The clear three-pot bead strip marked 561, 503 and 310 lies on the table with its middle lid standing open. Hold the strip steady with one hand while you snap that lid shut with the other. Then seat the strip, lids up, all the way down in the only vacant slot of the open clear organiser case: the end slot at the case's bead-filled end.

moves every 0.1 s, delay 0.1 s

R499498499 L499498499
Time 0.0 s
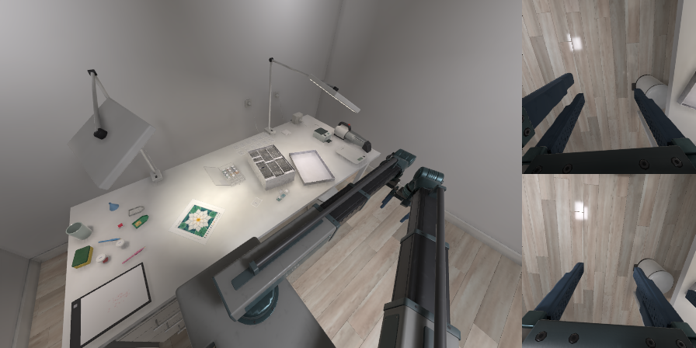C546 R651679359500600499442501581080e637616339 L643679386500600501442500581080e623616370

L492498504501502499500
L481498511502504497500
L468497519505506494500
L458496526507509492500
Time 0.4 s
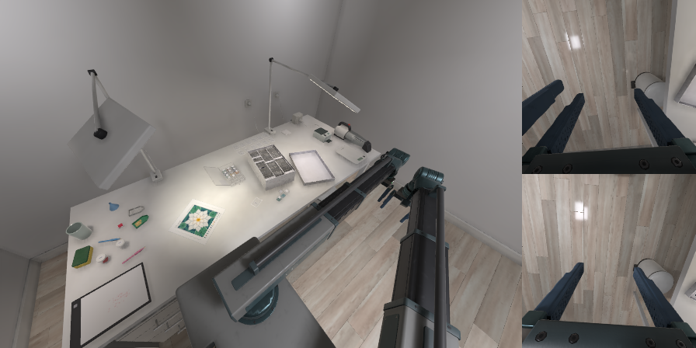C546 R651679359500600499442501581080e636616339 L638679389503600503445499584080e618616372

L451495529509511493500
L447494532511511494500
L446493533512511495500
L445492534512510496500
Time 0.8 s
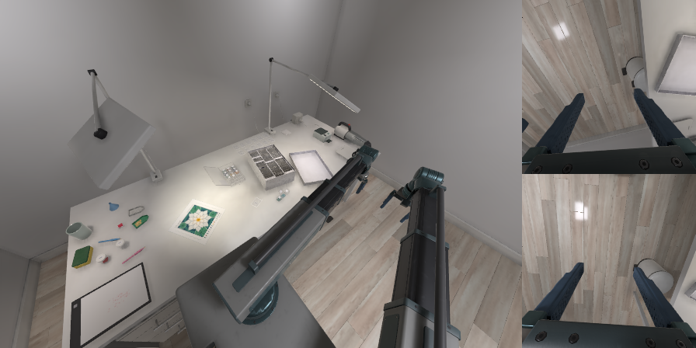C546 R651679359500600499442501581080e637616339 L616678403515598516459492591080e592616375

L445492534512510498500
R500498499 L444492533513510501500
L444492533512510503500
L445492533511510504500
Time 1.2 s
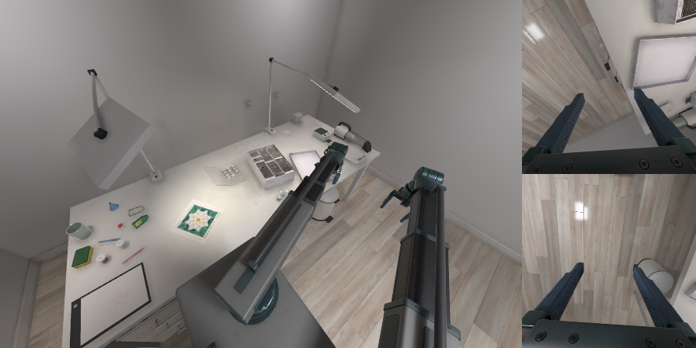C546 R652679359500600499442501581080e637616339 L591675418520593530474475593080e567616378

L444492533511509505500
L443493532510509507500
L443495532508509509500
L443496532506509510500
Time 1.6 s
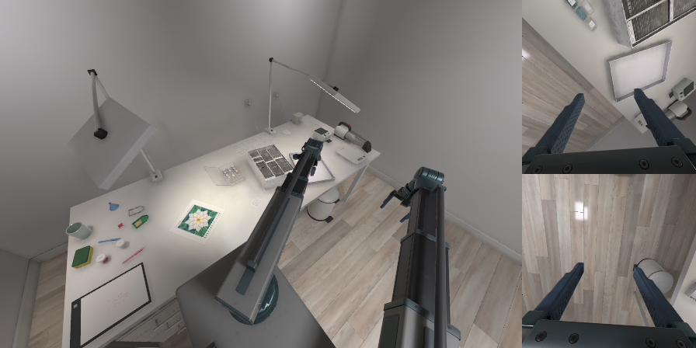C546 R652679359500600499442501581080e637616339 L566673433517590541491460591080e547616384

L443497532505509510500
L442497532505509510500
L442497531504508511500
L443497531503508511500
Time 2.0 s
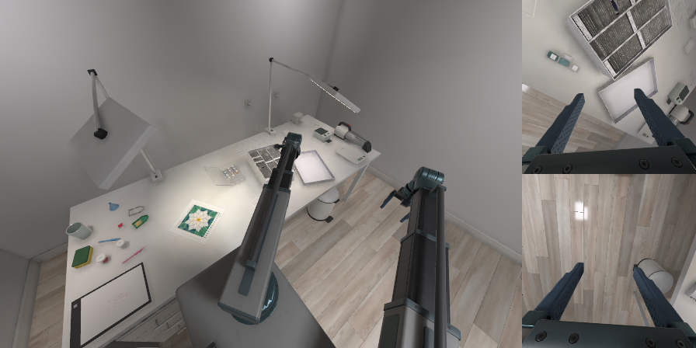C546 R652679359500600499442501581080e637616339 L540672448510589545510454588080e529616394

L443497531503509511500
L442496531503509512500
L442496531502508512500
L442497530501508512500
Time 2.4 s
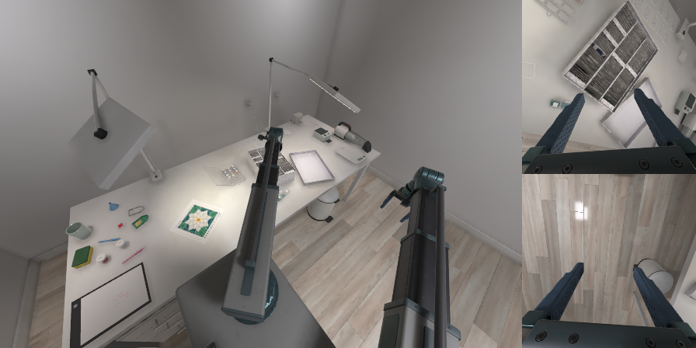C546 R652679359500600499442501581080e637616339 L515672462500588548530454584080e513616406

L442497530501508512500
L443496530500508512500
L443496531500509511500
L442496531499509511500
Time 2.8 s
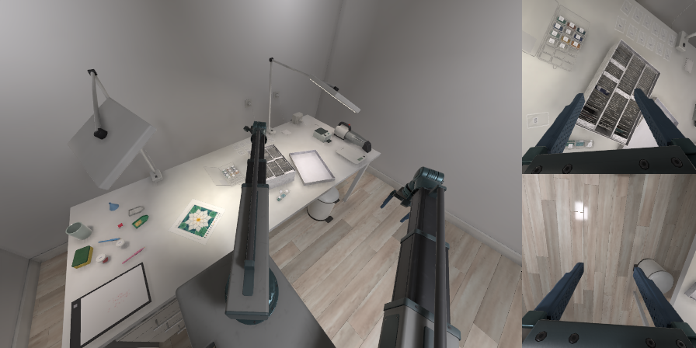C546 R652679359500600499442501581080e637616339 L492671475492587548546460580080e497616419

L442496530499508512500
L443496530498508512500
L443496530498508511500
L442496530497508511500
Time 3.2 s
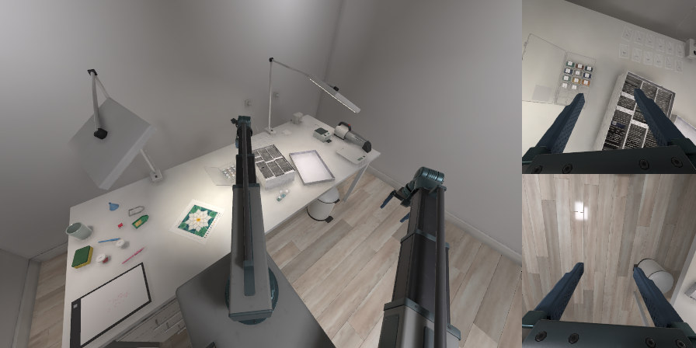C546 R652679359500600499442501581080e637616339 L463671490482586547564474572080e479616434

L443496530497508511500
L443496530496509511500
L447496527496508510500
L453496524496506509500
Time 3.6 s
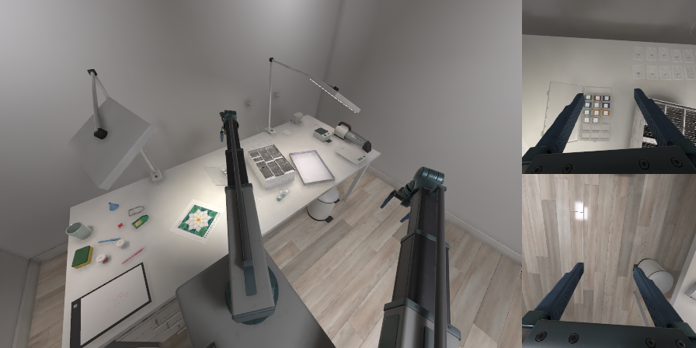C546 R652679359500600499442501581080e637616338 L438670504474586545576490564080e461616450

L463496519497505507500
L472496513498504505500
L484496507499502503500
hold
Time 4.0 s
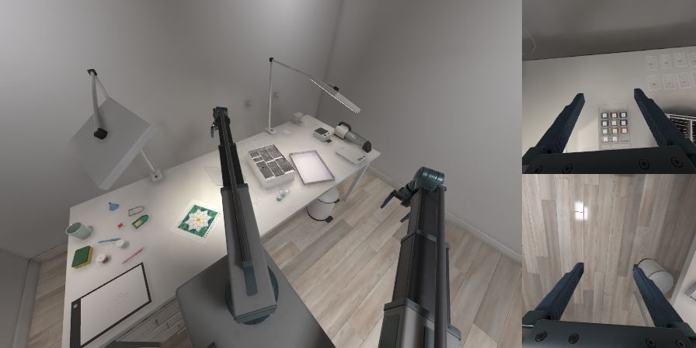C546 R652679359500600499442501581080e637616338 L423670512469585543581500558080e449616460

hold
L500497498
hold
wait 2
R500501499 L500500499
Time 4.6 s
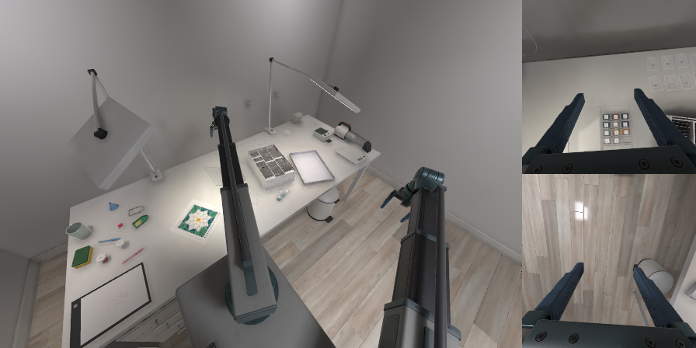C546 R652679359500600499442501581080e637616338 L422670513469585543581500559080e448616461

R500506499e500507501 L500504499e500507500
R500511499e499512500 L500509499e500512500
R499515499e499516500 L500514498e499516500
R499519498e499519500 L500518498e499519501
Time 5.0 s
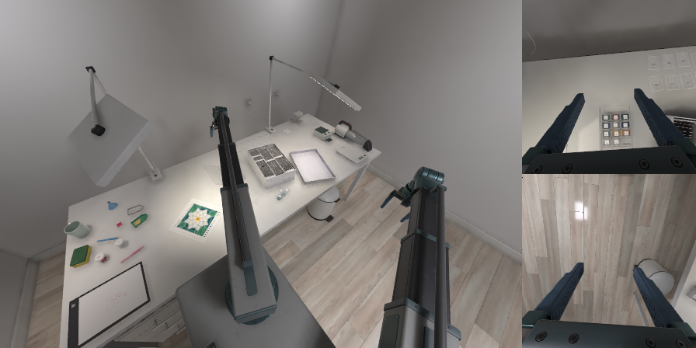C546 R652679359500600499442501581080e637615339 L422670513469585543581500559080e448615462

R500523498e500521500 L499522499e498521502
R500526499e500522500 L499525499e497522504
R500526499e500521501 L500524499e498521503
R500526499e500521500 L500523498e499521501
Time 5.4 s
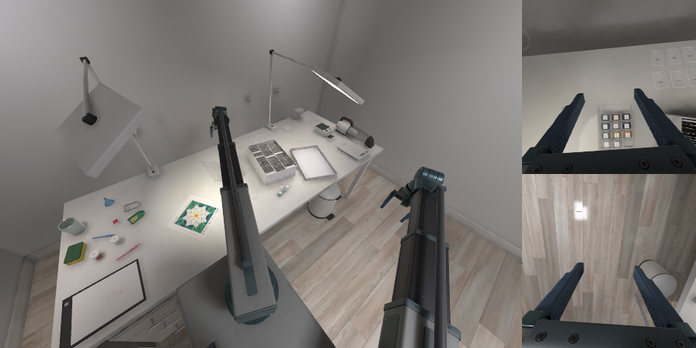C546 R652679359500600499442501581080e637615338 L422670513470586542581500559080e447615462

R500526498e500521500 L500522498e499521501
R500527498e500521500 L500523499e499521502
R500527499e500521500 L500523499e499521502
R500527499e500521501 L500523499e499521501
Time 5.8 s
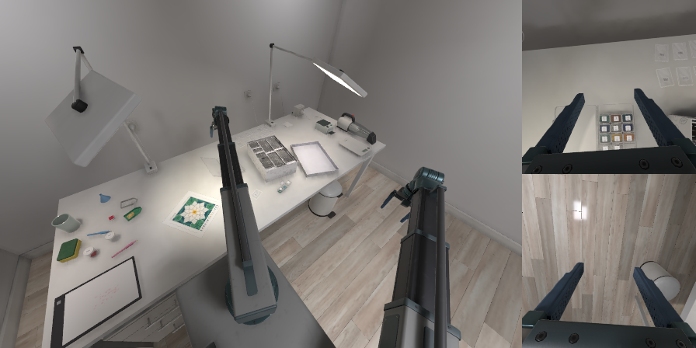C546 R652679359500600499442501581080e637616338 L422670513470586542581500559080e447616462

R499526499e499521500 L500523499e499521501
R499526499e499521500 L500523498e499521501
R500526499e500521500 L500522498e499521500
R500526499e500521500 L500522499e499521500
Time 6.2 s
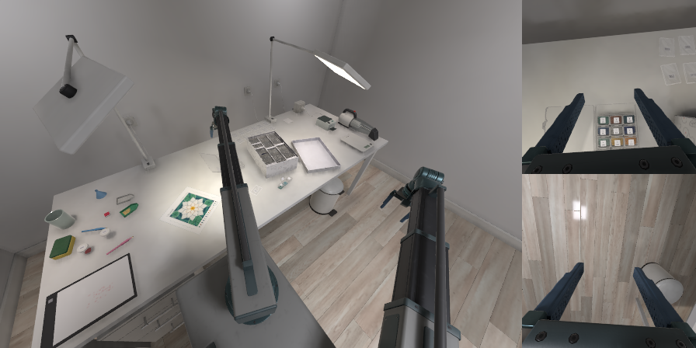C546 R652679359500600499442501581080e637616339 L422671513470586541581500559080e447616462

R500527498e500521500 L500523499e499521502
R500526498e500521500 L500522499e499521501
R500526499e500521500 L500522499e499521501
R500526499e500521501 L500522499e499521501
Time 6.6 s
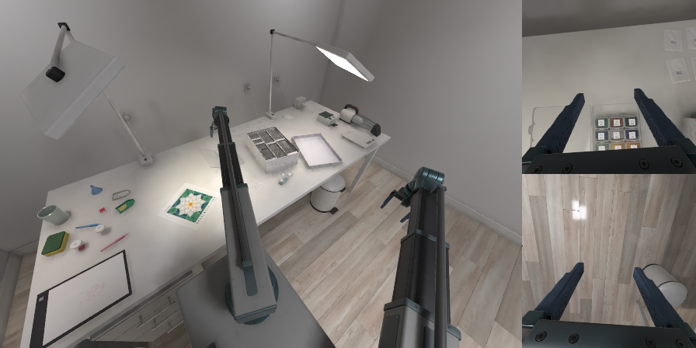C546 R652679359500600499442501581080e637615338 L422670513470586542581500559080e447615462

R500526499e499521501 L500523499e499521501
R500527499e499521500 L500523499e499521501
R500526499e499521500 L499522499e499521500
R499524499e499521500 L499521498e500521499
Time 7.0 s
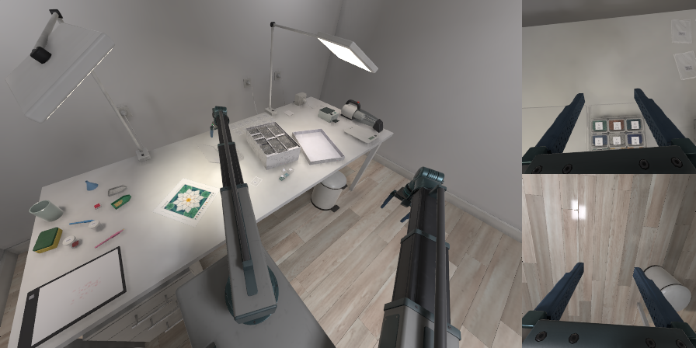C546 R652679359500600499442501581080e637615339 L422671513470586542581500559080e447615462

R499521499e499521500 L500517498e501521497
R500515499e500517500 L500512499e501517498
R500508499e500509500 L500506499e500509500
hold
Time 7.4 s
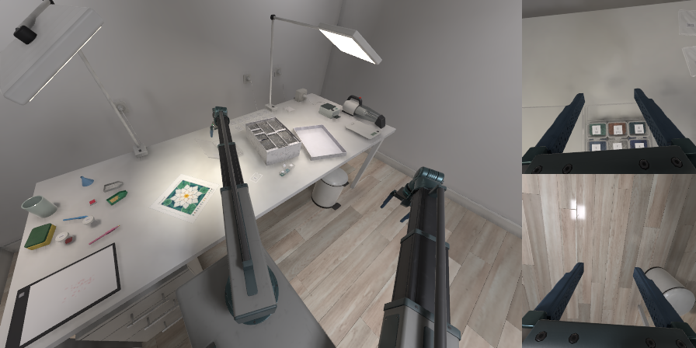C546 R652679359500600499442501581080e637616339 L422670513469585543581500559080e448616461

hold
hold
hold
L501496504501502500500
L502495508502503501500
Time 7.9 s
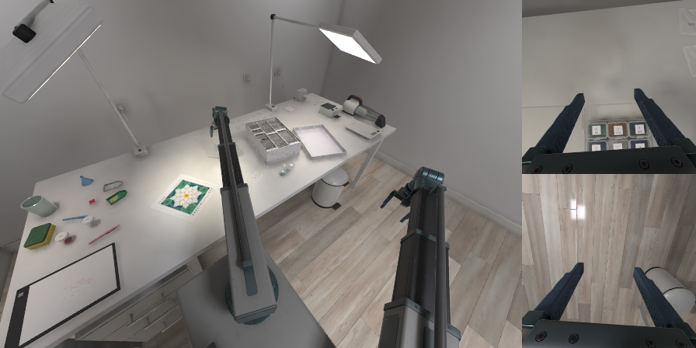C546 R652679359500600499442501581080e637616339 L422670513469585543581500559080e448616462

L502495507502502501500
L502496505
L501496503501501500500
hold
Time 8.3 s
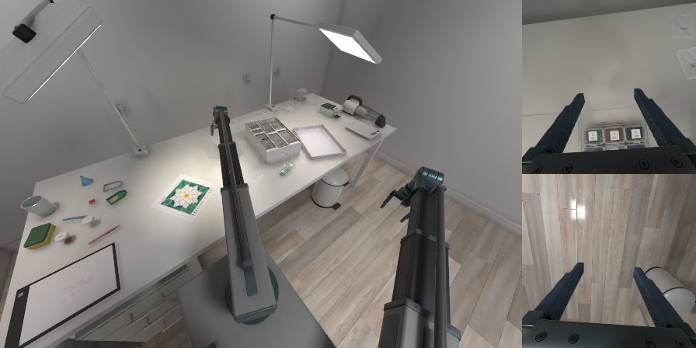C546 R652679359500600499442501581080e637616339 L423669516469584545583500556080e448616463

hold
hold
hold
R500501499 L500500499
R500508499e500509500 L500507499e500509501
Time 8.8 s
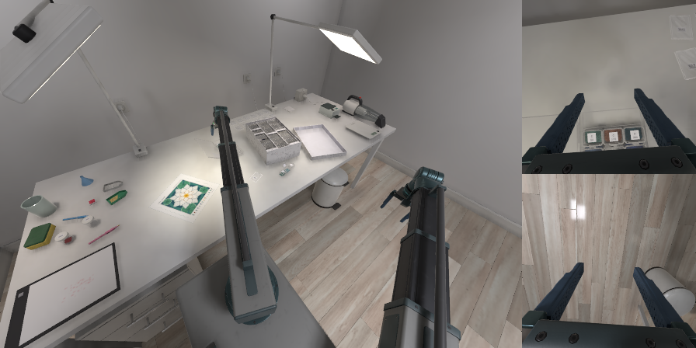C546 R652679359500600499442501581080e637616339 L423669516470583546583500555080e448616463

R500516499e500517500 L500515499e500517501
R500521499e500521500 L500519499e500521501
R500520499e500522500 L500519499e500522501
R500515499e500517500 L500514499e500517501
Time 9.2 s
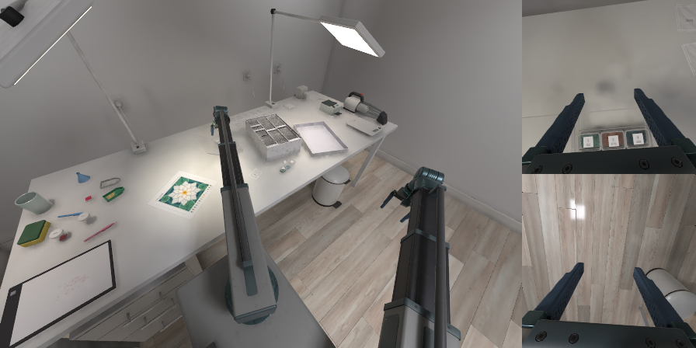C546 R652679359500600499442501581080e637615339 L423669516470583546583500555080e448615463

R500507499e500509500 L499506499e500509501
hold
hold
hold
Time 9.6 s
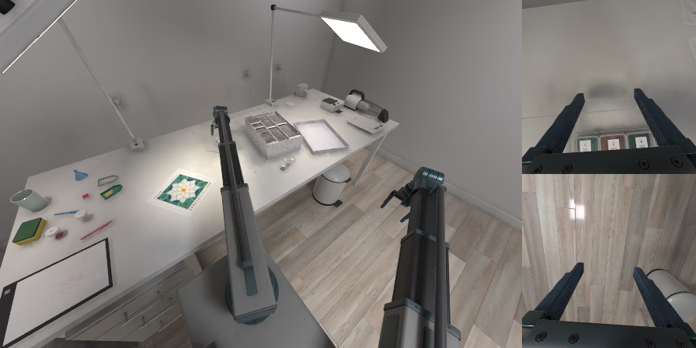C546 R652679359500600499442501581080e637616339 L423669517470583546583500555080e448616463

hold
L502497495
L504497492
L505497492
L504497492
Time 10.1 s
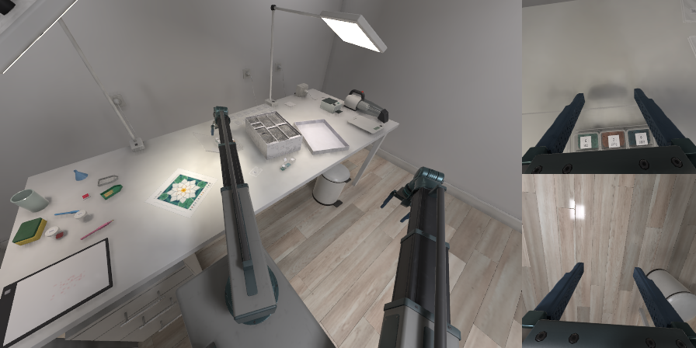C546 R652679359500600499442501581080e637616339 L424669515470583546583500555080e449616462

L504497490
L505497488
L506497487
L506497487
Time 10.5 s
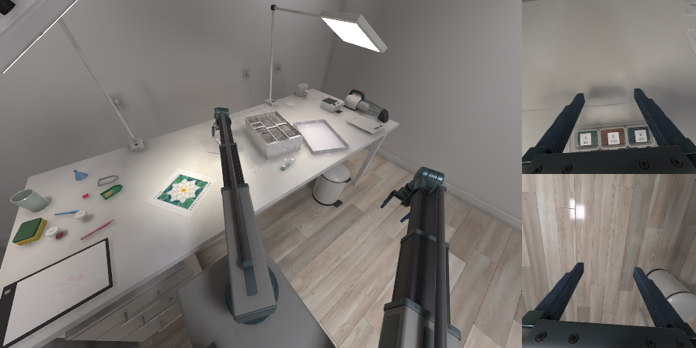C546 R652679359500600499442501581080e637616339 L426669511470583546583500555080e451616458

L506497488
L505497490
L503497492
L502497494
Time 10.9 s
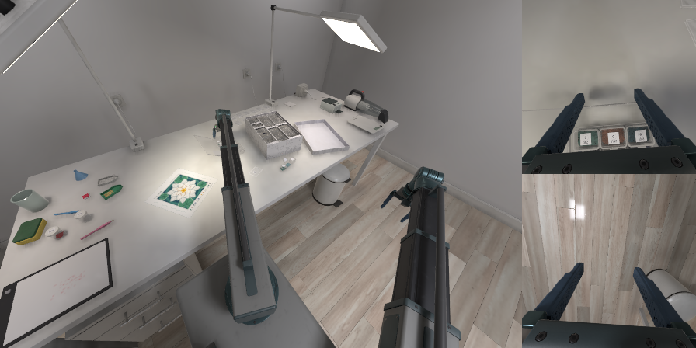C546 R652679359500600499442501581080e637616339 L428669506470583546583500555080e453616453

hold
hold
hold
hold
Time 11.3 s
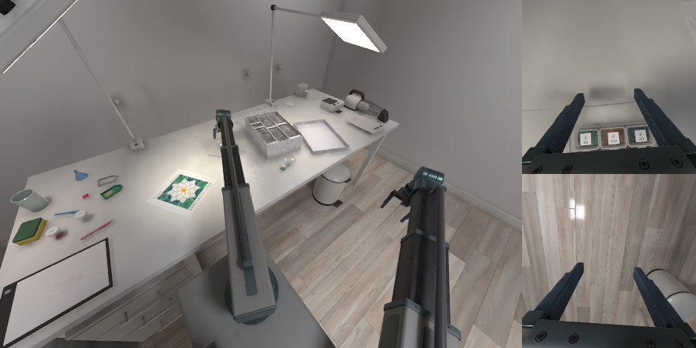C546 R652679359500600499442501581080e637616339 L429669505470583546583500555080e454616452

hold
hold
hold
hold
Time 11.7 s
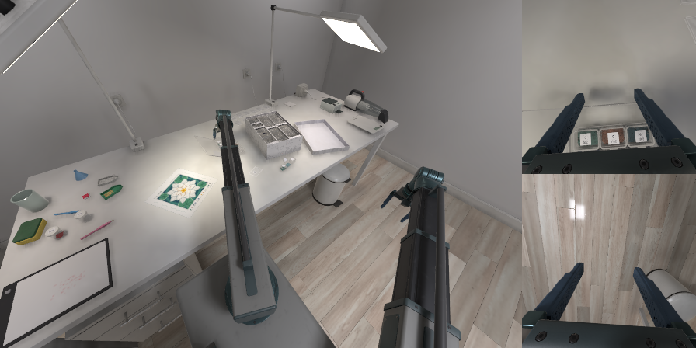C546 R652679359500600499442501581080e637616339 L429669505470583546583500555080e454616452

hold
hold
hold
hold
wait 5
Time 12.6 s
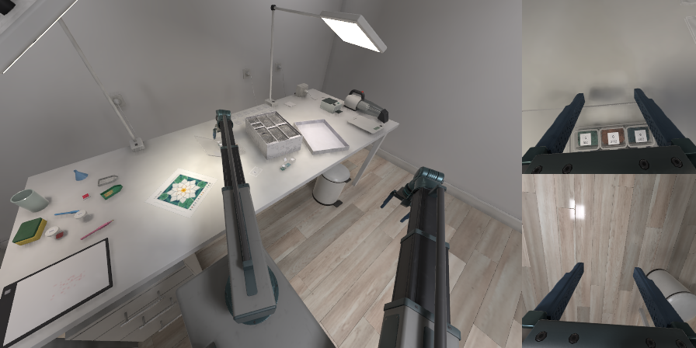C546 R652679359500600499442501581080e637616339 L429669505470583546583500555080e454616452

hold
hold
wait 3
R500496499 L500496499
R500492499e499493500 L500491499e501493501
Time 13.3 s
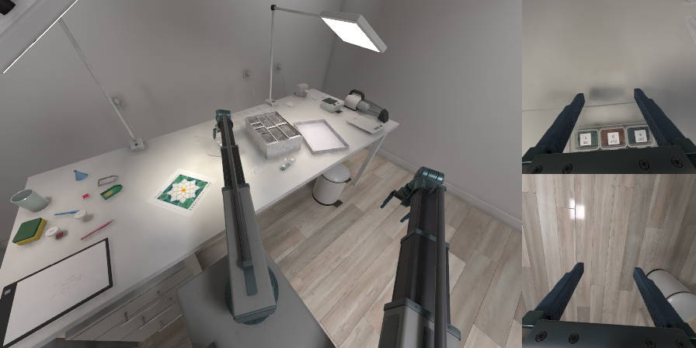C546 R652679359500600499442501581080e637616339 L429669505470583546583500555080e454616452

R500485499e499487500 L500484499e501487501
R499479498e499482500 L500478499e501482500
R499474498e499479500 L500473499e502479499
R500470499e500478500 L500469499e503478497
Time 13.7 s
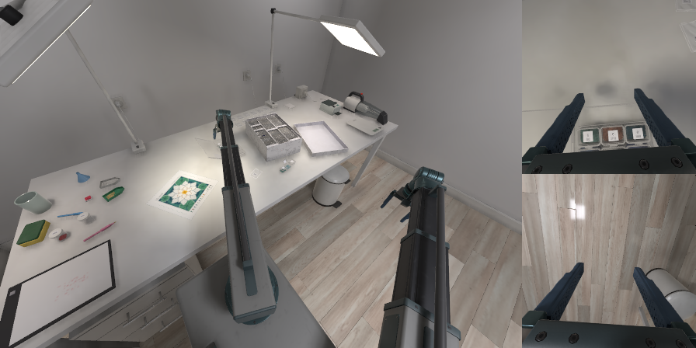C546 R652679359500600499442501581080e637616339 L429669505470583546583500555080e454616452

R500470500e500479501 L500469499e502479497
R500471499e500479501 L499472499e501479500
R500470499e500479500 L499472499498500499500e500479500
R500471499e500479500 L500473499e501479500
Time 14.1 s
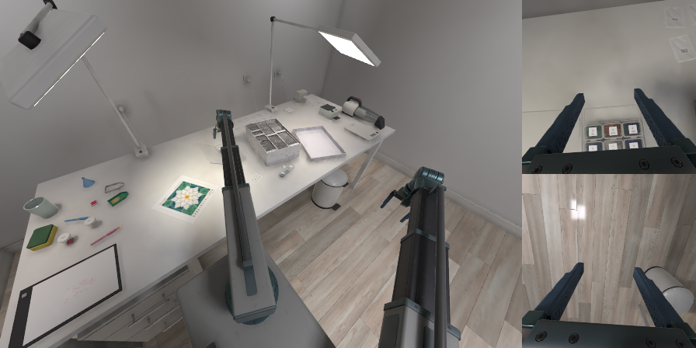C546 R652679359500600499442501581080e637616339 L429668505469582547583500555080e454616451

R500471499e500479500 L500472498e501479500
R500470499e500479500 L500472499e500479499
R500470499e500479500 L499471499e501479499
R500470499e499479500 L500471499e501479500
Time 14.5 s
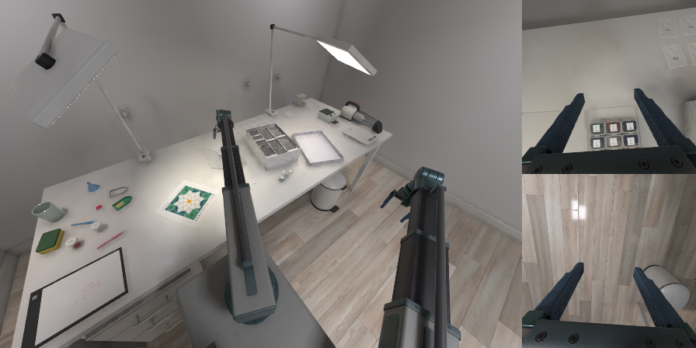C546 R652679359500600499442501581080e637616339 L429668505469582547583500555080e454616451

R500471499e499479500 L500473498e500479500
R499473498e499479500 L500475499e499479502
R499477498e499479500 L499479499e498479504
R500485499e500487500 L499486499e499487503
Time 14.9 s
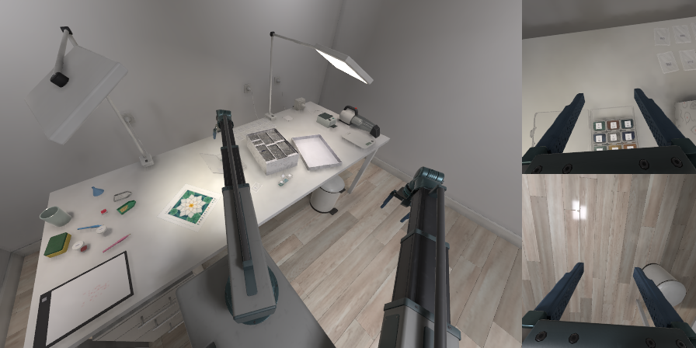C546 R652679359500600499442501581080e637616339 L429669505469583547583500555080e454616451

L500493499
hold
hold
hold
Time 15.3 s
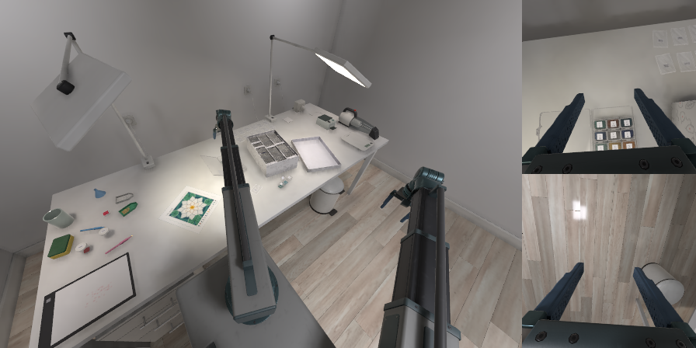C546 R652679359500600499442501581080e637616339 L429669505469583546583500555080e454616452

hold
hold
hold
hold
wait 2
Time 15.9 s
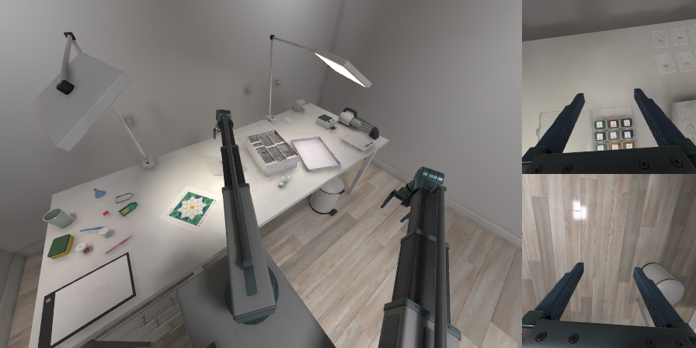C546 R652679359500600499442501581080e637616339 L429669505469583546583500555080e454616452

hold
hold
hold
hold
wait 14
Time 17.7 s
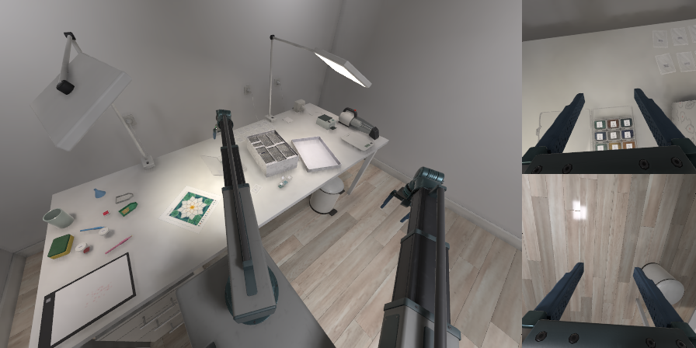C546 R652679359500600499442501581080e637616339 L429669505469583546583500555080e454616452

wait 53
R491498510502495501460 L512499493501496496474
R481498523505490502460 L526500487503491491500
R473498534507486502460 L538501482504487487500
R465497542508483502500 L546501478504484484500
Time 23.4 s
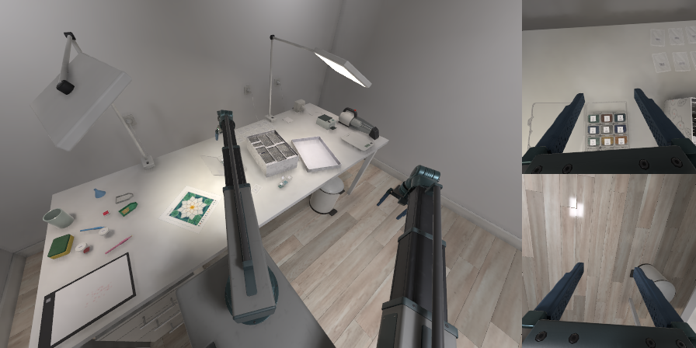C546 R648679364498600502436497576080e635616341 L435670503472584546579493561080e458616449

R460496545510481503500 L551502474504483482500
R456495546511480503460 L553502471504482481500
R454494545511481503460 L553502469503481480500
R453493544511481502460 L552502468501480480500
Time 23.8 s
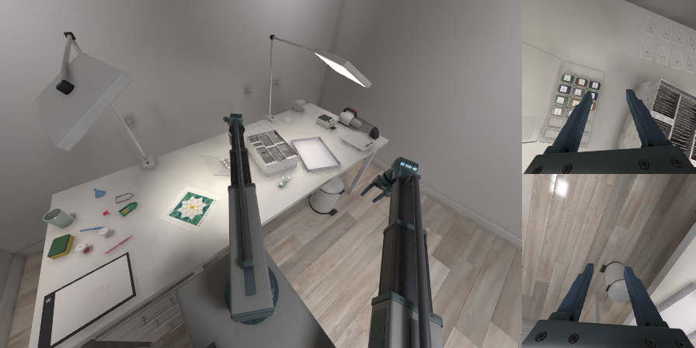C546 R631678384492599515417485554041e624616352 L457671492483587546556470577054e471616439

R451492542511481502500 L552501467500480481500
R449491540511481502500 L550501466499480481500
R448490539511482502500 L549500464498480481500
R448489537511482502500 L548500463497480481500
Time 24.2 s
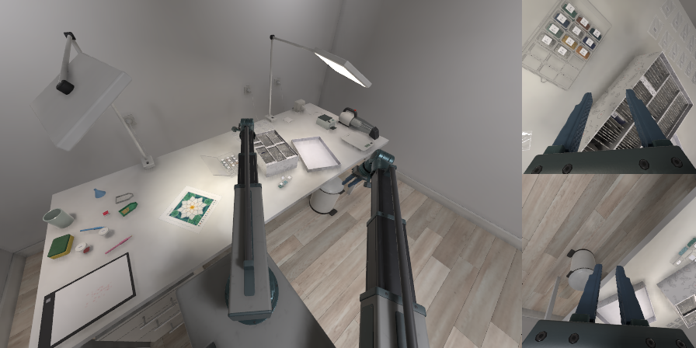C546 R609676403482595527406476524014e610616363 L480673478495590543519458589054e484616426

R447489535512483502500 L547500461497480482500
R446488533512483502500 L546499460496480482500
R444487531512483502500 L544499458494480482500
R443486530512484501500 L542499458493480482500
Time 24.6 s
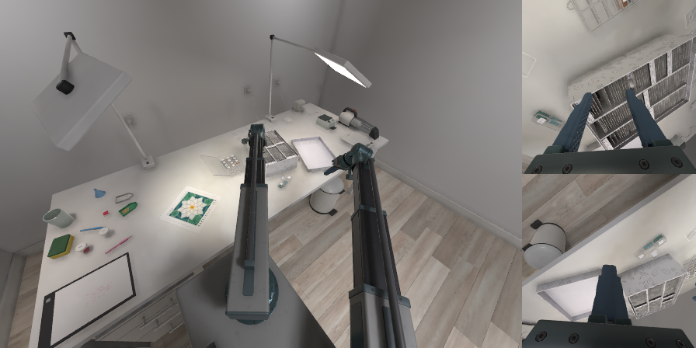C546 R585672420471589536404472494000e596616373 L501674461508591540479462590054e496616411

R442486528512485501500 L541498457492480483500
R443485526512485502500 L539498456492480484500
R448486522511487501500 L535497459492482486500
R456487517510489501500 L529497464492485488500
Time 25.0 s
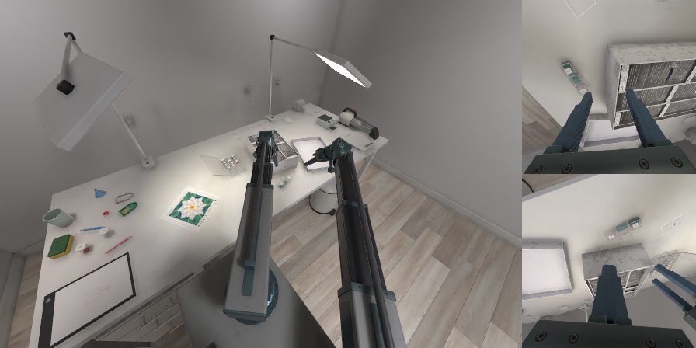C546 R559667433460581543410473466000e580616381 L520674443520592534445482581054e505616396

R465489512508491501500 L521497473493488491500
R477492507505494501500 L514497481495492493500
R488495503 L507498490497496496500
L502498496499499499500
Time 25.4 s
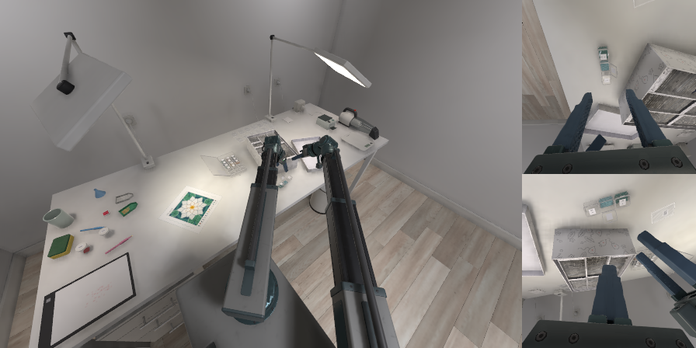C546 R544664439453575546416477451000e570616385 L530674431528591530429499570054e509616387

hold
hold
hold
hold
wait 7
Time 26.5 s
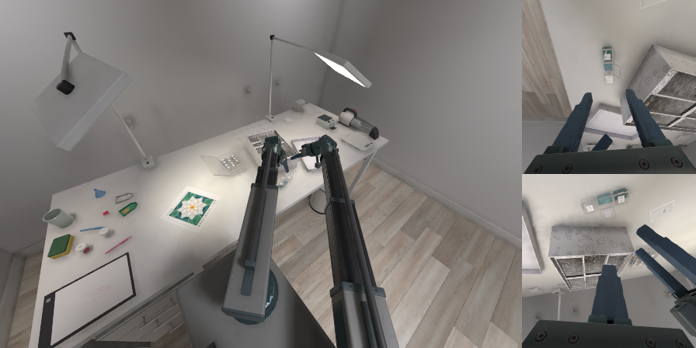C546 R543663439452575546416477451000e569616385 L530674430528591529428500570054e509616387

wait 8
R499500499 L500500499
R499505499e499508500 L500506499e500508500
R500514499e499516500 L500514499e500516500
R500521499e499520501 L500521499e501520501
R500525499e498522502 L500525499e502522502
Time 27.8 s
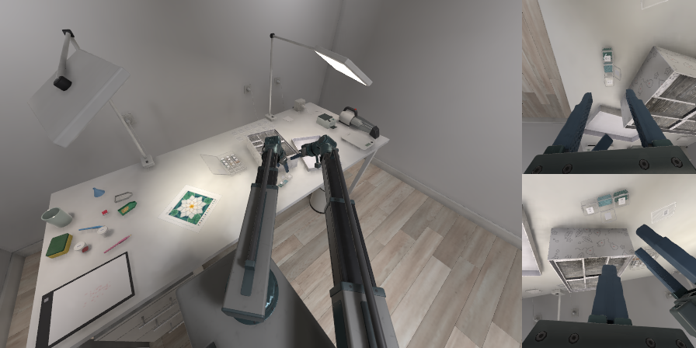C546 R543663439452575546416477451000e569616386 L530674430528591529428500570054e509616387

R499526498501500500500e497522502 L500526498e502522503
R500524498e498521501 L500525498e501521501
R500522499e500521501 L499523499e500521501
R500519499e501521500 L499521499e499521499
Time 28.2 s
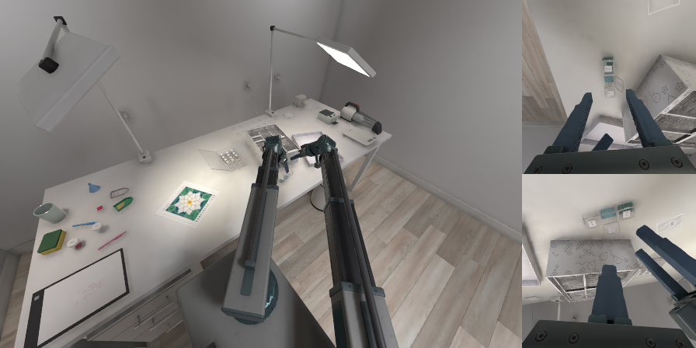C546 R543664439453576546416478451000e569617386 L530674430527592528428500570054e510617387

R500513499e502518498 L500515499e498518498
hold
hold
hold
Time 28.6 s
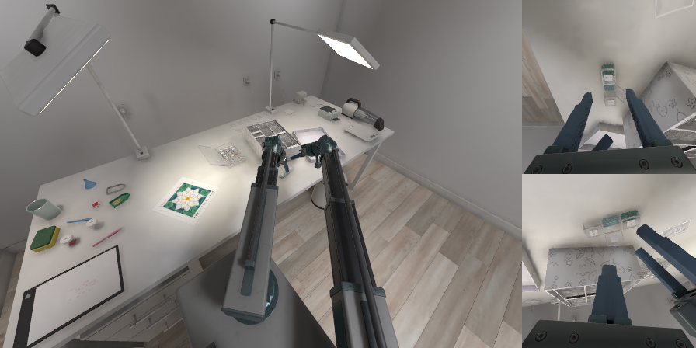C546 R543663439452575547416478450000e569616385 L530674430528591529428500570054e509616387

hold
hold
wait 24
R502499496500501500500 L499498499500502500500
R505499495499503500500 L499498499501503500500
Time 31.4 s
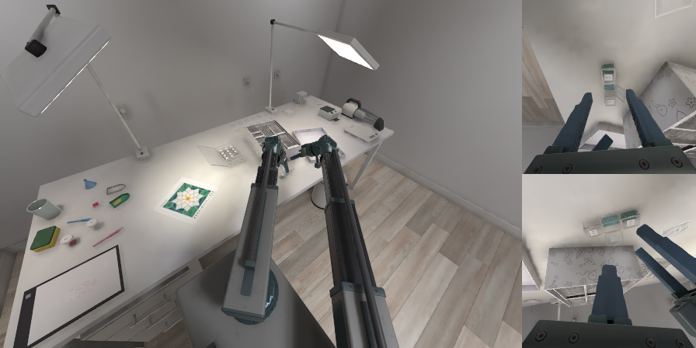C546 R543663439452575547416477451000e569616385 L530674430528591529428500570054e509616387

R504498496
hold
R500498499
hold
hold
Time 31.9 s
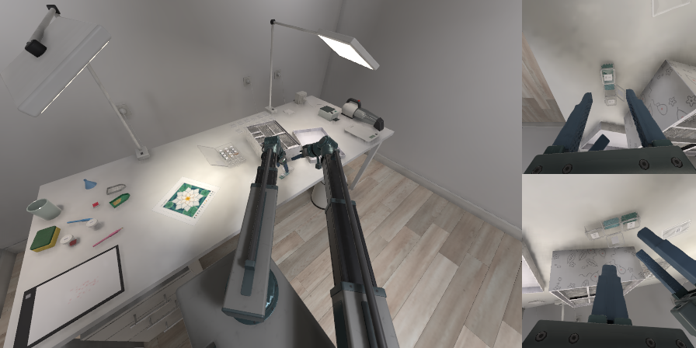C546 R544664438454575547415477453000e570616384 L530674430529591529430500571054e509616387

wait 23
R500499499 L500499499
R500504499e500507500 L500505499e499507501
R500513499e500515500 L500513499e499515501
R500520499e499520500 L500520499e500520502
R500522499e498522501 L500523499e500522502
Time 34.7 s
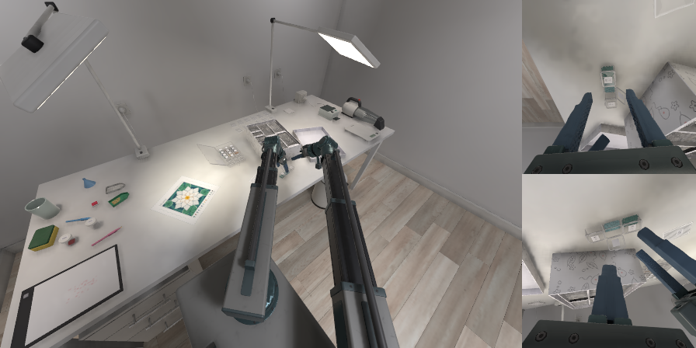C546 R545663438454575547415477453000e570616384 L530674430529591529430500571054e509616387

R499521498e499522500 L500522498e500522502
R500516498e500519499 L500517498e498519500
R500508499e500511500 L500508499e498511501
hold
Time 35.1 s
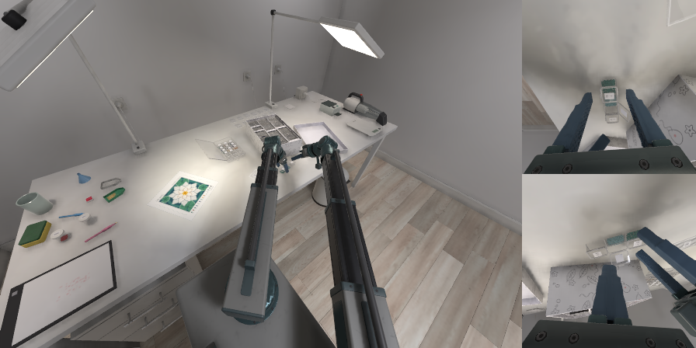C546 R544664438454575547415477453000e570616384 L530674430529591529430500571054e509616387

hold
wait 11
L500498499500500500497
L500498499500500500497
hold
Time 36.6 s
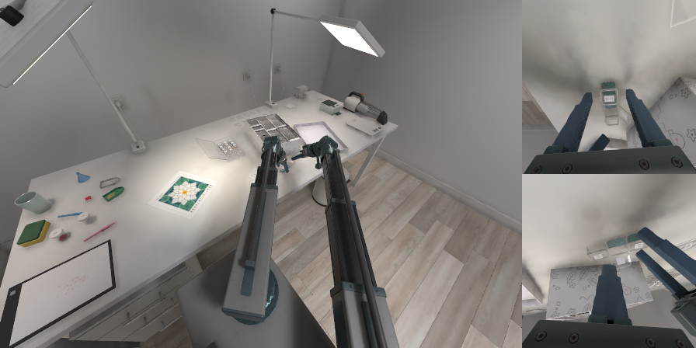C546 R544664438454575547415477453000e570616384 L530674430529591529430500571054e509616387

hold
hold
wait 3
L499498499500500500497
hold
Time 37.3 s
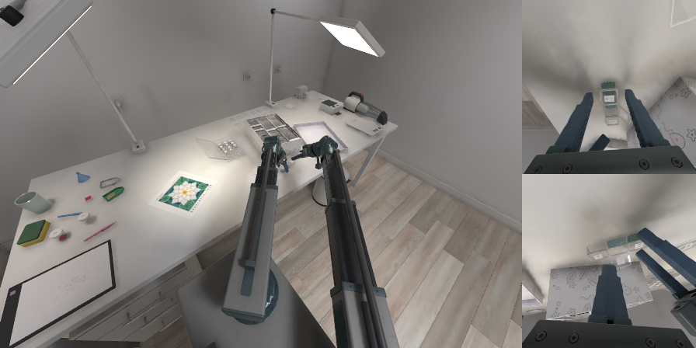C546 R544664438454575547415477453000e570616384 L530674430529591529430500571048e509616387

L500498499500500500497
hold
L500498499500500500497
hold
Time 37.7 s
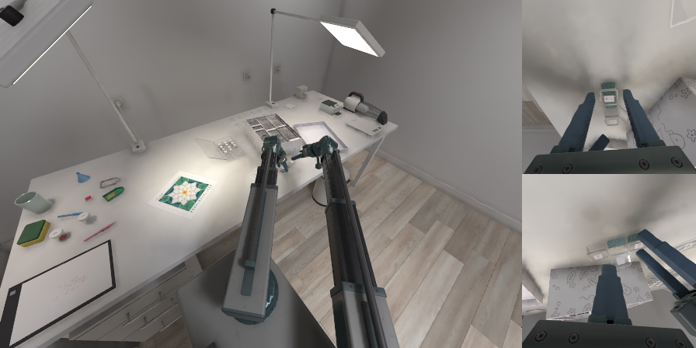C546 R544664438454575547415477453000e570616384 L530674430529591528430500571045e509616387

L500498499500500500497
hold
L500498499500500500497
hold
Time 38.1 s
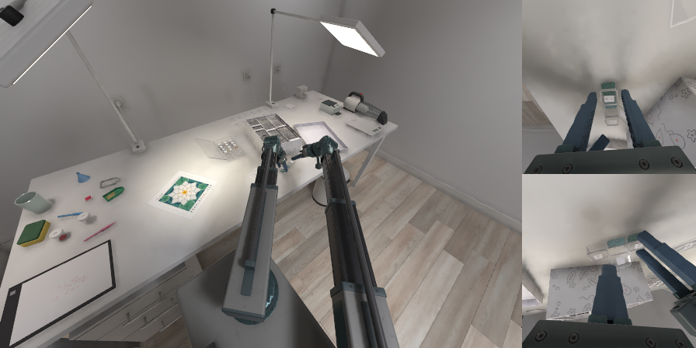C546 R544664438454575547415477453000e570616384 L530674430529591528430500571036e509616387

L499497499501500500497
hold
L500498498500500500497
L500498499
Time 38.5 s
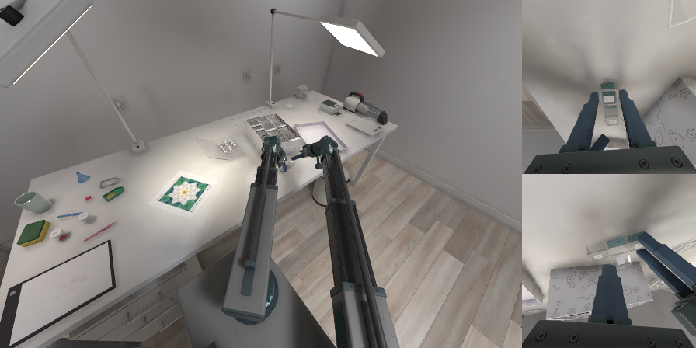C546 R544664438454575547415477453000e570616384 L530674430529591529430500571033e509616387

L500498499500500500497
hold
L500498499500500500497
L500498499500500500497
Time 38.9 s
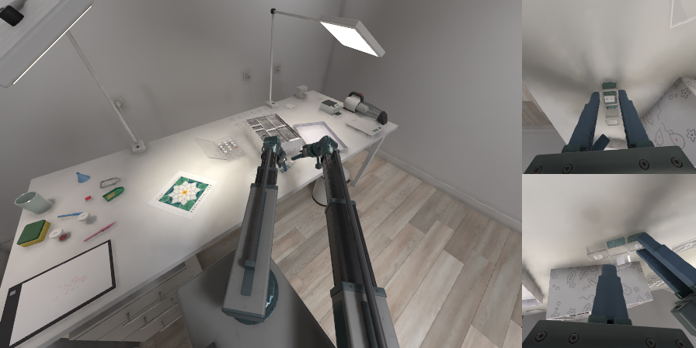C546 R544664438454575547415477453000e570616384 L530674430529591529430500571030e509616387

L500498499500500500497
L500498499500500500497
L500498499500500500497
L500498499500500500497
L500498499500500500497
L500498499500500500497
L500498499500500500497
L500498499500500500497
L500498499500500500497
L500498499500500500497
L500498499500500500497
L500498499500500500497
hold
L500498499500500500497
R498498499 L500498498500502500500
R493497500 L500498494500507500500
R489497502501500500500 L500498491500511500500
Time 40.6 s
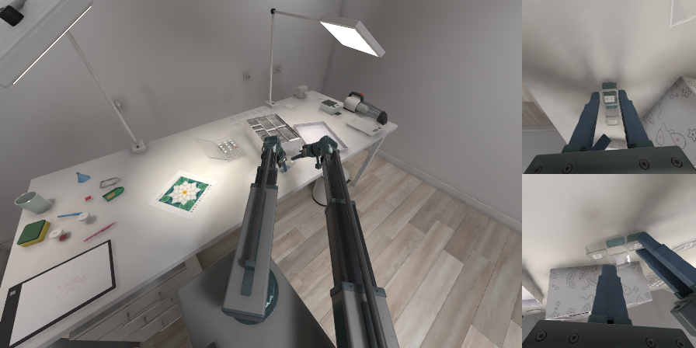C546 R544663438454575547415477453000e570616384 L530674430530591528432500573030e509616387

R487497502 L500498490500512499500
R487498502 L500497491500513499500
R487498502 L501498491500513500500
R488497502 L501498491500512500500
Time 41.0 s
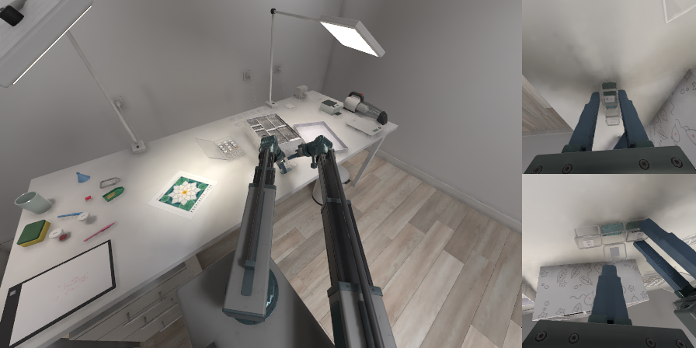C546 R539663440454575548415477453000e565616385 L530674426534591522445500583029e506616387

R491497501 L501497493500510500500
R493499500499500499500 L500498494500507500500
R496506500496500496500 L500498497
R498511500493500493500 L500498498500501500497
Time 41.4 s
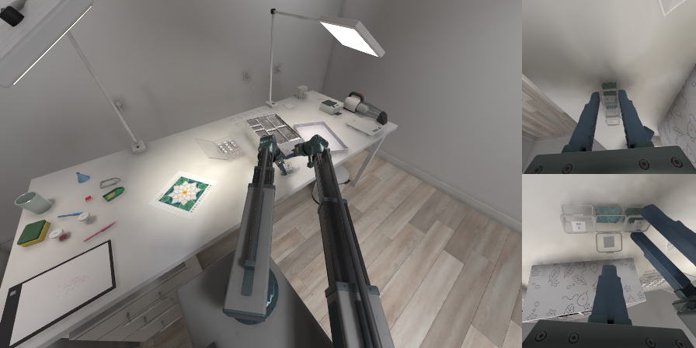C546 R535664441455576547415478453000e561616386 L531674423537591517459500591029e505616388

R499513500492500492500 L500498499500500500497
R499511499492500493500 L500498499501500500497
R499507499495500494500 L500498499501500500497
R500504499497500496500 L500498499500500500497
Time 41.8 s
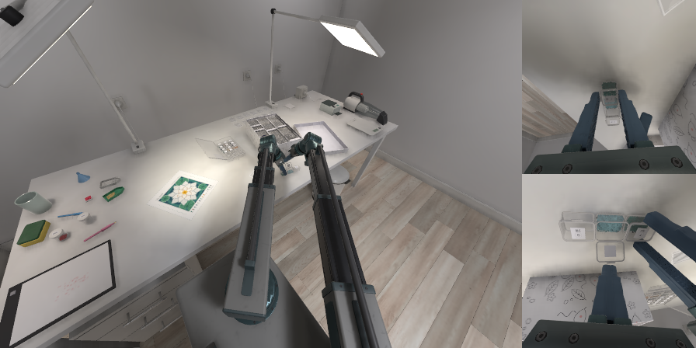C546 R534670441463585538412482455000e556616392 L531674423537591517459500591029e505616388

hold
L500498499500500499497
L500498499500500499497
L499498499500500500497
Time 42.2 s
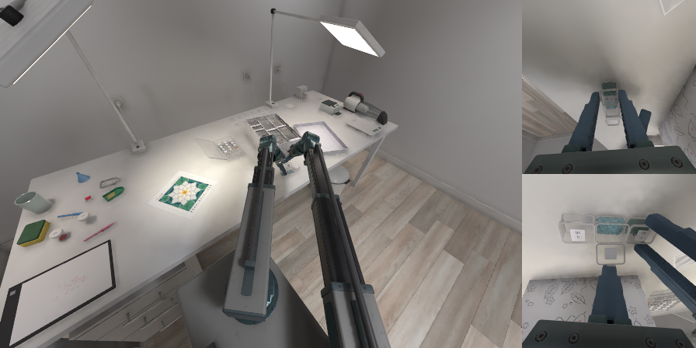C546 R534671441465587536412483456000e554616393 L531674423538591517459500591029e505616388

L500498499500500500497
L500497499500500500497
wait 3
L499497499501500500497
L499497499501500500497
L500498499500500500497
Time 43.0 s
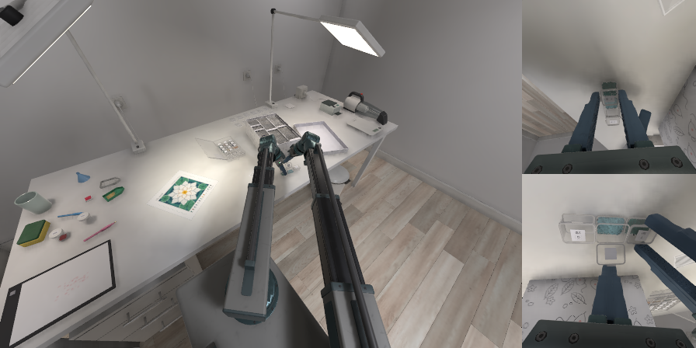C546 R534671441465587536412483456000e555616393 L531674423538591517459500591029e505616388

L500498499
hold
L500498499500500500497
L500498499500500500497
L500498499500500500497
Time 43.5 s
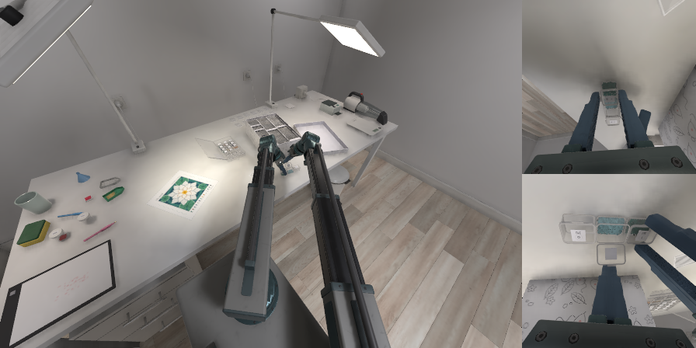C546 R534671441465587536412483456000e555616393 L531674423538591517459500591029e505616388

L500497499500500500497
L500497499500500500497
L500497499500500500497
L500497499500500500497
L500497499500500500497
L500497499500500500497
L500497499500500500497
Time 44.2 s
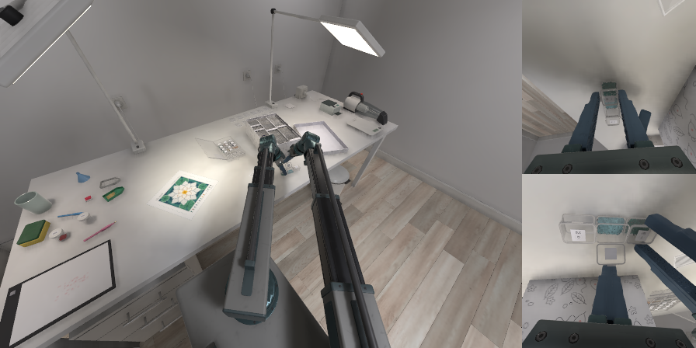C546 R534671441465587536412483456000e555616393 L531674423537591517459500591029e505616388

L500497499500500500497
L500497499500500500497
R501496496501500501500 L500497499500500500497
R502495493501500502500 L500497499500500500497
R504493489503500503500 L500498498500500500497
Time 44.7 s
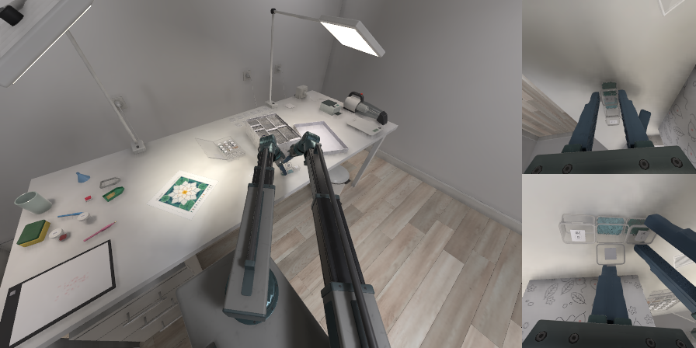C546 R534671440465586536412483456000e555616392 L531674423538591516459500591029e505616388

R506492486504500504500 L500498499500500500497
R506491485504500504500 L500498499501500500497
R506491486504500504500
R506493486
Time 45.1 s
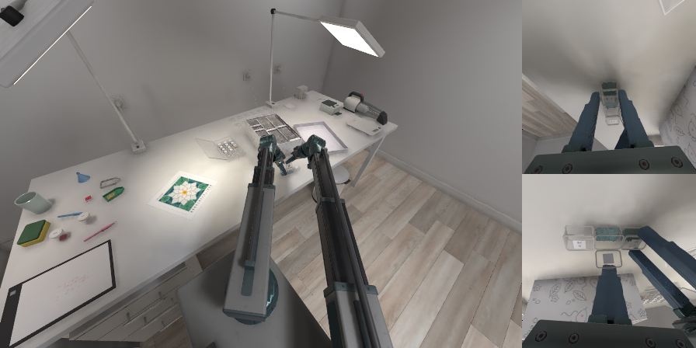C546 R537668435460582540413480455000e559616385 L531674423537591517459500591030e505616388

R505497487
R505500488499500499500 L499498499500500500497
R505503488497500497500 L499498499500500500497
R504505489496500496500 L500498499500500500497
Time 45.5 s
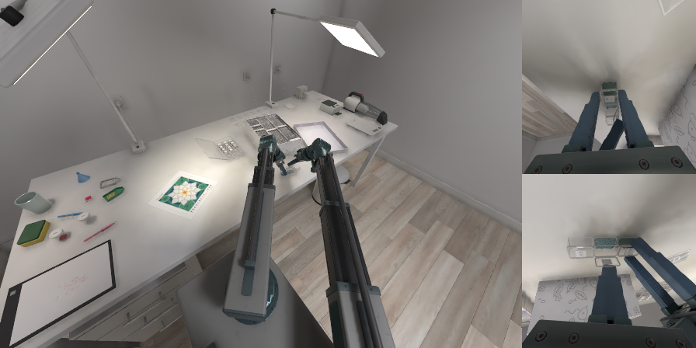C546 R539667430459581542413479455000e562616379 L531674423537591517459500591029e505616388

R503506491496500495500 L500498499500500500497
R502505494496500496500 L500498499500500500497
R501503496497500497500 L500498499500500500497
R500502498498500497500
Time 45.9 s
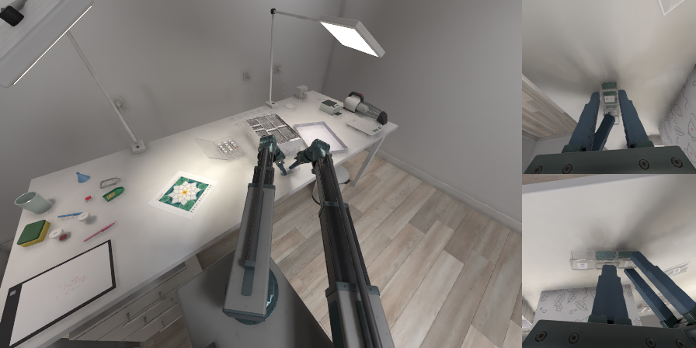C546 R541670427464586537412482456000e561616379 L531674423537591517459500591029e505616388

R500502498497500497500
R500502498
R499501498498500498500
hold
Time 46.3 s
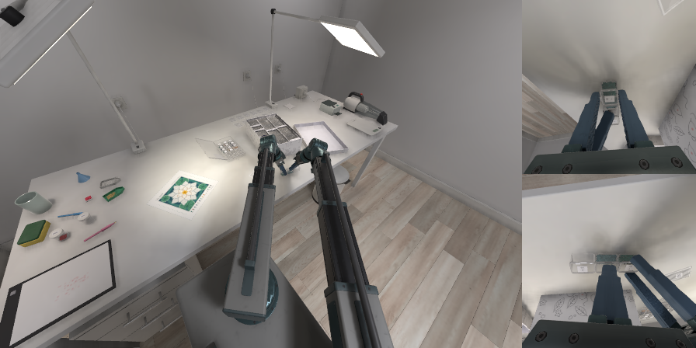C546 R541672426467588534411484456000e559616380 L531674423537591517459500591029e506616388

R500500499
hold
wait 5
R500495498502500503500
R501490497506500506500
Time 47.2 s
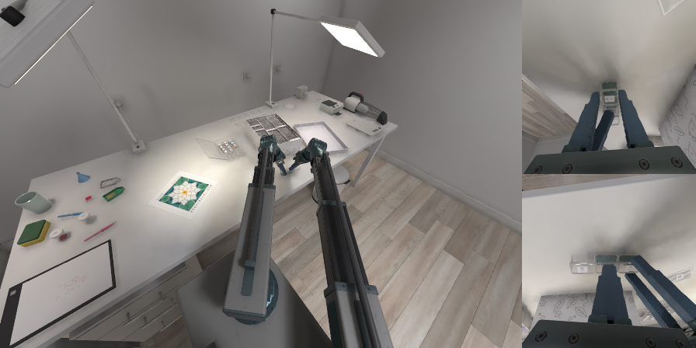C546 R541672426468589533411485457000e559616381 L531674423537592516459500591030e506616388

R505485493508500508500
R511483488509500509500
R517484482508500508500
R521487477506500505500
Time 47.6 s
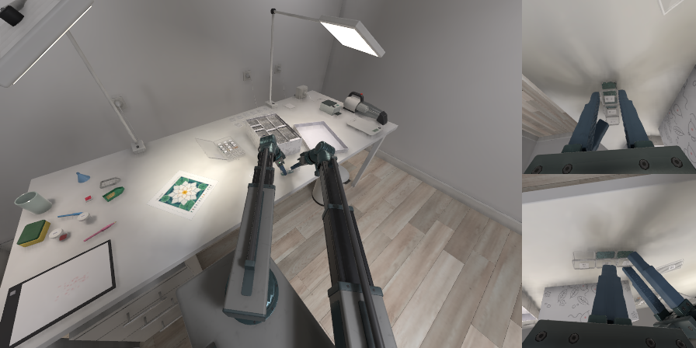C546 R543667423459581542413480455000e566616372 L531674423537591517459500591030e505616388

R520492478504500503500
R516495482502500502500
R509497490
hold
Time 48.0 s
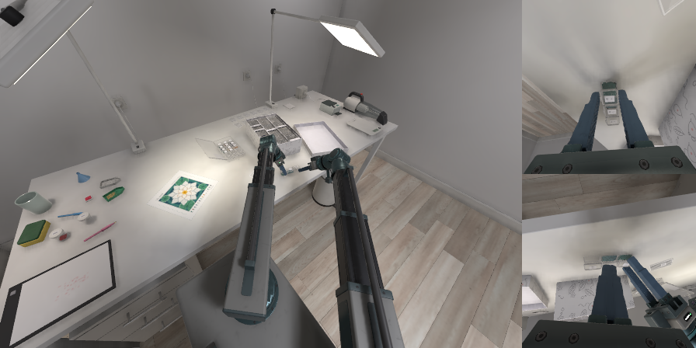C546 R551664416455576547414478453000e575616361 L531674423537591517459500591030e505616388

hold
hold
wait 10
R500498499
R500494499e501496501 L499494499e499496500
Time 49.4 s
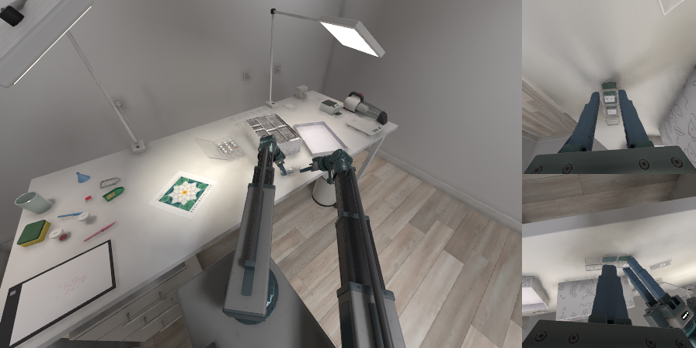C546 R552664414454575547414477453000e576616360 L531674423537591517459500591030e505616388

R500488499e501490501 L499488499e499490500
R500481499e500483501 L500481499e499483500
R500475499e501480500 L500475499e498480499
R500470499e502478498 L500469499e496478498
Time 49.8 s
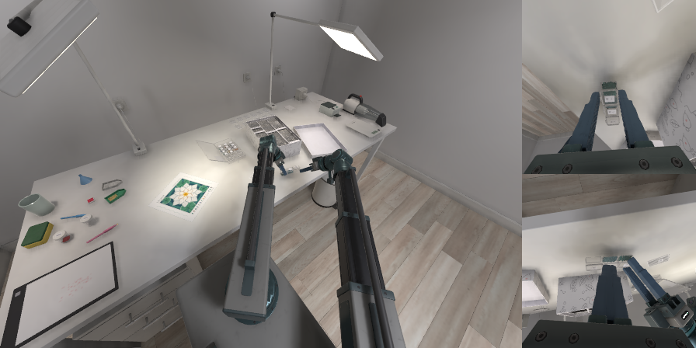C546 R552664414454575547415477453000e576617360 L531674423537591517459500591030e505617388

R500471498e502478498 L500470499e497478498
R499473498e501479499 L500471499e498479499
R499473499e501479500 L500472499e499479499
R500473499e501479501 L500472498e499479499
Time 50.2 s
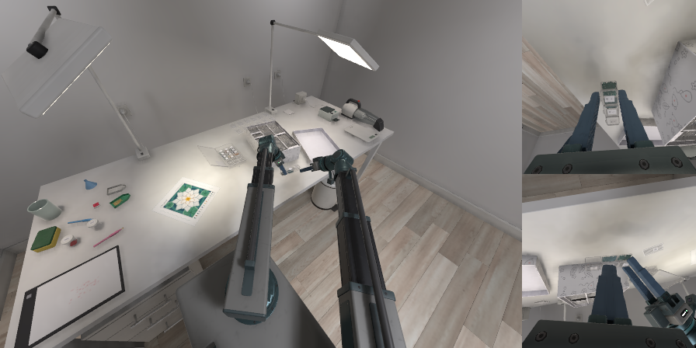C546 R552663414453574548415477453000e576617359 L531673423539591517459500591030e504617388

R500473499e501479501 L500472498e499479499
R500474499e500479501 L500472499e499479500
R499474499e500479501 L500472499e499479500
R499475499e500479501 L500474499e500479500
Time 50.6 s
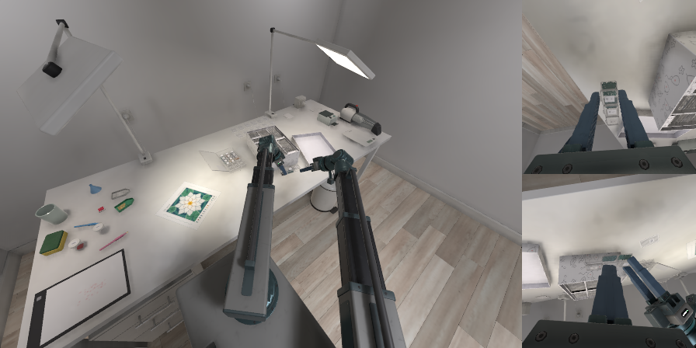C546 R552663414453574548415477453000e576617359 L531673423539591517459500591030e504617387

R500480499e499479503 L500479499e503479501
R500488499e499487503 L500486499e502487501
hold
hold
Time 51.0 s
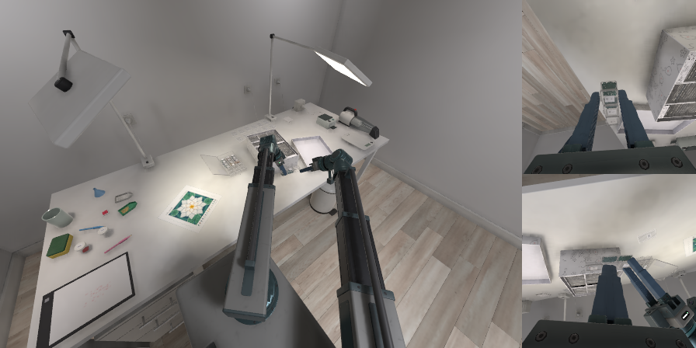C546 R552664414454575547414477453000e576616360 L531674423537591517459500591030e505616388

hold
R500498498
hold
hold
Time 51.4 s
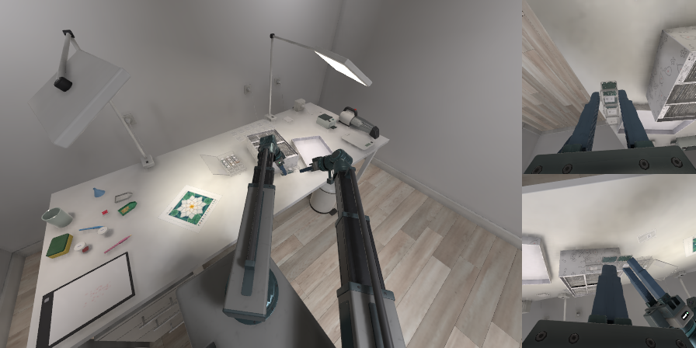C546 R552664414454575547414477453000e576616360 L531674423537591517459500591030e505616388

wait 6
R503499498 L488498498
R506499496500501499500 L475498498500499500500
R509500494501501498500 L464498499
R511500493501501497540 L456498501501498500500
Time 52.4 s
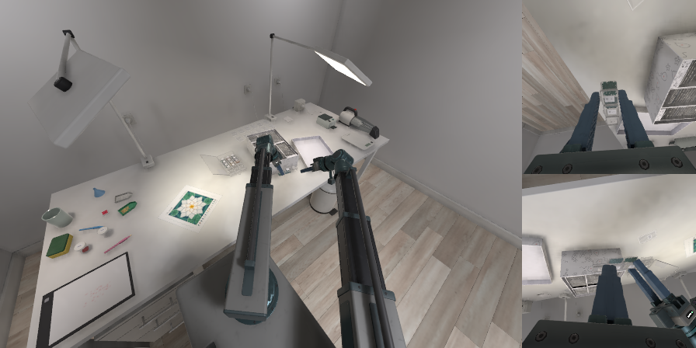C546 R554664414455576547414478454000e577616359 L525674423537591517459500591030e501616387

R512501492500502497540 L451498503
R513501492500502497540 L448498505500498500500
R513500492501502497540 L447499508500498500500
R514500492501502497540 L448499511500498501500
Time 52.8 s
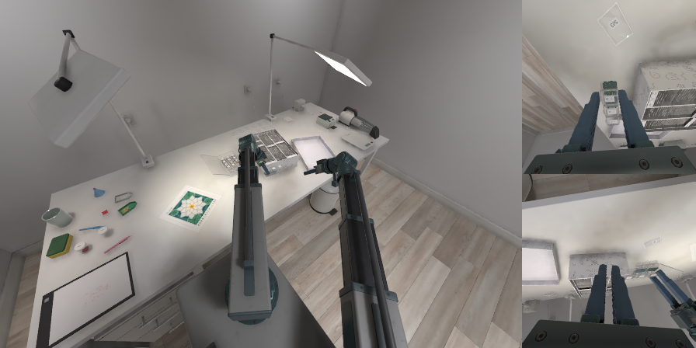C546 R558665411459577549412481456008e579616356 L507674424537591518457500590030e484616388

R514500491500503497540 L449499514500498501500
R513500491500503497536 L451498516500498501500
R513500491500502497500 L452498519500497501500
R513500491500502497500 L453499522
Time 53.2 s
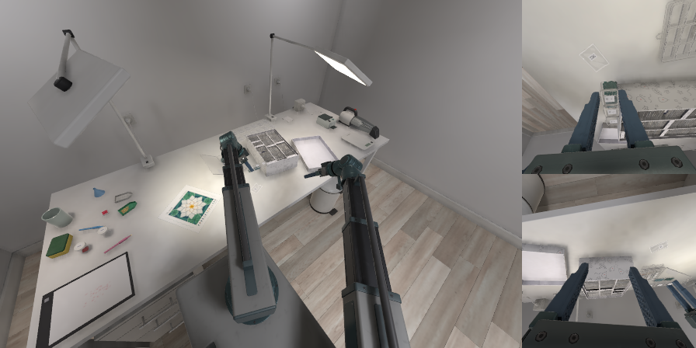C546 R565666408465578551410486459072e581616351 L482674431536591519454500589030e465616395

R513500491501502497500 L454499526500498501500
R513500491501502496500 L456499529501498502500
R514500491500502497500 L458499531501498502500
R513500491500502497500 L460499533500497502500
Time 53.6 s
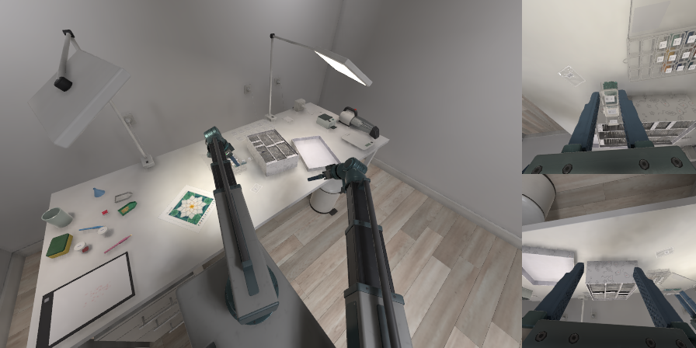C546 R571666404470580553408491462080e583616347 L461674442534592520451499587030e448616406

R513500491500502497500 L463499536500497502500
R513500491500502497500 L465499539500498502500
R513500491500502497500 L467499541501498503500
R513500491501502497500 L469499542501498503500
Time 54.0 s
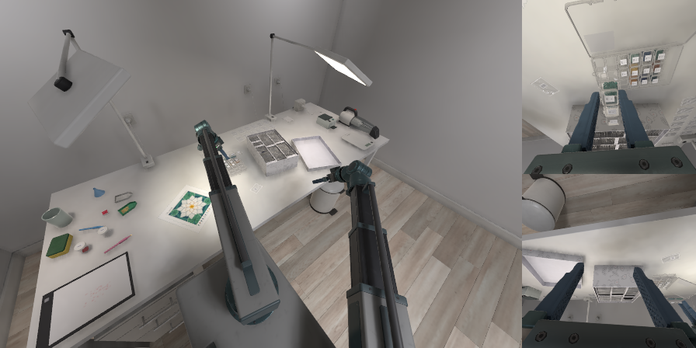C546 R577667401475581553407495464080e585616343 L444675459531593521448498585030e435616422

R513499490501502497500 L472499543500498503500
R512499490500502497500 L474499544500498503500
R511499491500501497500 L478499541501498503500
R509499492500501497500 L482499536501499503500
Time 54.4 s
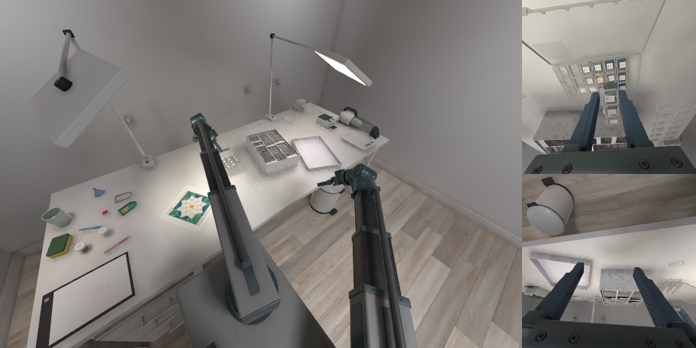C546 R583668397481582555405500467080e587616339 L431676478526594522445496584030e425616442

R507499494500501498500 L488498527500499502500
R505499496500501499500 L492498518
R503498497 L496497508
R501498498
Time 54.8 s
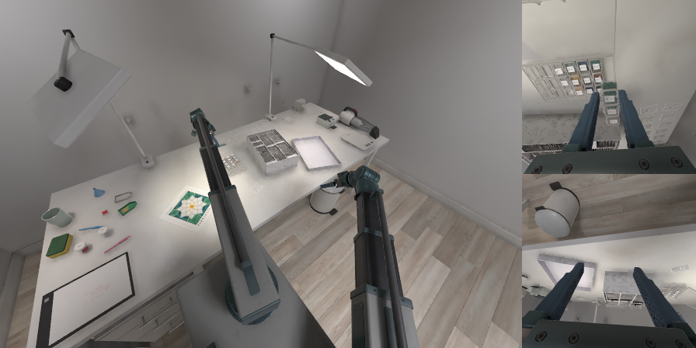C546 R586668394484582555405502469080e588616336 L425676491523595522444494583030e421616454

hold
hold
hold
hold
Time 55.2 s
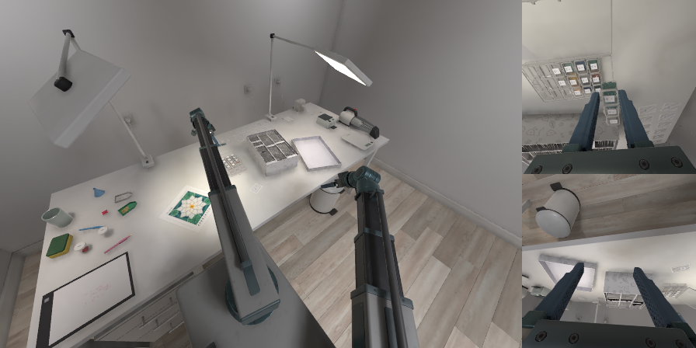C546 R586668394484582555405502469080e588616336 L425676492523595523444494583030e420616455

hold
R500498498
hold
R500498498
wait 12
R500502499e499504500 L500501499e500504501
R500509499e499511500 L500508499e501511501
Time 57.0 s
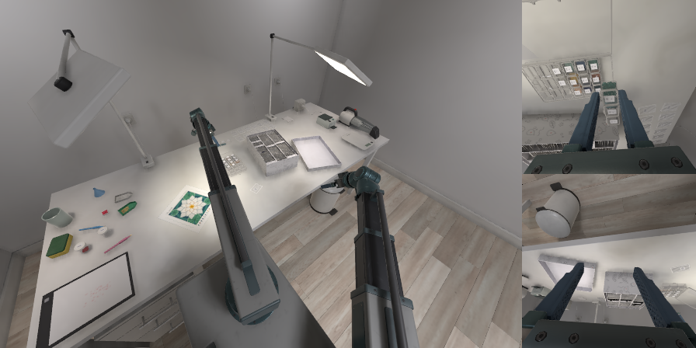C546 R586668394484582555405502469080e588616336 L425676492523595523444494583030e420616455

R500517499e498518501 L500516499e501518501
R500523499e498521502 L500522499e502521502
R500526499e498522504 L500526499e503522503
R500525499501500500500e498522503 L500525499501500500500e502522503
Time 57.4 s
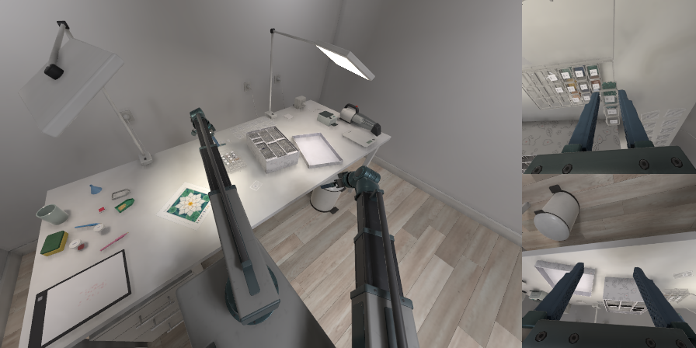C546 R586668394484582554405503469080e588616336 L425676492523595522444494583030e421616455

R500524499e498521502 L500524499e501521501
R500521498e499521500 L500521499e499521500
R500515499e500519497 L500515499e497519499
R500506499 L500506499
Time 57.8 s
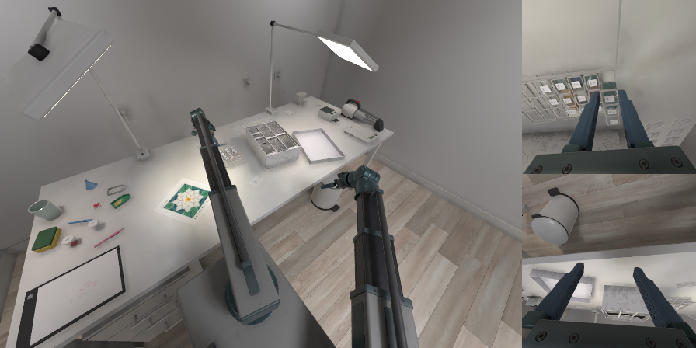C546 R586668394485582554405503469080e588615336 L425676492522595522444493583030e421615455

hold
hold
hold
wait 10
L501497500500501500500
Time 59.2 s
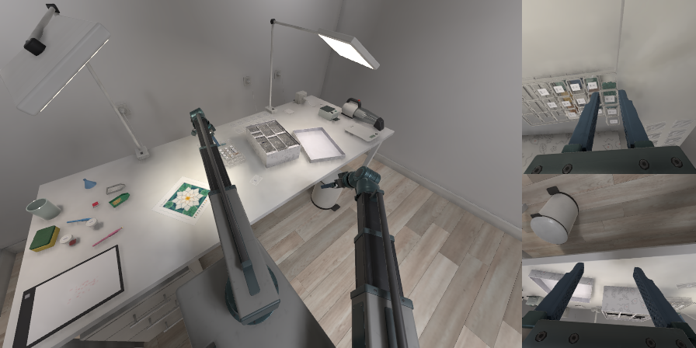C546 R586668394484582555405503469080e588616336 L425676492523595523444493583030e421616455

L502497500
L501497500500501500500
hold
L500497499
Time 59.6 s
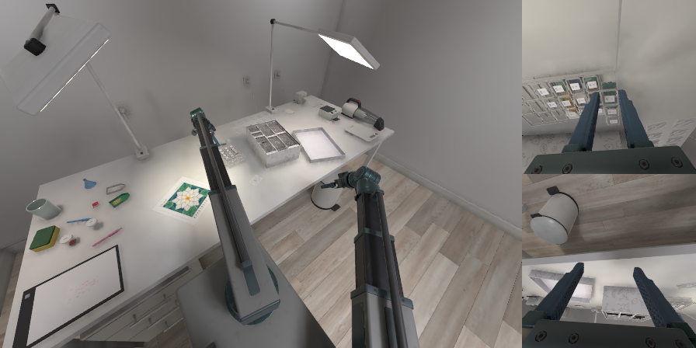C546 R586668394484582555405503469080e588616336 L425676493523595522445493584030e421616455

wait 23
R500499499 L500498499
R500500499 L500499499
R500501499 L500500499
R500502499 L500501499
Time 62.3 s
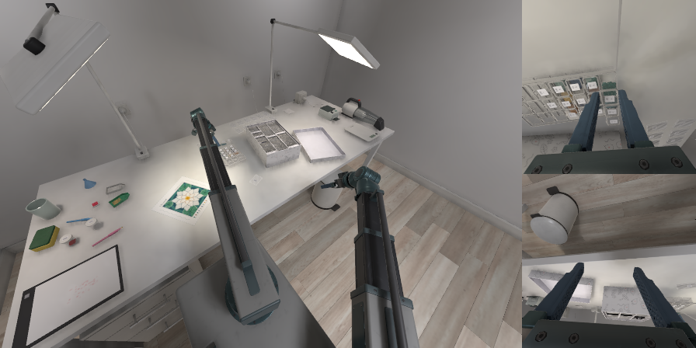C546 R586668394484582555405503469080e588616336 L425676492523595522445493584030e421616455

R500502499 L500501499
R500502499 L500501499
R500503499 L500501499
R500503499 L500502499
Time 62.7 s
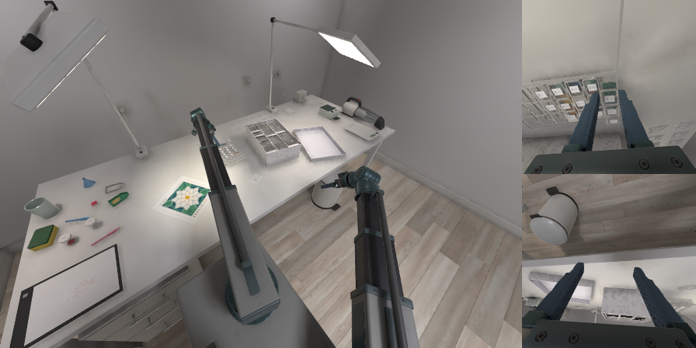C546 R586668394484582555405503469080e588616336 L425676492523595522445493584030e421616455

R500503499 L500502499
R500503499 L500502499
R500503499 L500502499
R500503499 L500502499
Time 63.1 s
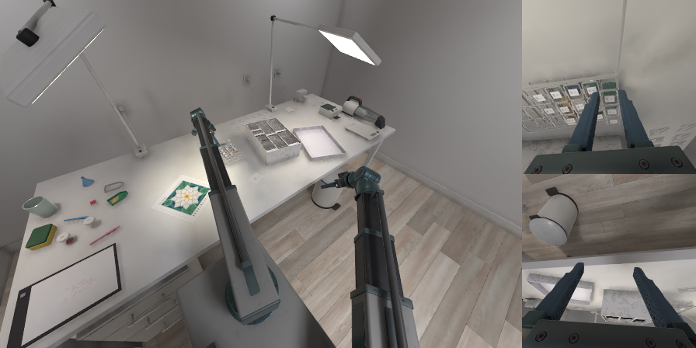C546 R586668394484582555405503469080e588616336 L425676492523595522445493584030e421616455

R500502499 L500501499
R500502499 L500501499
R500502499 L500500499
R500501499 L500500499
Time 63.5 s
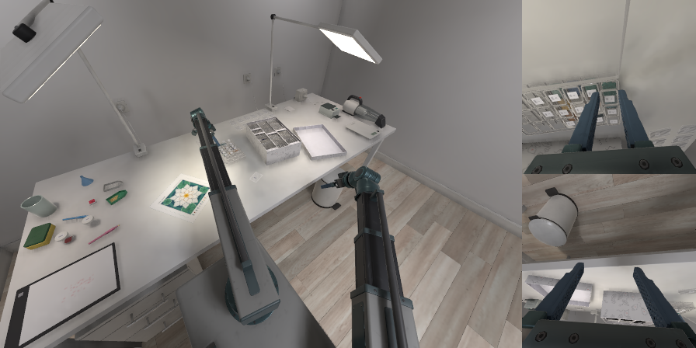C546 R586668394484582555405503469080e588616336 L425676492523595522445493584030e421616455

R500500499 L500499499
R500500499 L500499499
hold
hold
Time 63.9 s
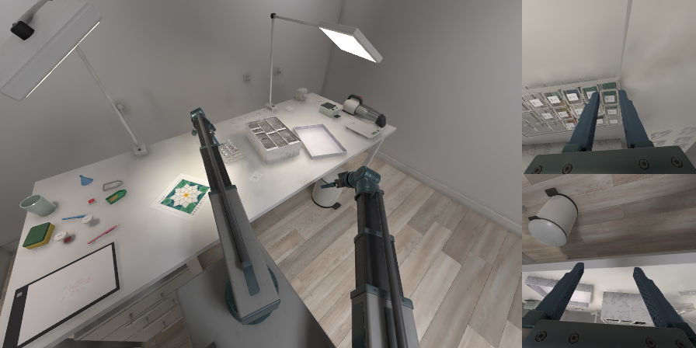C546 R586668394484582555405503469080e588616336 L425676492523595522445493584030e421616455

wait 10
L500497499500500500515
hold
hold
hold
hold
hold
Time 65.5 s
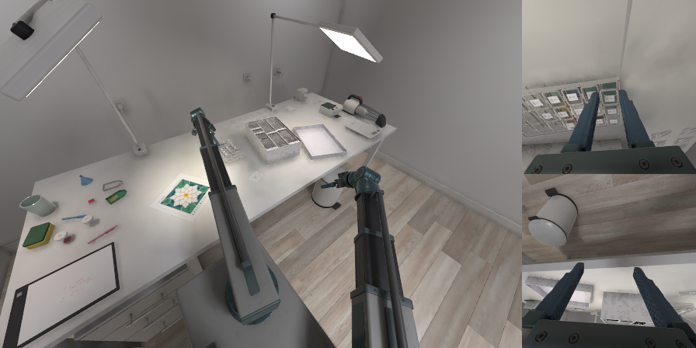C546 R586668394484582555405503469080e588616336 L425676492523595522445494584031e421616455

hold
hold
hold
hold
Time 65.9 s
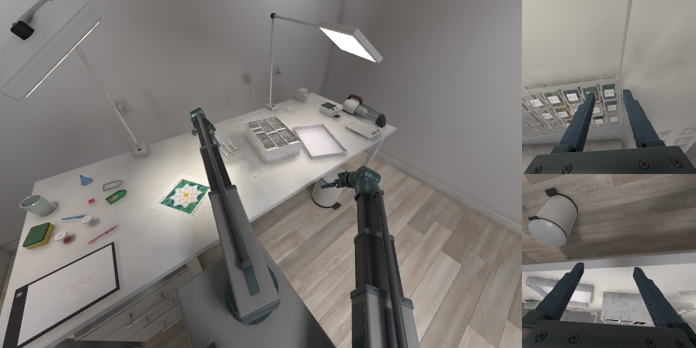C546 R586668394484582555405503469080e588616336 L425676492523595522445494584045e421616455

hold
hold
hold
hold
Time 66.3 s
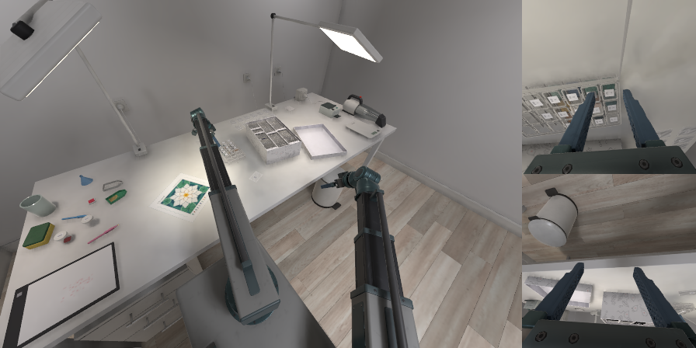C546 R586668394484582555405503469080e588616336 L425676492523595522445494584045e421616455

hold
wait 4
R500494499e499496500 L500493499e499496500
R500487499e499489500 L500486499e499489500
R500479498e499482499 L500477499e499482500
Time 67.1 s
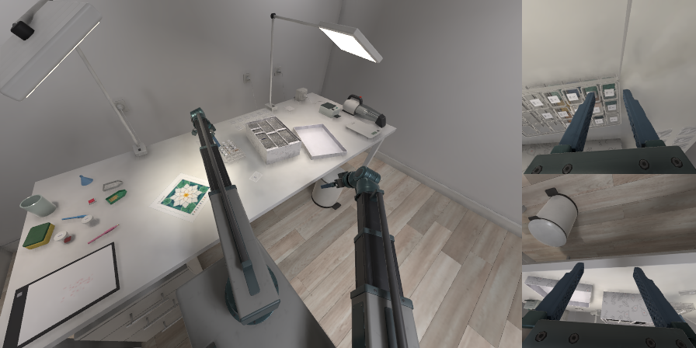C546 R586668394484582555405503469080e588616336 L425676492523595522445494584045e421616455

R500473498e500479498 L500471499e498479499
R500470499e500478497 L499469499e497478498
R500470499e500478498 L499469499e497478498
R500472499e499479499 L500470499e499479499
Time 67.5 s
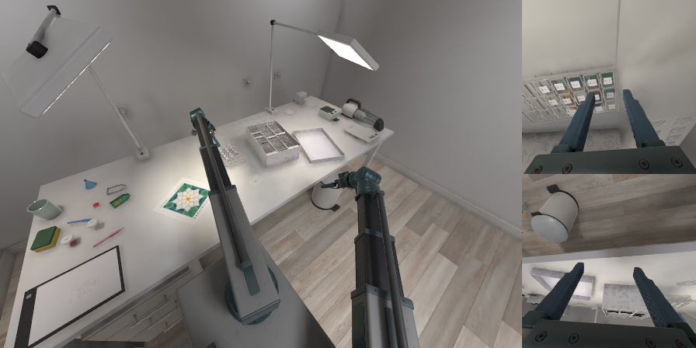C546 R586667394484581556405503469080e588615335 L425676492524594523445493584045e420615455

R500473499e499479500 L500471499e499479500
R499474499e499479501 L500471499e500479500
R499476499e499479502 L500473499e500479501
R500481499e499480504 L500478499e502480503
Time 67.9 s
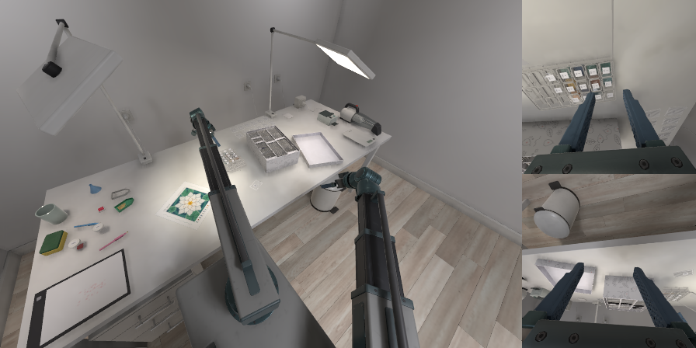C546 R586667394484581557405503469080e588616335 L425676492524594523445493584045e420616455

R500489499e499489503 L500487499e501489502
hold
hold
hold
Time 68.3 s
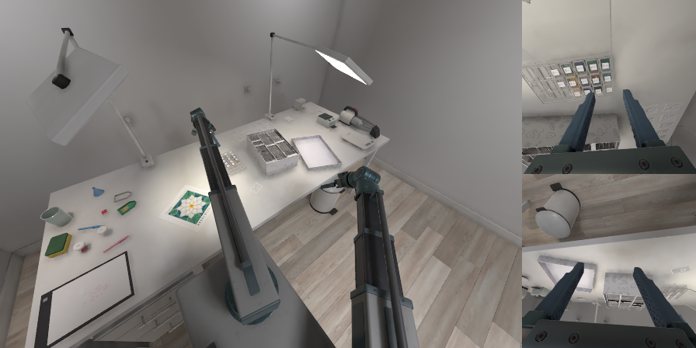C546 R586668394484582555405503469080e588616336 L425676492523595522445494584045e421616455

hold
hold
hold
hold
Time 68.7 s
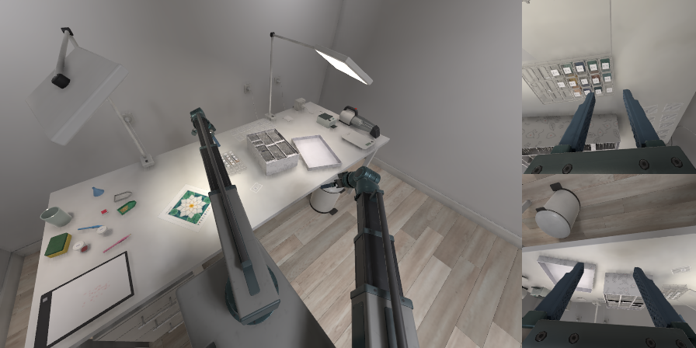C546 R586668394484582555405503469080e588616336 L425676492523595522445494584045e421616455

hold
hold
hold
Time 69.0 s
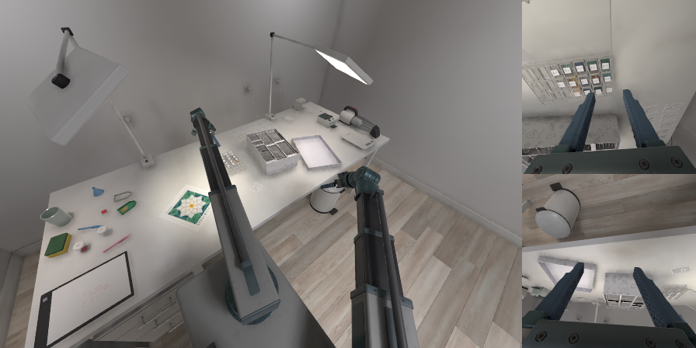C546 R586668394484582555405503469080e588616336 L425676492523595522445494584045e421616455

hold
hold
hold
hold
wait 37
done
